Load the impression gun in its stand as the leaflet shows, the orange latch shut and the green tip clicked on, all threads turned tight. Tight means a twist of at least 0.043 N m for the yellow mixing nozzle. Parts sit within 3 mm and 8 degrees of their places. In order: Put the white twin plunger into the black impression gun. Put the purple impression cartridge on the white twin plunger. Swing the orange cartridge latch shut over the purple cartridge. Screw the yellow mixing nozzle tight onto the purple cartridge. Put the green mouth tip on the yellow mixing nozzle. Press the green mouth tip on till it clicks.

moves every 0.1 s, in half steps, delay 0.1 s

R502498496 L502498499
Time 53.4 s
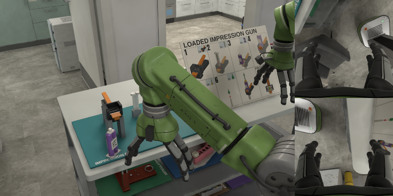C529 R602623472498600501469499595126t518426647i518574647m482574647r482426647e633579403 L501623383500600500592500460126t518574647i518426647m482426647r482574647e556588337

R507498489503500501500
R514498477507500503500
R528500457516500507500
R541500433523500511500
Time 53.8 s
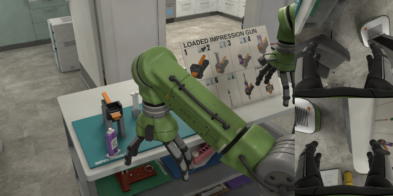C529 R604622469497600505470494595126t518426647i518574647m482574647r482426647e634583400 L500623384500600500592500460126t518574647i518426647m482426647r482574647e556588337

R550500413527500514500 L504498495
R555500405529500513500
R552502409529500513500
R548504417528500511500
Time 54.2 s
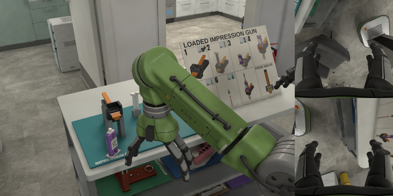C529 R613622454488596524471473592126t518426647i518574647m482574647r482426647e645605379 L501623383500600500592500460126t518574647i518426647m482426647r482574647e556588337

R540504431522500510500
R528502450516500507500
R517502471509500504500
R508502486
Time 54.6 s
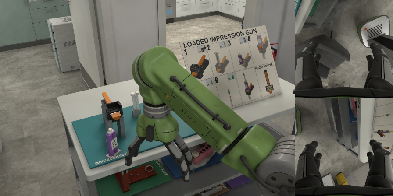C529 R621623439480589542474454585126t518426647i518574647m482574647r482426647e654616358 L501622383500600500592500460126t518574647i518426647m482426647r482574647e556588337

R504500495
hold
hold
hold
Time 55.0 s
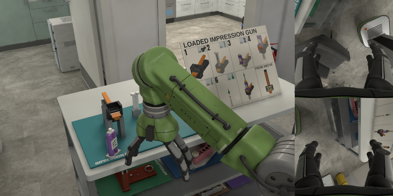C529 R622623438480589542474454585126t518426647i518574647m482574647r482426647e655616356 L501623383500600500592500460126t518574647i518426647m482426647r482574647e556588337

hold
hold
R502498496
hold
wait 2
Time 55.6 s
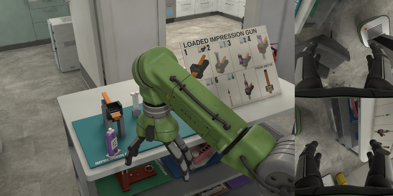C529 R622623438480589542474454585126t518426647i518574647m482574647r482426647e655616356 L501623383500600500592500460126t518574647i518426647m482426647r482574647e556588337

B504500500
B513498500
B526497500
B537495500
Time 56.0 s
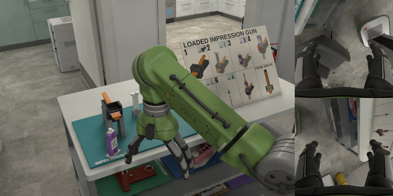C529 R622622440480588543474453584126t518426647i518574647m482574647r482426647e655616358 L501622386500600501592500460126t518574647i518426647m482426647r482574647e556588339

B545494500
R504506510 B549494500
B549494500
B545495500
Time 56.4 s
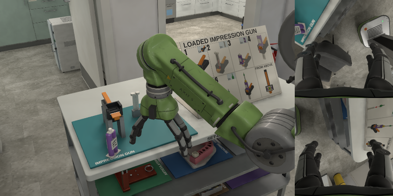C529 R624623462480589542474454585126t518426647i518574647m482574647r482426647e656616377 L502623408500600500592500460126t518574647i518426647m482426647r482574647e557588358

B538496500
B528497500
B515498500
hold
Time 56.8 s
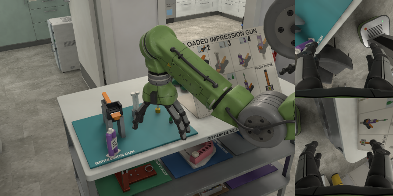C529 R625623477480589542474454585126t518426647i518574647m482574647r482426647e657616393 L503623423500600500592500460126t518574647i518426647m482426647r482574647e559588375

hold
hold
hold
hold
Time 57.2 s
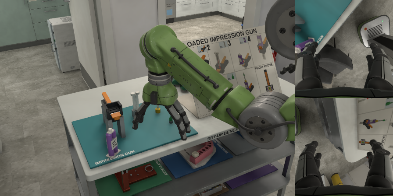C529 R625622475480588542474454585126t518426647i518574647m482574647r482426647e658616394 L503622421500600501592500460126t518574647i518426647m482426647r482574647e559588376

hold
hold
hold
hold
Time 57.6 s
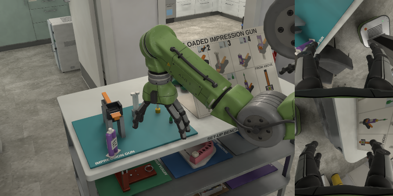C529 R625623477480589542474454585126t518426647i518574647m482574647r482426647e657616395 L503623423500600500592500460126t518574647i518426647m482426647r482574647e558588376

hold
L497494507501508502500t500495500i500505500m500505500r500495500
L493490519504518502500t500489500i500511500m500511500r500489500
L488484531507532503500t500488500i500512500m500512500r500488500
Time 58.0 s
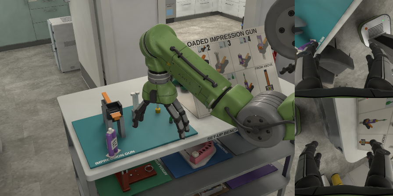C529 R625623476480588542474454585126t518426647i518574647m482574647r482426647e657616395 L503622423499600501591501458126t518573647i518427647m482427647r482573647e558588377

L482480539509544506500t500490500i500511500m500511500r500489500
L478476544510548508500t500493500i500511500m500511500r500489500
L481476545510550508500t500495500i500511500m500511500r500489500
L482478546508550509500t500495500i500511500m500511500r500489500
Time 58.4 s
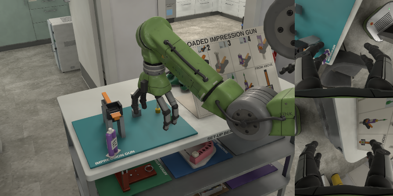C529 R625623477480589542474454585126t518426647i518574647m482574647r482426647e657616395 L499618432497600507574507433101t518559647i518442647m482442647r482558647e554587381

L480478548509550511500t500494500i500511500m500511500r500489500
L481478549510550513500t500493500i500511500m500511500r500489500
L483482548508550514500t500492500i500511500m500511500r500489500
L484484547507548515500t500491500i500512500m500512500r500488500
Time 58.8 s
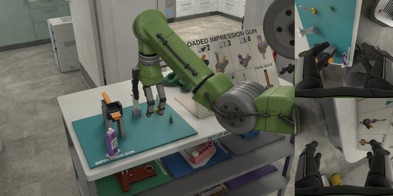C529 R625623477480589542474454585126t518426647i518574647m482574647r482426647e657616395 L494614443493599515543516411081t518552647i518455647m482455647r482545647e548586386

L484486547507548515500t500491500i500505500m500505500r500495500e483494522
L485488549507548515500t500491500i500505500m500505500r500495500e486494520
L485490549506548517500t500491500i500503500m500503500r500497500e486498520
L487492548507548519500t500497499i500507499m500507499r500493499e491500520
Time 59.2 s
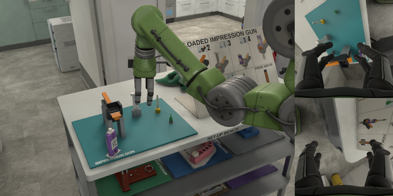C529 R625623477480589542474454585126t518426647i518574647m482574647r482426647e658616394 L489611456489597523500523403059t518540647i518465647m482465647r482535647e545585391

L487494548507548519500t500486497i500524494m500524494r500476494e492500517
L489498547505548520500t500497500i500500499m500500499r500500499e491500520
L489500547504548521500i500495501m500495501r500505501e493502519
L489502547504546521500e493504519
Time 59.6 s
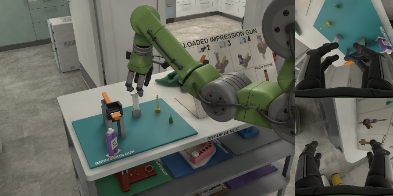C529 R625623477480589542474454585126t518426647i518574647m482574647r482426647e657617395 L486610467485594531461523411038t518531646i518476645m482476645r482524645e542584396

Re499500503 L492504547503546524500i500494501m500494501r500506501e493508519
L493508546503546524500
L492508545503546524500
L491510543503544524500
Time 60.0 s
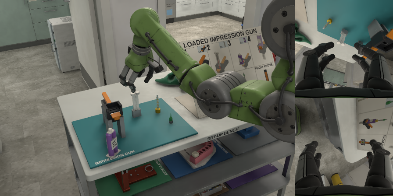C529 R625623477480589542474454585126t518426647i518574647m482574647r482426647e657617395 L483612479482591538429515431050t518533647i518467646m482467646r482533646e540585400

L494510539501540525500
L496508531501530521500
L498504520501522513500
L501502509501512506500
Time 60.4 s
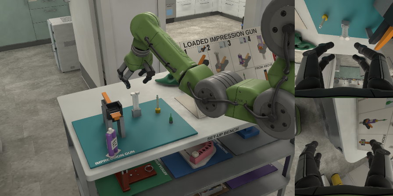C529 R625623477480589542474454585126t518426647i518574647m482574647r482426647e657617395 L481614487479588544412502453050t518533647i518467646m482467646r482533646e540586403

L502500503502504503500
L502498499501502502500
hold
hold
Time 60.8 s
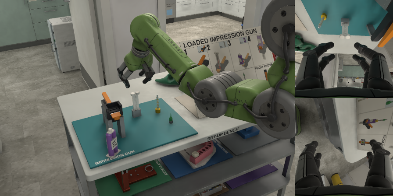C529 R625623477480589542474454585126t518426647i518574647m482574647r482426647e657617395 L481614488479587545410500457050t518533647i518467646m482467646r482533646e539587403

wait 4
L504496495
hold
hold
hold
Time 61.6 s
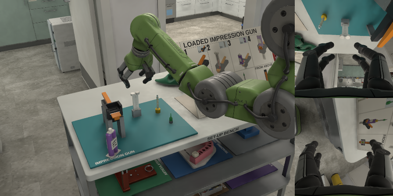C529 R625623477480589542474454585126t518426647i518574647m482574647r482426647e657617395 L482614488479587545410501457050t518533647i518467646m482467646r482533646e540587403

L500508500
L498520501
L498536504498502501500
L495544508
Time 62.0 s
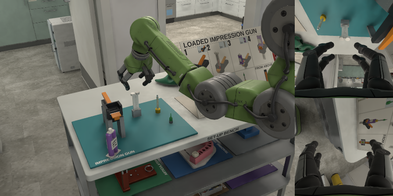C529 R625623477480589542474454585126t518426647i518574647m482574647r482426647e657617395 L481618489479587545410500457050t518533647i518467646m482467646r482533646e540588403

L495536508
L497522507
L500512504
L501504502
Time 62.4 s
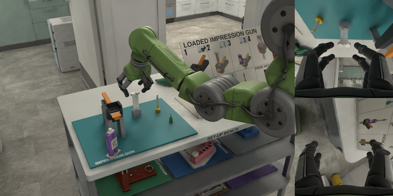C529 R624623477480589542474454585126t518426647i518574647m482574647r482426647e657617395 L480625491479587544409500458050t518533647i518467646m482467646r482533646e539590404

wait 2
Lt500497500i500503500m500503500r500497500
Lt500491500i500508500m500508500r500492500
Lt500488500i500512500m500512500r500488500
Lt500488500i500512500m500512500r500488500
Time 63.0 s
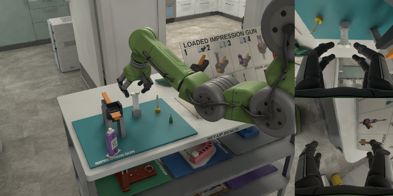C529 R625623477480589542474454585126t518426647i518574647m482574647r482426647e657617395 L480626491479587544409500458045t518530647i518469647m482469647r482531647e539590404

Lt500497499i500504499m500504499r500496499
Lt500494497i500509497m500507497r500493497
Lt500490495i500516494m500511495r500489495
Lt500489496i500516495m500512496r500488496
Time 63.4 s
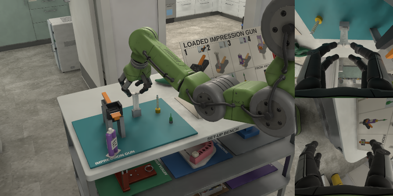C529 R625623477480589542474454585126t518426647i518574647m482574647r482426647e657617395 L480626491479587544409500458031t518523647i518476646m482480645r482520645e539590404

Lt500488496i500517494m500510497r500490497
Lt500488497i500517495m500505499r500495499
hold
hold
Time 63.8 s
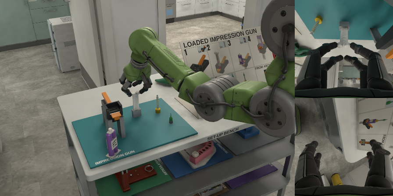C529 R625623477480589542474454585126t518426647i518574647m482574647r482426647e657617395 L480626491479587544409500458029t518522646i518477646m482492641r482508641e539590404

hold
L503484498
L502466496
L500442496
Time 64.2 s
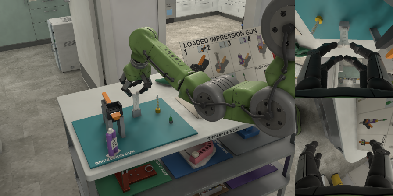C529 R625623477480589542474454585126t518426647i518574647m482574647r482426647e657617395 L480625491479587544409500458029t518522646i518476646m482492641r482508641e539590404

L497424488
L487420471
L478426453
L472430440e482468485
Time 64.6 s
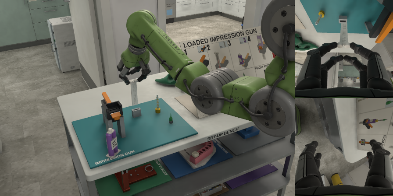C529 R625623477480589542474454585126t518426647i518574647m482574647r482426647e657617395 L478610488479587545409500458029t518522646i518476646m482492641r482508641e537585405

L469430434499500498500e480466482
Re501496497 L468432433e480464482
L468438433499500498500
L468458433
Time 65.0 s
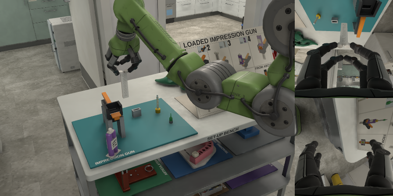C529 R625623477480589542474454585126t518426647i518574647m482574647r482426647e658616394 L472597476479587545409500458029t518522646i518476646m482492641r482508641e533578400

L467478436
L475498447499500498500
L483506461
L492506479
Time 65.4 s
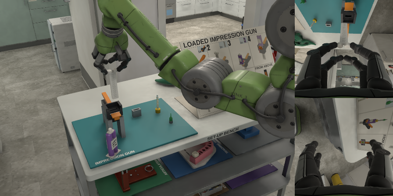C529 R625623477480589542474454585126t518426647i518574647m482574647r482426647e658616394 L464590461481587545409501458029t518522646i518476646m482492641r482508641e530575395

L499502491
hold
hold
hold
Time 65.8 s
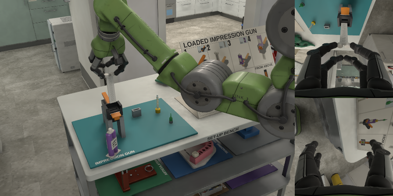C529 R625623477480589542474454585126t518426647i518574647m482574647r482426647e658616394 L463591458481588544409501458029t518522646i518476646m482492641r482508641e530576394

L501498497
hold
hold
hold
L503510498501500502500
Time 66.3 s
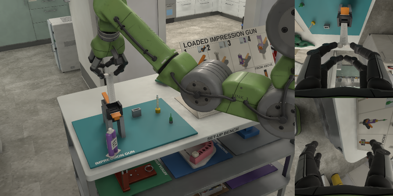C529 R624623477480589542474454585126t518426647i518574647m482574647r482426647e658616394 L463591458481588544409501458029t518522646i518476646m482492641r482508641e530576394

L502524496
L502528496501500502500
L501528497
L502534496
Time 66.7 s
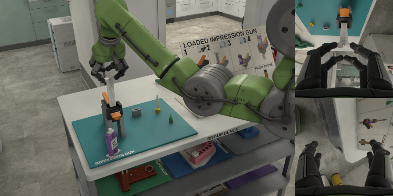C529 R625623477480589542474454585126t518426647i518574647m482574647r482426647e658616394 L463595458480587545409501458029t518522646i518476646m482492641r482508641e531579393

L502538496
L503552498
L502562499
L502558499
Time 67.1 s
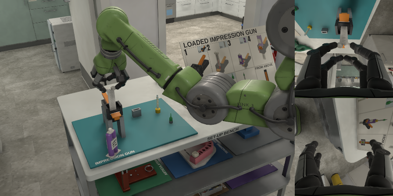C529 R625623477480589542474454585126t518426647i518574647m482574647r482426647e658616394 L463605458480587545409501458029t518522646i518476646m482492641r482508641e533584391

L502546496
L503526498
L502508496
L503500498
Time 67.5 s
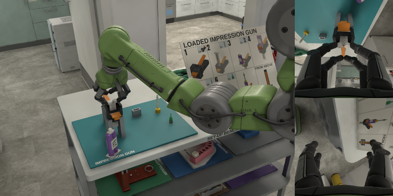C529 R625623477480589542474454585126t518426647i518574647m482574647r482426647e658616394 L463615458480587545409501458029t518522646i518476646m482492641r482508641e535588390

L502498499
hold
hold
Lt500492497i500513496
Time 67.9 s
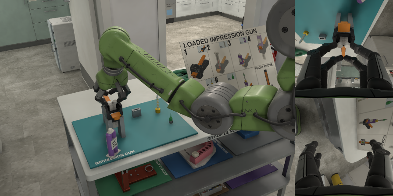C529 R625623477480589542474454585126t518426647i518574647m482574647r482426647e658616394 L463616458480587545409501458029t518522646i518476646m482492641r482508641e535589390

Lt500497499i500505499
Lt500501500i500499500m500499500r500501500
Lt500501500m500498500r500502500
Lt500502500i500498500m500497500r500503500
Lt500502500i500498500
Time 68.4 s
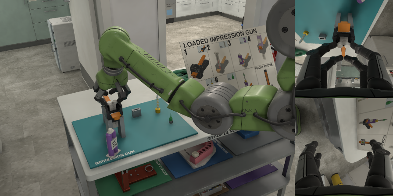C529 R625623477480589542474454585126t518426647i518574647m482574647r482426647e658616394 L463616458480587545409500458033t518524647i518475647m482491641r482509641e535588390

Lt500505500i500495500m500492502r500508502
Lt500503500i500496500m500487504r500513504
Li500499500m500486504r500514504
Li500501500m500489503r500511503
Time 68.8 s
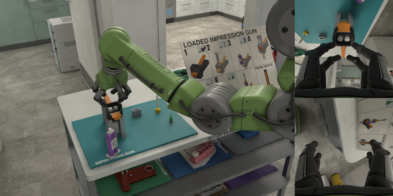C529 R625623477480589542474454585126t518426647i518574647m482574647r482426647e658616394 L463616458480587545409500458041t518528647i518470647m482482644r482518644e535588390

L502496496r500507502
L502482496m500496501r500504501
L502470496500496500500t500498500i500503500m500499501r500500501
L501472490500482500500t500496499i500505499m500504499r500495499
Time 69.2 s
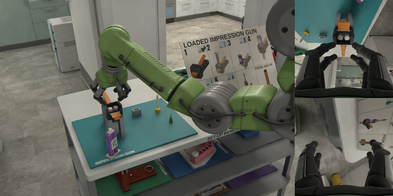C529 R625623477480589542474454585126t518426647i518574647m482574647r482426647e658616394 L463613458480587545409500458040t518528647i518472647m482473646r482527647e535588390

L501480483497466499500t500499500i500502500m500501500r500499500
L502490473496452498500
Re500502500 L502496468496444498500e522500498
L501498467496440498500
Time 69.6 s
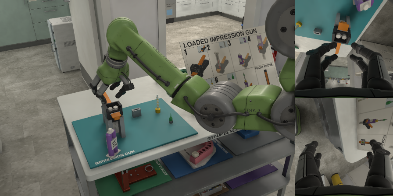C529 R625623477480589542474454585126t518426647i518574647m482574647r482426647e658616394 L462610453469588535425501433036t518526647i518474646m482475646r482525646e538588390

L501498467496440498500
L498498466498440497500
L500500465498440497500
L501500464497440495500
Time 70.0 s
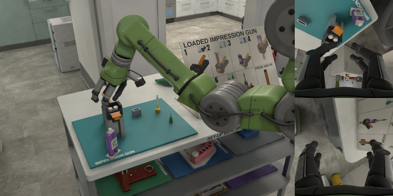C529 R625623477480589542474454585126t518426647i518574647m482574647r482426647e658616394 L461610446459590517463500407036t518526647i518474647m482474646r482526647e541588390

L502500466499440494500
L502502468500440496500
L503506470500438496500
L503512475500438496500
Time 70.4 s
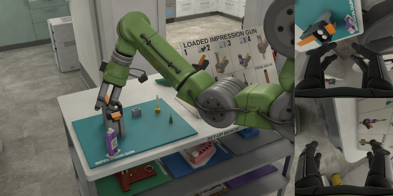C529 R625623477480589542474454585126t518426647i518574647m482574647r482426647e658616394 L461611438459591497508500400036t518526647i518474647m482474646r482526647e540586393

L504518479500440496500
L502522485502442496500
L503526486502440496500
L504526488502440496500e478488518
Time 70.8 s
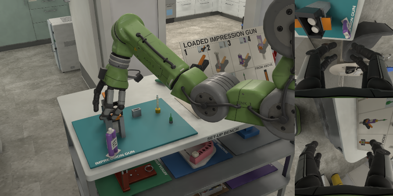C529 R625623477480589542474454585126t518426647i518574647m482574647r482426647e658616394 L462616434468593480552500415036t518526647i518474647m482474646r482526647e536585397

L504526488502442496500e477490516
L505522490503450498500e480494513
L506518491503460498500e485498509
L506510494502476499500e491498505
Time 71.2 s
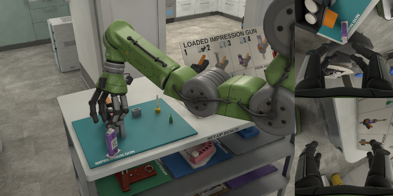C529 R624623477480589542474454585126t518426647i518574647m482574647r482426647e658616394 L463622431480594471582500443036t518526647i518474647m482474646r482526647e532583400

L503502498500490500500e497500502
Le498500501
hold
hold
hold
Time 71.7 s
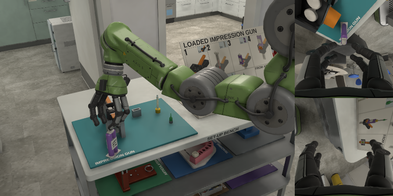C529 R625623477480589542474454585126t518426647i518574647m482574647r482426647e658616394 L463623431483594470587499450036t518526647i518474647m482474646r482526647e530583401

hold
L501516494t500499500i500501500m500501500r500498500
L499532491t500492498i500511497m500511497r500489497
L498540489503500501500t500498500i500502500m500502500r500498500
L496540490t500494499i500508498m500508498r500492498
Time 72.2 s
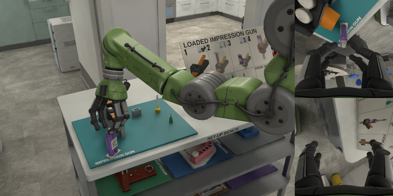C529 R625623477480589542474454585126t518426647i518574647m482574647r482426647e658616394 L463628430483594470586500450027t518522646i518479645m482479645r482521645e531585400

L500530493t500502501i500497501m500497501r500503501
L502512496m500497501r500503501
Lt500502501
L502498499i500498501m500498501
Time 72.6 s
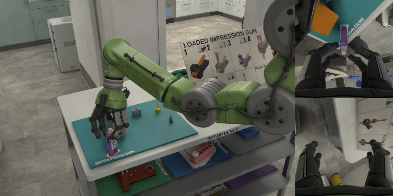C529 R624623477480589542474454585126t518426647i518574647m482574647r482426647e658616394 L462634429483594471587500450028t518523646i518478646m482478646r482522646e531590399

Lt500497500i500502500m500502500r500498500
Lt500495500i500504500m500504500r500495500
Lt500495500m500505500
Lt500495500i500504500m500504500r500496500
Lt500495500i500504500m500504500r500495500
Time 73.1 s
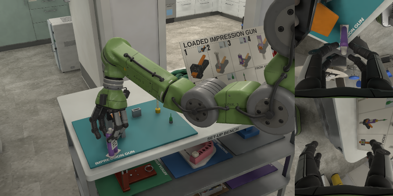C529 R625623477480589542474454585126t518426647i518574647m482574647r482426647e658616394 L462634429483594471586500450022t518519647i518480646m482480646r482519646e531590399

Lt500495500i500504500m500505500
Lt500495500i500504500r500495500
Lt500495500i500504500m500505500r500495500
Lt500497500i500504500m500505500r500495500
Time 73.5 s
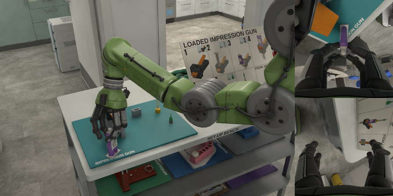C529 R625623477480589542474454585126t518426647i518574647m482574647r482426647e658616394 L462633429483594471586500450013t518513647i518485646m482485646r482514646e531590399

Lt500500499i500499500m500505500r500495500
Lt500501499m500505500r500495500
Lm500505500r500495500
Lm500505500r500495500
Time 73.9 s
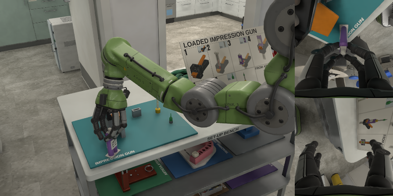C529 R625623477480589542474454585126t518426647i518574647m482574647r482426647e658616394 L462633429483594471586500450012t518512647i518485647m482490647r482509647e531590399

Lt500495498i500508497m500507497r500493497
Lt500484493i500523490m500521488r500479488
Lt500475487i500535480m500533477r500467477
Lt500474485i500537478m500535475r500465474
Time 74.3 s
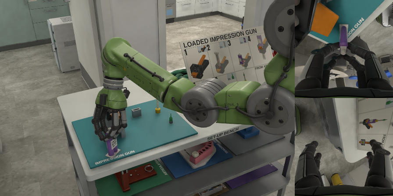C529 R625623477480589542474454585126t518426647i518574647m482574647r482426647e658616394 L462634429483594471586500450009t518511646i518486646m482494646r482505646e531590399

hold
Lt500475485i500536478
hold
hold
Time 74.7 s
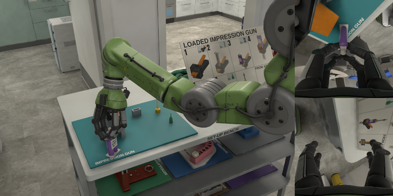C529 R625623477480589542474454585126t518426647i518574647m482574647r482426647e658616394 L462634429483594471586500450006t518509645i518487645m482495645r482504645e531590399

L503482498
L505462497500504500500
L513436499500514500500
L524416504499524498500
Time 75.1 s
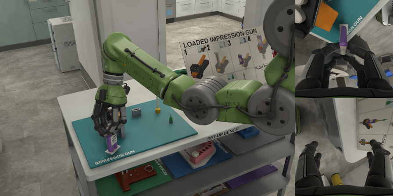C529 R624623477480589542474454585126t518426647i518574647m482574647r482426647e658616394 L463628429482594471585500447006t518509645i518487645m482495645r482504645e531588399

Re498502501 L528408511499530498500e518446498
Re499504503 L523412519499534498500e517444501
L512426535499536498500
L500444549499534498500
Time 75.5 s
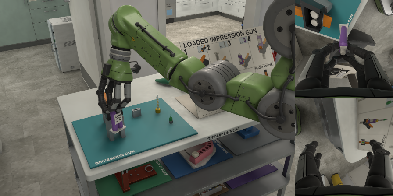C529 R625623477480589542474454585126t518426647i518574647m482574647r482426647e658616394 L467609433476594476570500429006t518509645i518487645m482495645r482504645e535578398

L492466552500528500500
L490482541500520500500
L494492525500510500500
L501494509501504502500
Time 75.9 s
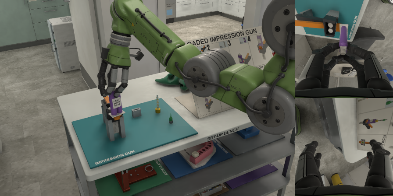C529 R624623477480589542474454585126t518426647i518574647m482574647r482426647e657617395 L465603444473594480555498417006t518509645i518487645m482495645r482504645e533572404

hold
L502496496
hold
hold
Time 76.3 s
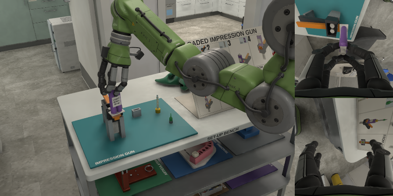C529 R625623477480589542474454585126t518426647i518574647m482574647r482426647e658617395 L465603444472594481555499416006t518509645i518487645m482495645r482504645e533572405

hold
L501498502503502501500
L500498504
L501498506503502501500
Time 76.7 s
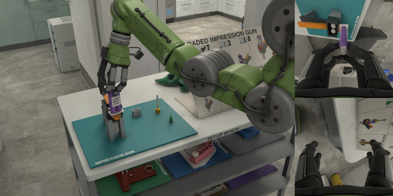C529 R624623477480589542474454585126t518426647i518574647m482574647r482426647e657617395 L465603445471594482554500416006t518509645i518487645m482495645r482504645e532573405

L502498508506500501500
L502498508507500503500
L501498509508500505500
L498496508508504505500
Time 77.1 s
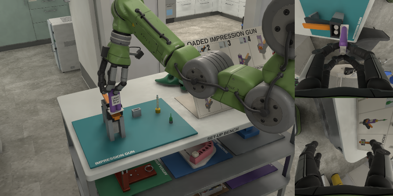C529 R625623477480589542474454585126t518426647i518574647m482574647r482426647e657617395 L464603447470594485554503416006t518509645i518487645m482495645r482504645e532574405

L495496508509510504500
L494496509508514505500
L493496511506516506500
L494496513505514504500
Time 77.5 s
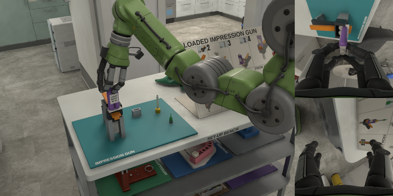C529 R624623477480589542474454585126t518426647i518574647m482574647r482426647e657617395 L463603450466594493547510412006t518509645i518487646m482495645r482504645e533577404

L494496513503508501500
L496494512500504500500
L497496511494502499500
L500496507488500496500
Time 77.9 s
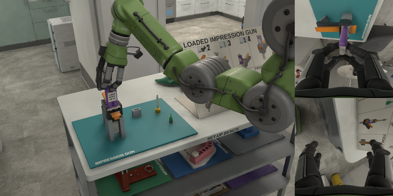C529 R625623477480589542474454585126t518426647i518574647m482574647r482426647e657617395 L461603453465594495541510409006t518509645i518487646m482495645r482504645e531578405

L502496503484500493500
L503496501490500495500
hold
hold
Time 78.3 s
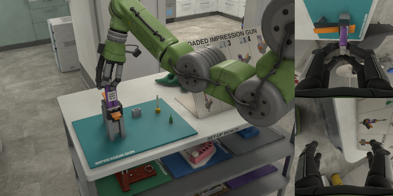C529 R624623477480589542474454585126t518426647i518574647m482574647r482426647e657617395 L461603454469594487542501409006t518509645i518487646m482495645r482504645e529572410

hold
L502496496500500500500t500487494i500520491m500519490r500481490
Lt500499500i500501500m500501500r500499500
Lt500501500i500499500m500499500r500501500
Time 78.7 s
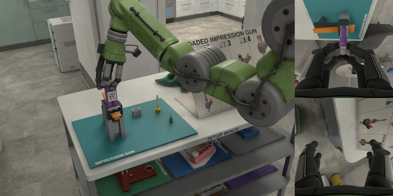C529 R625623477480589542474454585126t518426647i518574647m482574647r482426647e658617395 L461603454469594486542501409007t518509645i518487646m482495646r482505646e529572409

Lt500501500i500499500m500499500r500501500
Lt500502499i500499499m500499499r500501499
Lt500502499i500498499m500498499r500502499
Lt500510500i500491500m500488500r500512500
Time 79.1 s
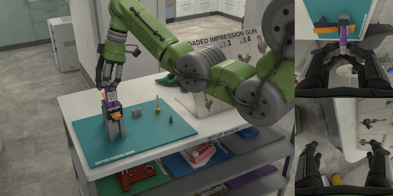C529 R625623477480589542474454585126t518426647i518574647m482574647r482426647e657617395 L460603454469594486542501409012t518512646i518484646m482492646r482507646e529572410

Lt500511501m500487501r500513501
Lt500508501i500494501r500512501
Lt500502501i500500501
L502490499t500504500i500497500m500493500r500507500
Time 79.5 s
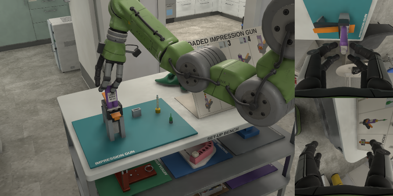C529 R625623477480589542474454585126t518426647i518574647m482574647r482426647e657617395 L461603454469594486542501409030t518522646i518477647m482480646r482520646e529572410

L502476499
L504462495t500503500
L506450494500504500500r500502500
L515454486498512501500t500494500i500506500m500506500r500494500
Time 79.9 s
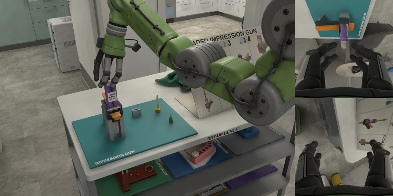C529 R624623477480589542474454585126t518426647i518574647m482574647r482426647e657617395 L460599454469594486541501409035t518526646i518474646m482475646r482525646e529569410

L531472474499524503500t500489500i500512500m500512500r500488500
L542490462499538506500t500488500
L549502454497550507500t500495500i500505500m500505500r500496500
Re501500502 L544516457499554506500t500493497i500511496m500511496r500489496e549556442
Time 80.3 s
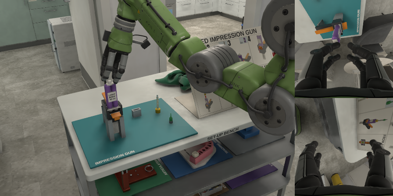C529 R625623477480589542474454585126t518426647i518574647m482574647r482426647e657617395 L467593448463593494519501402015t518515647i518484647m482484647r482515647e535570404

Re499498503 L532536464499554506500t500498500i500502500m500502500r500498500e539570448
L519554474500554507500t500497499i500505498m500505498r500495498
L509566480500556507500t500489496i500516493m500516493r500484493
L506570482501556506500t500500501i500499501m500499501r500501501
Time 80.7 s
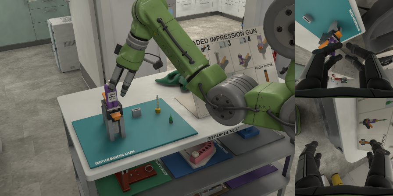C529 R625623477480589542474454585126t518426647i518574647m482574647r482426647e657616395 L473602442459591510477501403006t518511645i518489645m482490645r482510645e544584391

L503570482501554506500t500497499i500504499m500504499r500496499
L503570482503554505500t500495498i500507498m500508497r500492497
L504570483506556506500t500499500i500501500m500501500r500499500
L502570485506556506500t500494498i500509496m500510496r500490496
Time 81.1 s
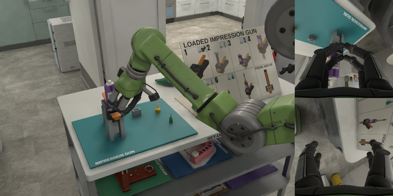C529 R625623477480589542474454585126t518426647i518574647m482574647r482426647e657616395 L473618439464589528439500421000t518507644i518495644m482494644r482506644e551595381

L501570486506554506500t500504502i500495503m500495503r500505503
L496562493505548504500
Re499500498 L493552507504538502500e487524501
Re500498500 L488536519504526502500i500497501e474534511
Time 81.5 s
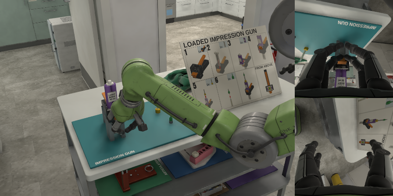C529 R625623477480589542474454585126t518426647i518574647m482574647r482426647e657616395 L473632438475586544413500450003t518510646i518491646m482490646r482510646e554601376

L486518527503514501500r500501500e473524514
Re498500501 L490508525e478512514
L497502514500500500500
L500496504
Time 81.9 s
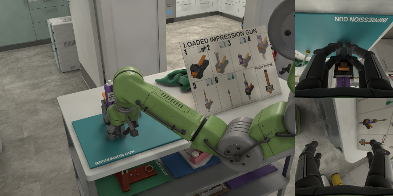C529 R624623477480589542474454585126t518426647i518574647m482574647r482426647e657616395 L470637443479586547409501458006t518511646i518489647m482489647r482511647e549606379

hold
hold
hold
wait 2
L500490500
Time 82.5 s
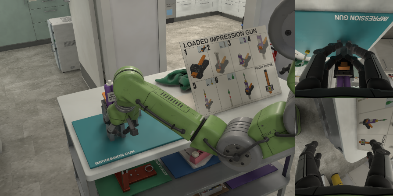C529 R625623477480589542474454585126t518426647i518574647m482574647r482426647e657616395 L470637444478586547409500458006t518511646i518489647m482489647r482511647e548606379

L497482499
L502478492
L508478486
L506482487
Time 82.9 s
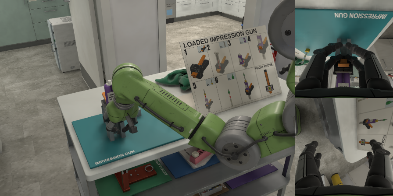C529 R625623477480589542474454585126t518426647i518574647m482574647r482426647e657616395 L470634443478586547409500458006t518511646i518489647m482489647r482512647e548606380

L505488492m500501499
hold
Lr500499499
hold
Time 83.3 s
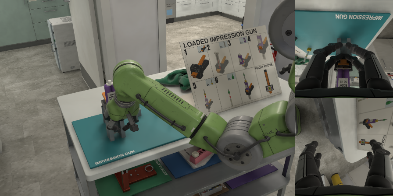C529 R625623477480589542474454585126t518426647i518574647m482574647r482426647e657616395 L471632442478586547409500458006t518511646i518489647m482489647r482512647e548605379

hold
L502488496r500499500
L504480495
L503476498
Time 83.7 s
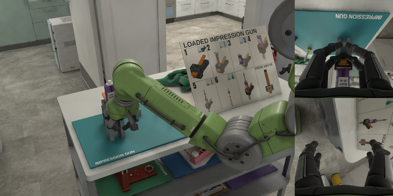C529 R624623477480589542474454585126t518426647i518574647m482574647r482426647e657616395 L471630442478586547409500458006t518511646i518489647m482489646r482511646e548605379

L501474502r500498500
L499476506m500501500
L498482508
L497488507
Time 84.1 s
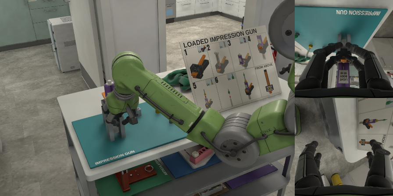C529 R625623477480589542474454585126t518426647i518574647m482574647r482426647e657616395 L470626443478586547409500458006t518511646i518489647m482489646r482511647e547604380

L499492503
hold
hold
hold
L508494486t500505500i500494500m500494500r500506499
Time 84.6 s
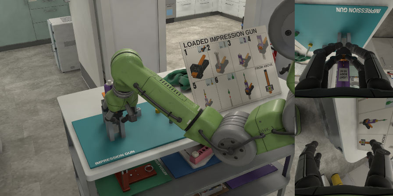C529 R625623477480589542474454585126t518426647i518574647m482574647r482426647e657616395 L470625443479586547409500458006t518511646i518489647m482489647r482511647e545603381

L512486474t500511500i500489500m500487500r500513499
L514470473497496499500t500514500i500486500m500484500r500516500
L512450478496490498500m500489500
L505424490493486497500r500506500
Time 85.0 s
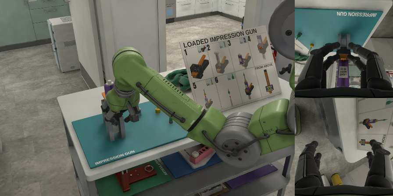C529 R625623477480589542474454585126t518426647i518574647m482574647r482426647e657616395 L472622439478586546410500457025t518521647i518480647m482479647r482520646e547602379

L502406499490482495500r500502500
L501400506489480493500
L505406516489478493500
L516426537490478492500
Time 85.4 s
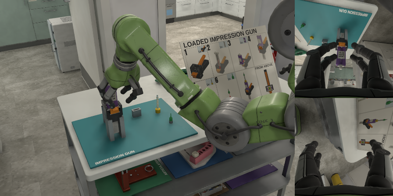C529 R625623477480589542474454585126t518426647i518574647m482574647r482426647e657616395 L472603438476589538416500445036t518526646i518474647m482474647r482526646e541593384

Re500498500 L529450559490478492500e492442545
L537476576490478492500e500454549
Re501498497 L543492589491480494500e503460555
Re500502500 L545498592493480493500e504464556
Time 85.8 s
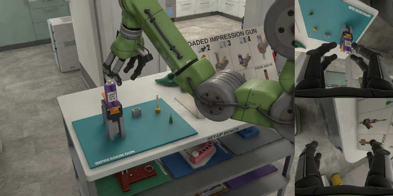C529 R625623477480589542474454585126t518426647i518574647m482574647r482426647e658616394 L477592451476593526427500432036t518526646i518474647m482474647r482526646e538580394

L545500592493480493500
L544500590495480491500
L545498592495480491500
Re500502500 L545500592495480491500e499458571
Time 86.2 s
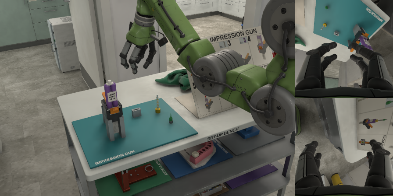C529 R625623477480589542474454585126t518426647i518574647m482574647r482426647e658616394 L487592471478596516439500421036t518526646i518474647m482474647r482526646e538573408

L543504589496480490500
L537522576495478489500
L528542558495478489500
L515570533498480489500
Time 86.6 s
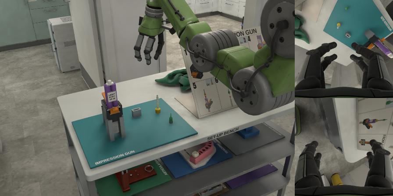C529 R625623477480589542474454585126t518426647i518574647m482574647r482426647e658616394 L496595491484598508452499412036t518526646i518474647m482474647r482526646e538565423

L505592511498480489500
L499602498498478489500
L497602495498480489500
L499600494498482489500
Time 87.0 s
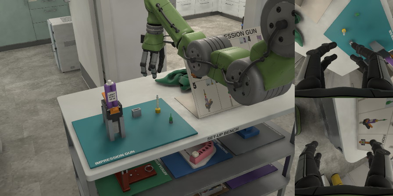C529 R625623477480589542474454585126t518426647i518574647m482574647r482426647e658616394 L498610496490600503465499406036t518526646i518474647m482474647r482526646e537573428

L500592496501482490500
L500572496500486493500
L500548496501490494500
L501526494
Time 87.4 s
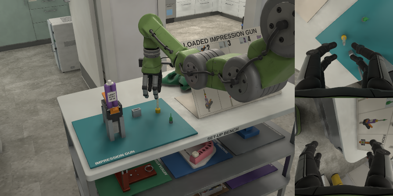C529 R625623477480589542474454585126t518426647i518574647m482574647r482426647e658616394 L497633495499600500480499402036t518526646i518474647m482474647r482526646e535581427

L502510496
L503502498500500500500
hold
L502496499
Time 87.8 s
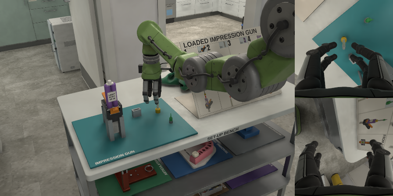C529 R625623477480589542474454585126t518426647i518574647m482574647r482426647e658616394 L497638495500600500482500402036t518526646i518474647m482474647r482526646e534582427

hold
hold
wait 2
L501510497i500502500m500501500r500499500
L501526497t500493498i500511497m500511497r500490497
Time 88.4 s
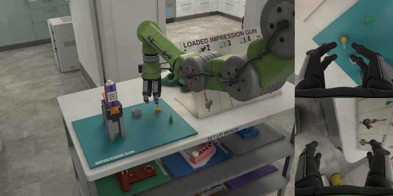C529 R625623477480589542474454585126t518426647i518574647m482574647r482426647e658616394 L497638495500600500482500402036t518526646i518474647m482474647r482526646e534582427

L502542499t500498500i500503500m500502500r500498500
L502550499t500495499i500508498m500507498r500493498
L501542497t500488496i500517494m500517494r500483495
L501524497t500501501i500497501m500498501r500502501
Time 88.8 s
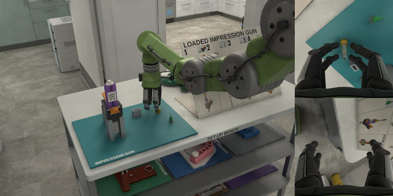C529 R625623477480589542474454585126t518426647i518574647m482574647r482426647e658616394 L497648495500600499482499402024t518521646i518482645m482480645r482520645e534584427

L503512498
L504508495t500508503i500487504
Lt500503501i500493501
Li500498500
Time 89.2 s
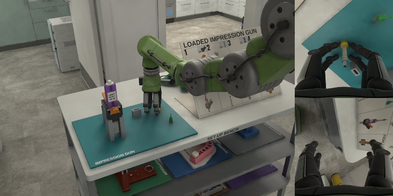C529 R625623477480589542474454585126t518426647i518574647m482574647r482426647e658616394 L497650495500600500482500402030t518523647i518477647m482478646r482522646e534585427

Lt500496500i500504500m500503500r500498500
Lt500494500i500505500m500505500r500496500
Lt500494500i500505500
Lt500494500i500505500m500505500r500496500
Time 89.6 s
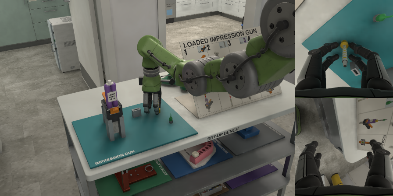C529 R625623477480589542474454585126t518426647i518574647m482574647r482426647e658616394 L497650495500600500482500402026t518521647i518479647m482479647r482521646e534585427

Lt500494500i500505500m500505500r500496500
Lt500494500i500505500m500505500r500496500
Lt500499499i500501500m500505500r500496500
Lt500500499m500505500r500496500
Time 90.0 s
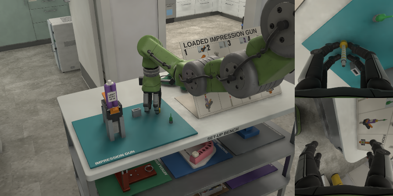C529 R625623477480589542474454585126t518426647i518574647m482574647r482426647e658616394 L497650495500600500482500402017t518515648i518483647m482486647r482516646e534585427

Lm500505500r500496500
Lm500505500r500496500
Lm500505500r500496501
Lm500505500r500496501
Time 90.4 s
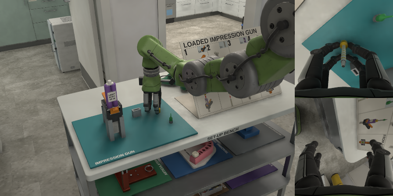C529 R625623477480589542474454585126t518426647i518574647m482574647r482426647e658616394 L497650495500600500482500402018t518516647i518482647m482491647r482512646e534585427

Lr500495500
Lr500494500
Lt500486494i500520491m500518490r500482490
Lt500474486i500537479m500534476r500466476
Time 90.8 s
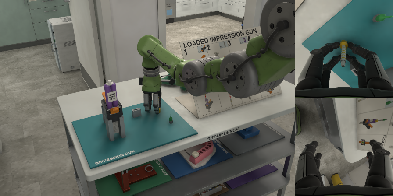C529 R625623477480589542474454585126t518426647i518574647m482574647r482426647e658616394 L497650495500600500482500402018t518516647i518483647m482494647r482508648e534585427

Lt500466479i500547467m500543462r500457463
Lm500542464r500458465
Lr500459466
hold
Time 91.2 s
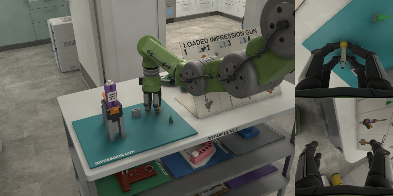C529 R625623477480589542474454585126t518426647i518574647m482574647r482426647e658616394 L497650495500600500482500402012t518513646i518485646m482496645r482505645e534585427

hold
L502482499
L501464497500498500500
L494444487500492500500
L485428476500486500500
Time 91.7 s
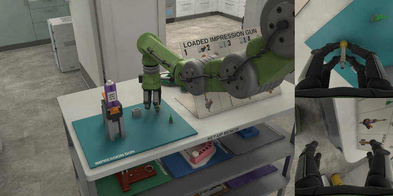C529 R625623477480589542474454585126t518426647i518574647m482574647r482426647e658616394 L497647495500600500483500401012t518513645i518485646m482496645r482505645e534585427

L474418465500478500500
L463416455500470500500
L458416451500466500500
L460416450500464500500
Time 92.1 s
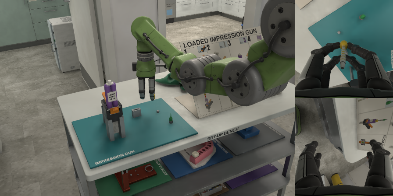C529 R625623477480589542474454585126t518426647i518574647m482574647r482426647e658616394 L491630488500600501499501400012t518513645i518485646m482496645r482505645e532582423

L460416450500464500500
Re499502503 L460416450498466501500e478440483
Re499504503 L460416450497466499500e481424481
Re500502504 L461414449499464498500e482420478
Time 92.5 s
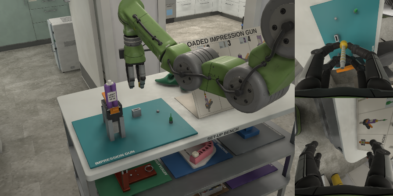C529 R624623477480589542474454585126t518426647i518574647m482574647r482426647e658616394 L482613478499600502525502403012t518513645i518485646m482496645r482505645e528574419

Re498500504 L462414450500466500500e484418477
Re499500503 L461418449498466501500e486420478
L460434447498466501500e482442478
L460454447500468500500e480464479
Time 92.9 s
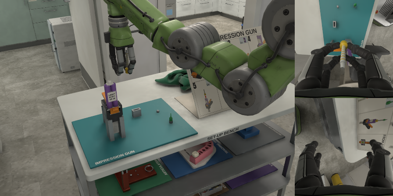C529 R625623477480589542474454585126t518426647i518574647m482574647r482426647e657617395 L474596468499600501546502411012t518513645i518485646m482496645r482505645e524557413

L457480445500472500500
L455502446500474500500
L469520461500482500500
L485524479498490501500
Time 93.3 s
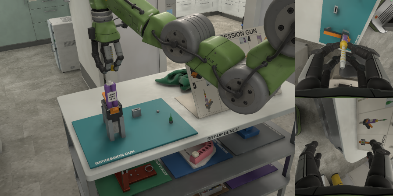C529 R625623477480589542474454585126t518426647i518574647m482574647r482426647e658616394 L463589455499600501568501427012t518513645i518485646m482496645r482505645e520553408

L496518490
L502506496
L503500498501500502500
hold
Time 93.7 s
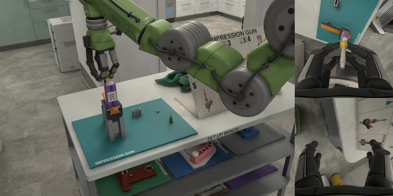C529 R624623477480589542474454585126t518426647i518574647m482574647r482426647e658616394 L460593452499600500571501430012t518513645i518485646m482496645r482505645e519556407

hold
hold
hold
hold
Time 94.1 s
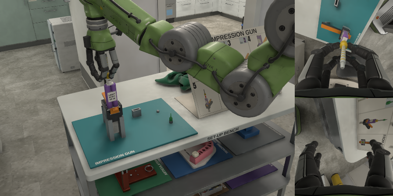C529 R625623477480589542474454585126t518426647i518574647m482574647r482426647e658616394 L461593452499600501571502430012t518513645i518485646m482496645r482505645e519557407

L503504498
L505508497
L502510496
Re499502503 L501510497e502504499
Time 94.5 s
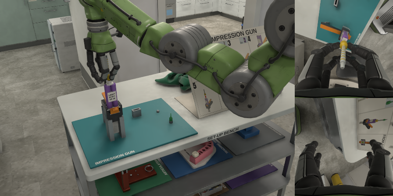C529 R625623477480589542474454585126t518426647i518574647m482574647r482426647e658616394 L461595452499600501571502430012t518513645i518485646m482496645r482505645e519558407

L503512498e503504498
L503508498e503506498
L503504498e502504499
hold
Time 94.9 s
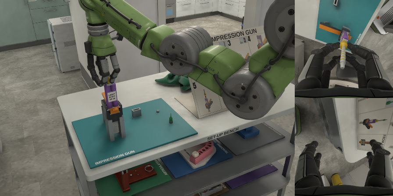C529 R625623477480589542474454585126t518426647i518574647m482574647r482426647e658616394 L461598452499600501571502430012t518513645i518485646m482496645r482505645e519559406

hold
hold
hold
L500498500500514500500
L498498501500528500500
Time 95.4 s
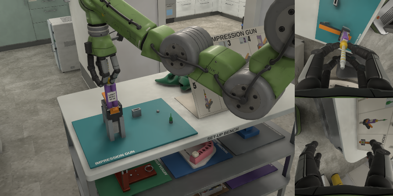C529 R625623477480589542474454585126t518426647i518574647m482574647r482426647e658616394 L461598452498600501571502430012t518513645i518485646m482496645r482505645e520559406

L498500504500544500500
L498498504501556502500
L499498506502560499500
L497498507500562500500
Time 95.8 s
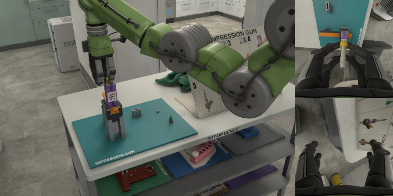C529 R625623477480589542474454585126t518426647i518574647m482574647r482426647e658616394 L460598453499600501546502411012t519513645i518485646m482496645r482505645e519557407

L500498507501562502500
L502500508500562500500e495502508
L502498508500560500500
L502498508500562500500
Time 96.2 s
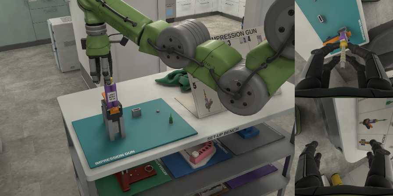C529 R625623477480589542474454585126t518426647i518574647m482574647r482426647e658617395 L459598456500600502494502400012t519513645i518485646m482496645r482505645e518555408

L504498507501562502500e497496507
L504498507501562502500e495504508
L506498506500560500500e496502509
L508498505500560500500e498500508
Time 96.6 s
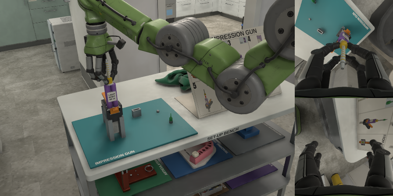C529 R625623477480589542474454585126t518426647i518574647m482574647r482426647e657617395 L460598458501600502449502414012t519513645i518485646m482496645r482505645e517555409

L509500506500562500500e500500507
L510498505500562500500e500500507
L511498503500562500500e501500506
L511498503501562502500e504498502
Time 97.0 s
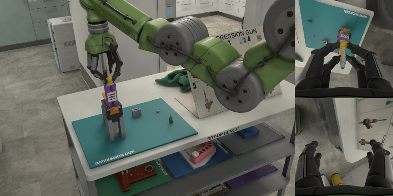C529 R625623477480589542474454585126t518426647i518574647m482574647r482426647e657617395 L461598459502600501416502446012t519513645i518485646m482496645r482505645e517555410

L510498501501562502500e504500502
L512498500500562500500e502500503
L512498500500562500500e502502503
L512498500500562500500e504502502
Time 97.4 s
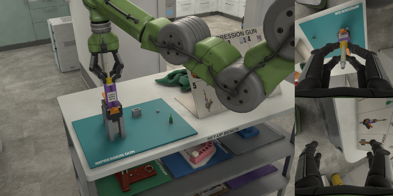C529 R625623477480589542474454585126t518426647i518574647m482574647r482426647e657617395 L463598460502600500400502491012t519513645i518485646m482496645r482505645e518554411

L512498497500562500500e506502501
L511498495500562500500e507502500
L511498495500560500500e506504499
L513498494500560500500e508504498
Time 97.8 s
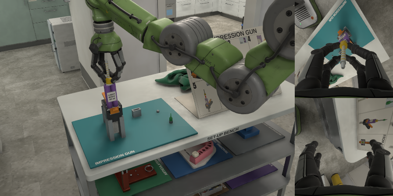C529 R625623477480589542474454585126t518426647i518574647m482574647r482426647e657617395 L465598460502600499407502537012t519513645i518485646m482496645r482505645e520555411

L510498494501558502500e508504498
L509498492500554500500e505502497
L507498493500546500500
L506498494500538500500
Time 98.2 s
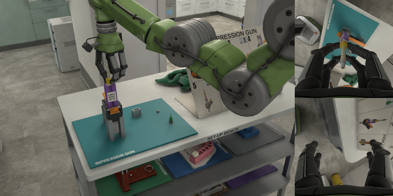C529 R625623477480589542474454585126t518426647i518574647m482574647r482426647e657617395 L467598459502600499428502569012t519513645i518485646m482496645r482505645e521556410

L506498494500528500500
L504498495500520500500e500506500
L502498496500512500500
hold
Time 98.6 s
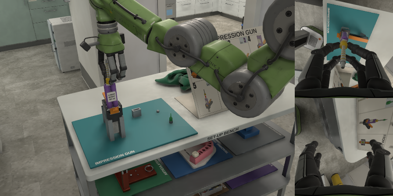C529 R625623477480589542474454585126t518426647i518574647m482574647r482426647e657617395 L468598458501600498446502584012t519513645i518485646m482496645r482505645e522555409

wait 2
Lt499483492i500526488m500524486r500476486
Lt500499500i500501500m500501500r500499500
Lt500501500i500499500m500499500r500501500
Lt500501500i500499500m500499500r500501500
Lt500502499i500499499m500499499r500501499
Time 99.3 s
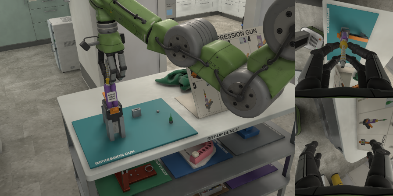C529 R625623477480589542474454585126t518426647i518574647m482574647r482426647e657617395 L467598458501600498447502585016t519515646i518483647m482495646r482507646e522556409

Lt500502499i500499499m500498499r500502499
Lt499507500i500495500m500490500r500510500
Lt499506501i500494501m500487501r500511501
Lt499504501i500496501
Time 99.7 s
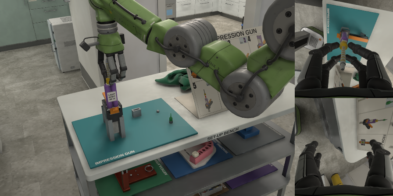C529 R625623477480589542474454585126t518426647i518574647m482574647r482426647e657617395 L467598458502600498447502585020t519517645i518481646m482493645r482509646e522556409

Lt500499501i500499501m500493501
L511498503t500500501m500495500r500504500
L523496511i500501500
L544498522501496502500t500499500i500502499m500501500r500499500
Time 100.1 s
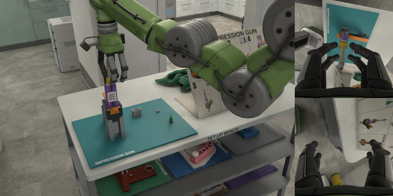C529 R625623477480589542474454585126t518426647i518574647m482574647r482426647e657617395 L468598458502600498447502585028t518521646i518477647m482481647r482519647e522556409

L570504534501492502500t500494498i500509497m500510497r500490497
L586520537500482500500t500497500i500503500m500502500r500498500
L586538534500472500500t500495498i500507498m500506498r500493498
L579556529500466500500t500489496i500515495m500514495r500486495e542542500
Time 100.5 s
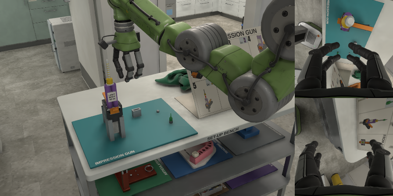C529 R625623477480589542474454585126t518426647i518574647m482574647r482426647e657617395 L479600465501600499443501582021t519518646i518482646m482484645r482516645e530560411

Re500496500 L572570526500464500500t500501501i500499501m500498501r500503501e540544497
L569574524503464501500
L567576522503462501500
L565574521500462500500
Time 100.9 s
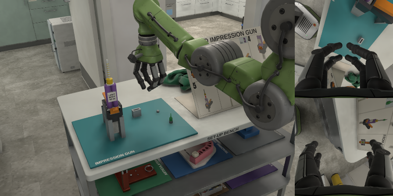C529 R625623477480589542474454585126t518426647i518574647m482574647r482426647e657617395 L497615472500600499422501562014t519516646i518486645m482486645r482514645e539571410

L565572521500464500500t500501500
L558566518503470501500
L544554515503476501500
L529540508502484499500
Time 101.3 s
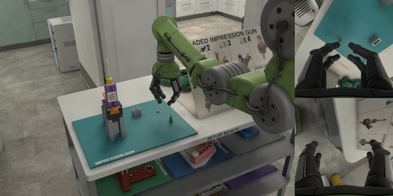C529 R625623477480589542474454585126t518426647i518574647m482574647r482426647e657617395 L511631477500600499408500539021t519518647i518482647m482482646r482518646e545584410

L514530501502492499500
L506522499
L502514499
L502504499
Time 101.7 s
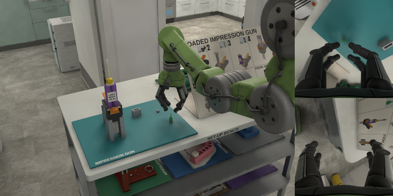C529 R625623477480589542474454585126t518426647i518574647m482574647r482426647e657617395 L515639479500600500405500532021t519518647i518482647m482482646r482519646e547589410

hold
hold
hold
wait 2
L502508499t500498499i500502499m500502499r500498499
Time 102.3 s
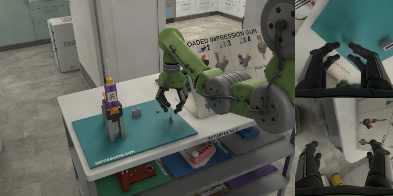C529 R625623477480589542474454585126t518426647i518574647m482574647r482426647e657617395 L515640479500600500405500532021t519518647i518482647m482482646r482519646e547589409

L502518499t500497499i500504499m500503499r500496499
L502520499t500499500i500502500m500501500r500499500
L502518499500498500500t500498500i500503500m500502500r500498500
L501512497m500502500r500498500
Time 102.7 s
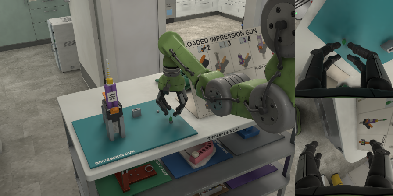C529 R625623477480589542474454585126t518426647i518574647m482574647r482426647e657617395 L515644479500600500405500532016t519517646i518484646m482484646r482516646e547591409

Lt500499500m500501500r500499500
L502500496i500499501m500499501r500500501
Lt500498501i500502501m500501501r500499501
L502498499t500496500i500504500m500504500r500496500
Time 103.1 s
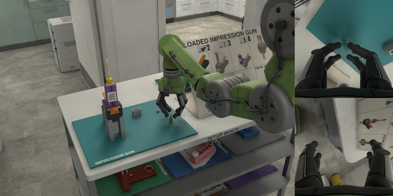C529 R625623477480589542474454585126t518426647i518574647m482574647r482426647e657617395 L515645479500600500405500531014t519515646i518486646m482485646r482515646e547592409

Lt500495500i500506500m500505500r500495500
Lt500495500i500506500m500505500r500495500
Lt500495500i500505500m500504500r500495500
Lt500495500i500506500m500505500r500495500
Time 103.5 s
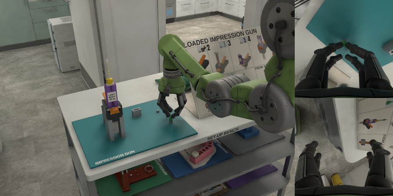C529 R625623477480589542474454585126t518426647i518574647m482574647r482426647e657617395 L515645479500600500405500531003t519510647i518491647m482489647r482511647e547592409

Lt500499500i500501500m500505500r500495500
Li500501499m500505500r500495500
Lt500496498i500506497m500503498r500497498
hold
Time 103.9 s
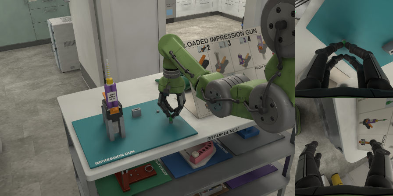C529 R625623477480589542474454585126t518426647i518574647m482574647r482426647e657617395 L515645479500600500405500531001t519509647i518492647m482493647r482507647e547591409

Li500507498m500503498r500497498
R502498499 Li500506498
R502488499e500486500 L501488497e501486502
R502472499e500470500 L501472497e501470502
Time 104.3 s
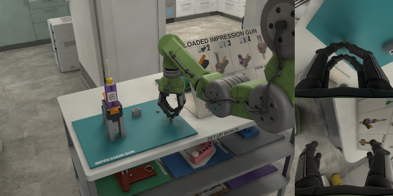C529 R625623477480589542474454585126t518426647i518574647m482574647r482426647e657617395 L515645479500600500405500531000t519508647i518493647m482493646r482507646e547592409

R502458496e502456499 L502458499e501456502
R502454496e500454500 L503452498e501454502
R502456496e500456500 L502454496e501456502
R502466499e500466500 L502466496e501466502
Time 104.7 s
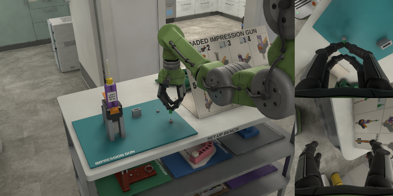C529 R625613477480589542474454585126t518426647i518574647m482574647r482426647e657608395 L515636479500600500405500531000t519508647i518493647m482493646r482507646e547583409

R502482499e500482500 L502482499
hold
hold
hold
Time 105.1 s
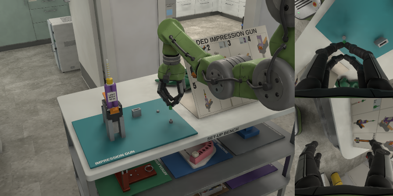C529 R625610477480589542474454585126t518426647i518574647m482574647r482426647e658604394 L515633479500600500405500531000t519508647i518493647m482493646r482507646e547578409

hold
L493484493
L482468490500498500500
L466446486500494500500
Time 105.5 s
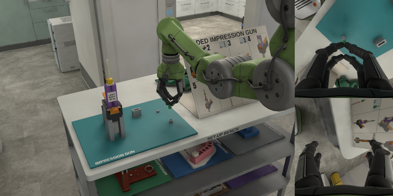C529 R625610477480589542474454585126t518426647i518574647m482574647r482426647e658604395 L513631478500600500405500531000t519508647i518493647m482493646r482507646e547578409

L451426481500492500500
L443416476500492500500
L443412476500492500500
L441412477497492499500
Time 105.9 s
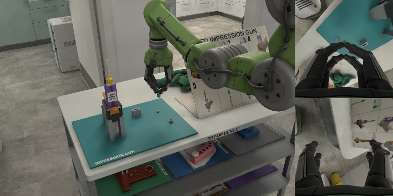C529 R625610477480589542474454585126t518426647i518574647m482574647r482426647e658604395 L502615474500600501403500526000t519508647i518493647m482493646r482507646e542571409

L441414477497492499500
R502500499e499502503 L440416476500492500500e465430505
Re499502503 L438418475500492500500e466424502
L437418473500492500500
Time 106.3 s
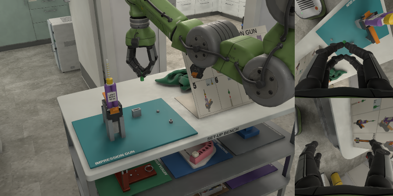C529 R625610477480589542474454585126t518426647i518574647m482574647r482426647e658604395 L489596469501600500402501520000t519508647i518493647m482493646r482507646e535557411

L434418473500492500500
L434422473498492501500
L434424473498492501500
L446436477500492500500
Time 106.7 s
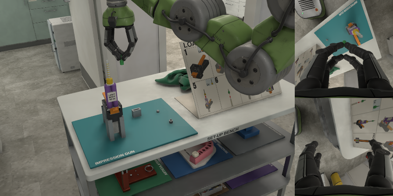C529 R624610477480589542474454585126t518426647i518574647m482574647r482426647e657604395 L474579464501600500401501513000t519508647i518493647m482493646r482507646e526541411

L458450481500494500500
L473476486
L488496491501498502500
L498508497
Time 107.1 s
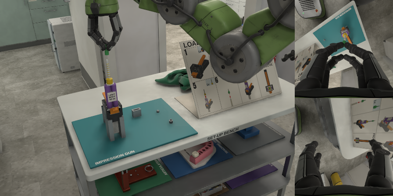C529 R624610477480589542474454585126t518426647i518574647m482574647r482426647e658604395 L465571460502600499401502510000t519508647i518493647m482493646r482507646e519532412

L503512498e498520504
L503510498e498518504
L503506498
hold
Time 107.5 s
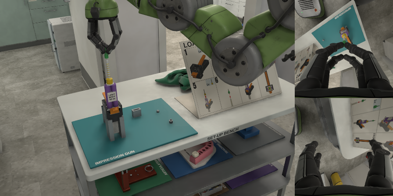C529 R625610477480589542474454585126t518426647i518574647m482574647r482426647e657605395 L464574460502600500400502509000t519508647i518493647m482493646r482507646e519535412

hold
hold
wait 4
L502502496
L502506496
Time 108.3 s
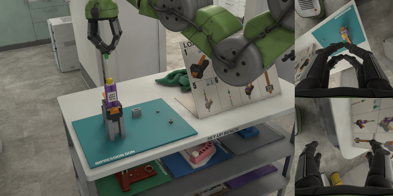C529 R625610477480589542474454585126t518426647i518574647m482574647r482426647e657605395 L465574460501600500400501509000t519508647i518493647m482493646r482507646e519535412

hold
L503502498
L503500498
hold
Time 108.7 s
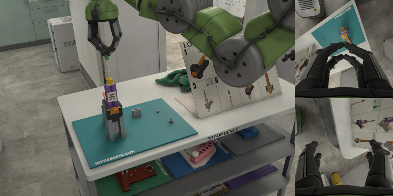C529 R625610477480589542474454585126t518426647i518574647m482574647r482426647e657605395 L465575460501600500400501509000t519508647i518493647m482493646r482507646e519536411

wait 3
Lt500498499i500503499m500501499r500498499
Lt500501500i500501500m500501500r500499500
Li500499500m500499500r500501500
Lt500502500i500498500m500498500r500502500
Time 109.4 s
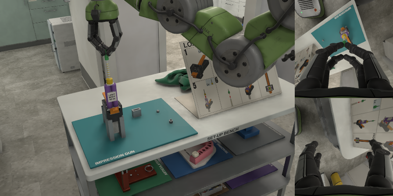C529 R625610477480589542474454585126t518426647i518574647m482574647r482426647e657605395 L465575460501600500400501509001t519509647i518492647m482493646r482507646e519536411

Lt500502500i500497500m500497500r500503500
Lt500503500i500497500m500497500r500503500
Lt500508500i500491500m500491500r500509500
Li500492499r500509500
hold
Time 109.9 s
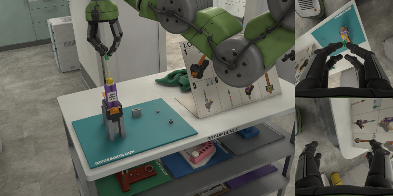C529 R625610477480589542474454585126t518426647i518574647m482574647r482426647e657605395 L464575460502600500400502509009t519513647i518488647m482489646r482511646e519537411

hold
hold
hold
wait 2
L503514493t500505499i500494500m500494500r500506500
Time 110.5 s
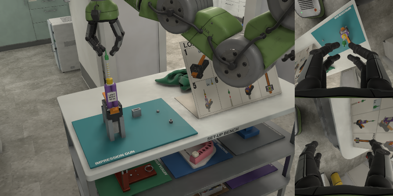C529 R625610477480589542474454585126t518426647i518574647m482574647r482426647e657605395 L465575460502600500400502509021t519518647i518482646m482482646r482518646e519537411

L502536492t500508499i500492500m500492500r500508500
L501560490501500502500t500507500
L500574488
L500566488499500503500
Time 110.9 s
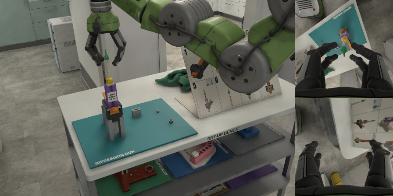C529 R625610477480589542474454585126t518426647i518574647m482574647r482426647e657605395 L464585459501600500400501509035t519526646i518475646m482475646r482525646e519543410

L502544492
L502524496
L503510498
hold
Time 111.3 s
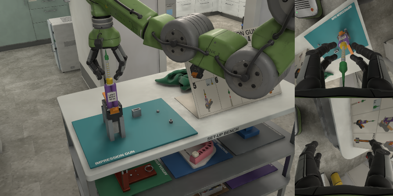C529 R624610477480589542474454585126t518426647i518574647m482574647r482426647e657605395 L464594458500600500400500509036t519526647i518474646m482475646r482526646e520552409

L502498496
hold
hold
L502498499
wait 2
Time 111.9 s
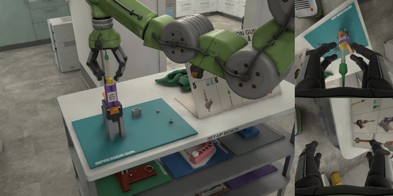C529 R625610477480589542474454585126t518426647i518574647m482574647r482426647e657605395 L464595458500600500400500509036t519526647i518474646m482475646r482526646e520553409

hold
L503502498
L503504498
L502506499
L502504499
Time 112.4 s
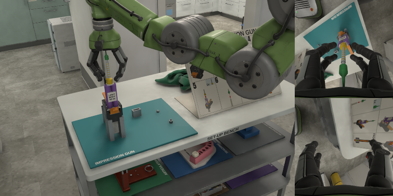C529 R625610477480589542474454585126t518426647i518574647m482574647r482426647e657605395 L464596458500600500400500509036t519526647i518474646m482475646r482526646e520553409

L503502498
L505502497
L505502497
L502504496
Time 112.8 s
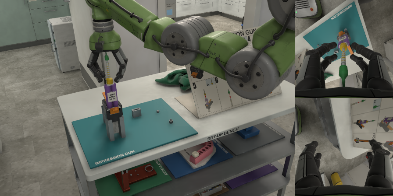C529 R625610477480589542474454585126t518426647i518574647m482574647r482426647e657605395 L464597458500600500400500509036t519526647i518474646m482475646r482526646e521554409

L501508497
L502510499
L503514498
L503516498
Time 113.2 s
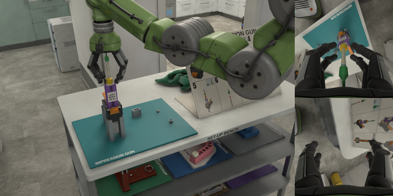C529 R625610477480589542474454585126t518426647i518574647m482574647r482426647e657604395 L464598458500600500400500509036t519526647i518474646m482475646r482526646e520555409

L502518496
L502522496
L502522496
L502520499
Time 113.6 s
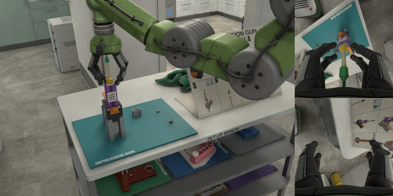C529 R625610477480588542474454585126t518426647i518574647m482574647r482426647e657604395 L464599458499600500400499509036t519526647i518474646m482475646r482526646e521556409

hold
hold
hold
L502504496t500505500i500494500m500494500r500506500
L501484494t500507500i500493500m500492500r500507500
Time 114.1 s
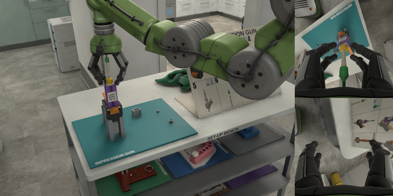C529 R625610477480588542474454585126t518426647i518574647m482574647r482426647e657604395 L464599458499600500400499509036t519526647i518474646m482474646r482526646e520556409

L499464484506500499500t500506500
L500448469512500500500
L499446437521500499500m500499500e510488444
L497450411531500497500e512498424
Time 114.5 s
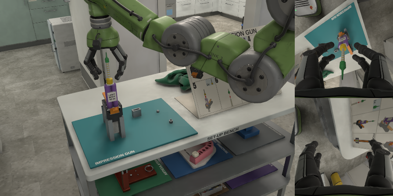C529 R624610477480589542474454585126t518426647i518574647m482574647r482426647e657605395 L464591454500600506400500509050t519533647i518467647m482467646r482533647e521553406

L494456398535500495500e512510420
L491462402533500496500
L492470423527500498500
L496478448518500496500
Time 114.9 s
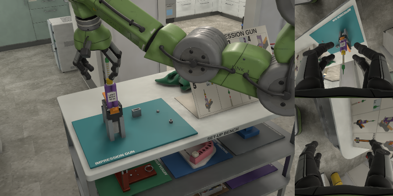C529 R625610476480588542474454585126t518426647i518574647m482574647r482426647e658604395 L462583436502596528400499509050t519533647i518467647m482467646r482533647e525555389

L498488471510502496500
L501494486504500500500
L503496493502500499500
hold
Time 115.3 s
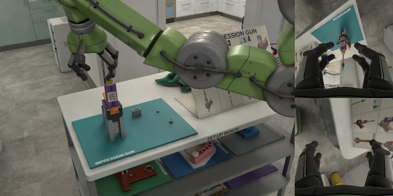C529 R624610477480589542474454585126t518426647i518574647m482574647r482426647e657604395 L461580429503593537400500509050t519533647i518467647m482467646r482533647e525556383

L502498496500500500500
hold
hold
hold
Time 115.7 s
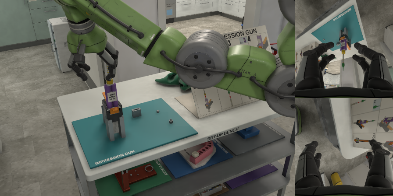C529 R625610477480589542474454585126t518426647i518574647m482574647r482426647e658604395 L461580428504593537400500509050t519533647i518467647m482467646r482533647e525555383

hold
hold
hold
hold
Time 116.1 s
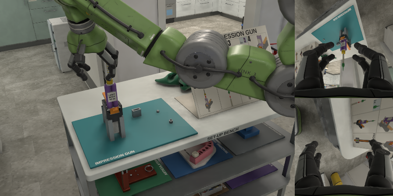C529 R625610477480589542474454585126t518426647i518574647m482574647r482426647e657604395 L461580429504593537400500509050t519533647i518467647m482467646r482533647e525555383

hold
hold
hold
hold
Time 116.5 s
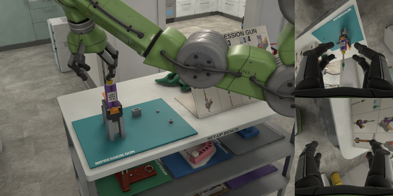C529 R625610477480589542474454585126t518426647i518574647m482574647r482426647e657604395 L461580429504593537400500509050t519533647i518467647m482467646r482533647e525555383

done
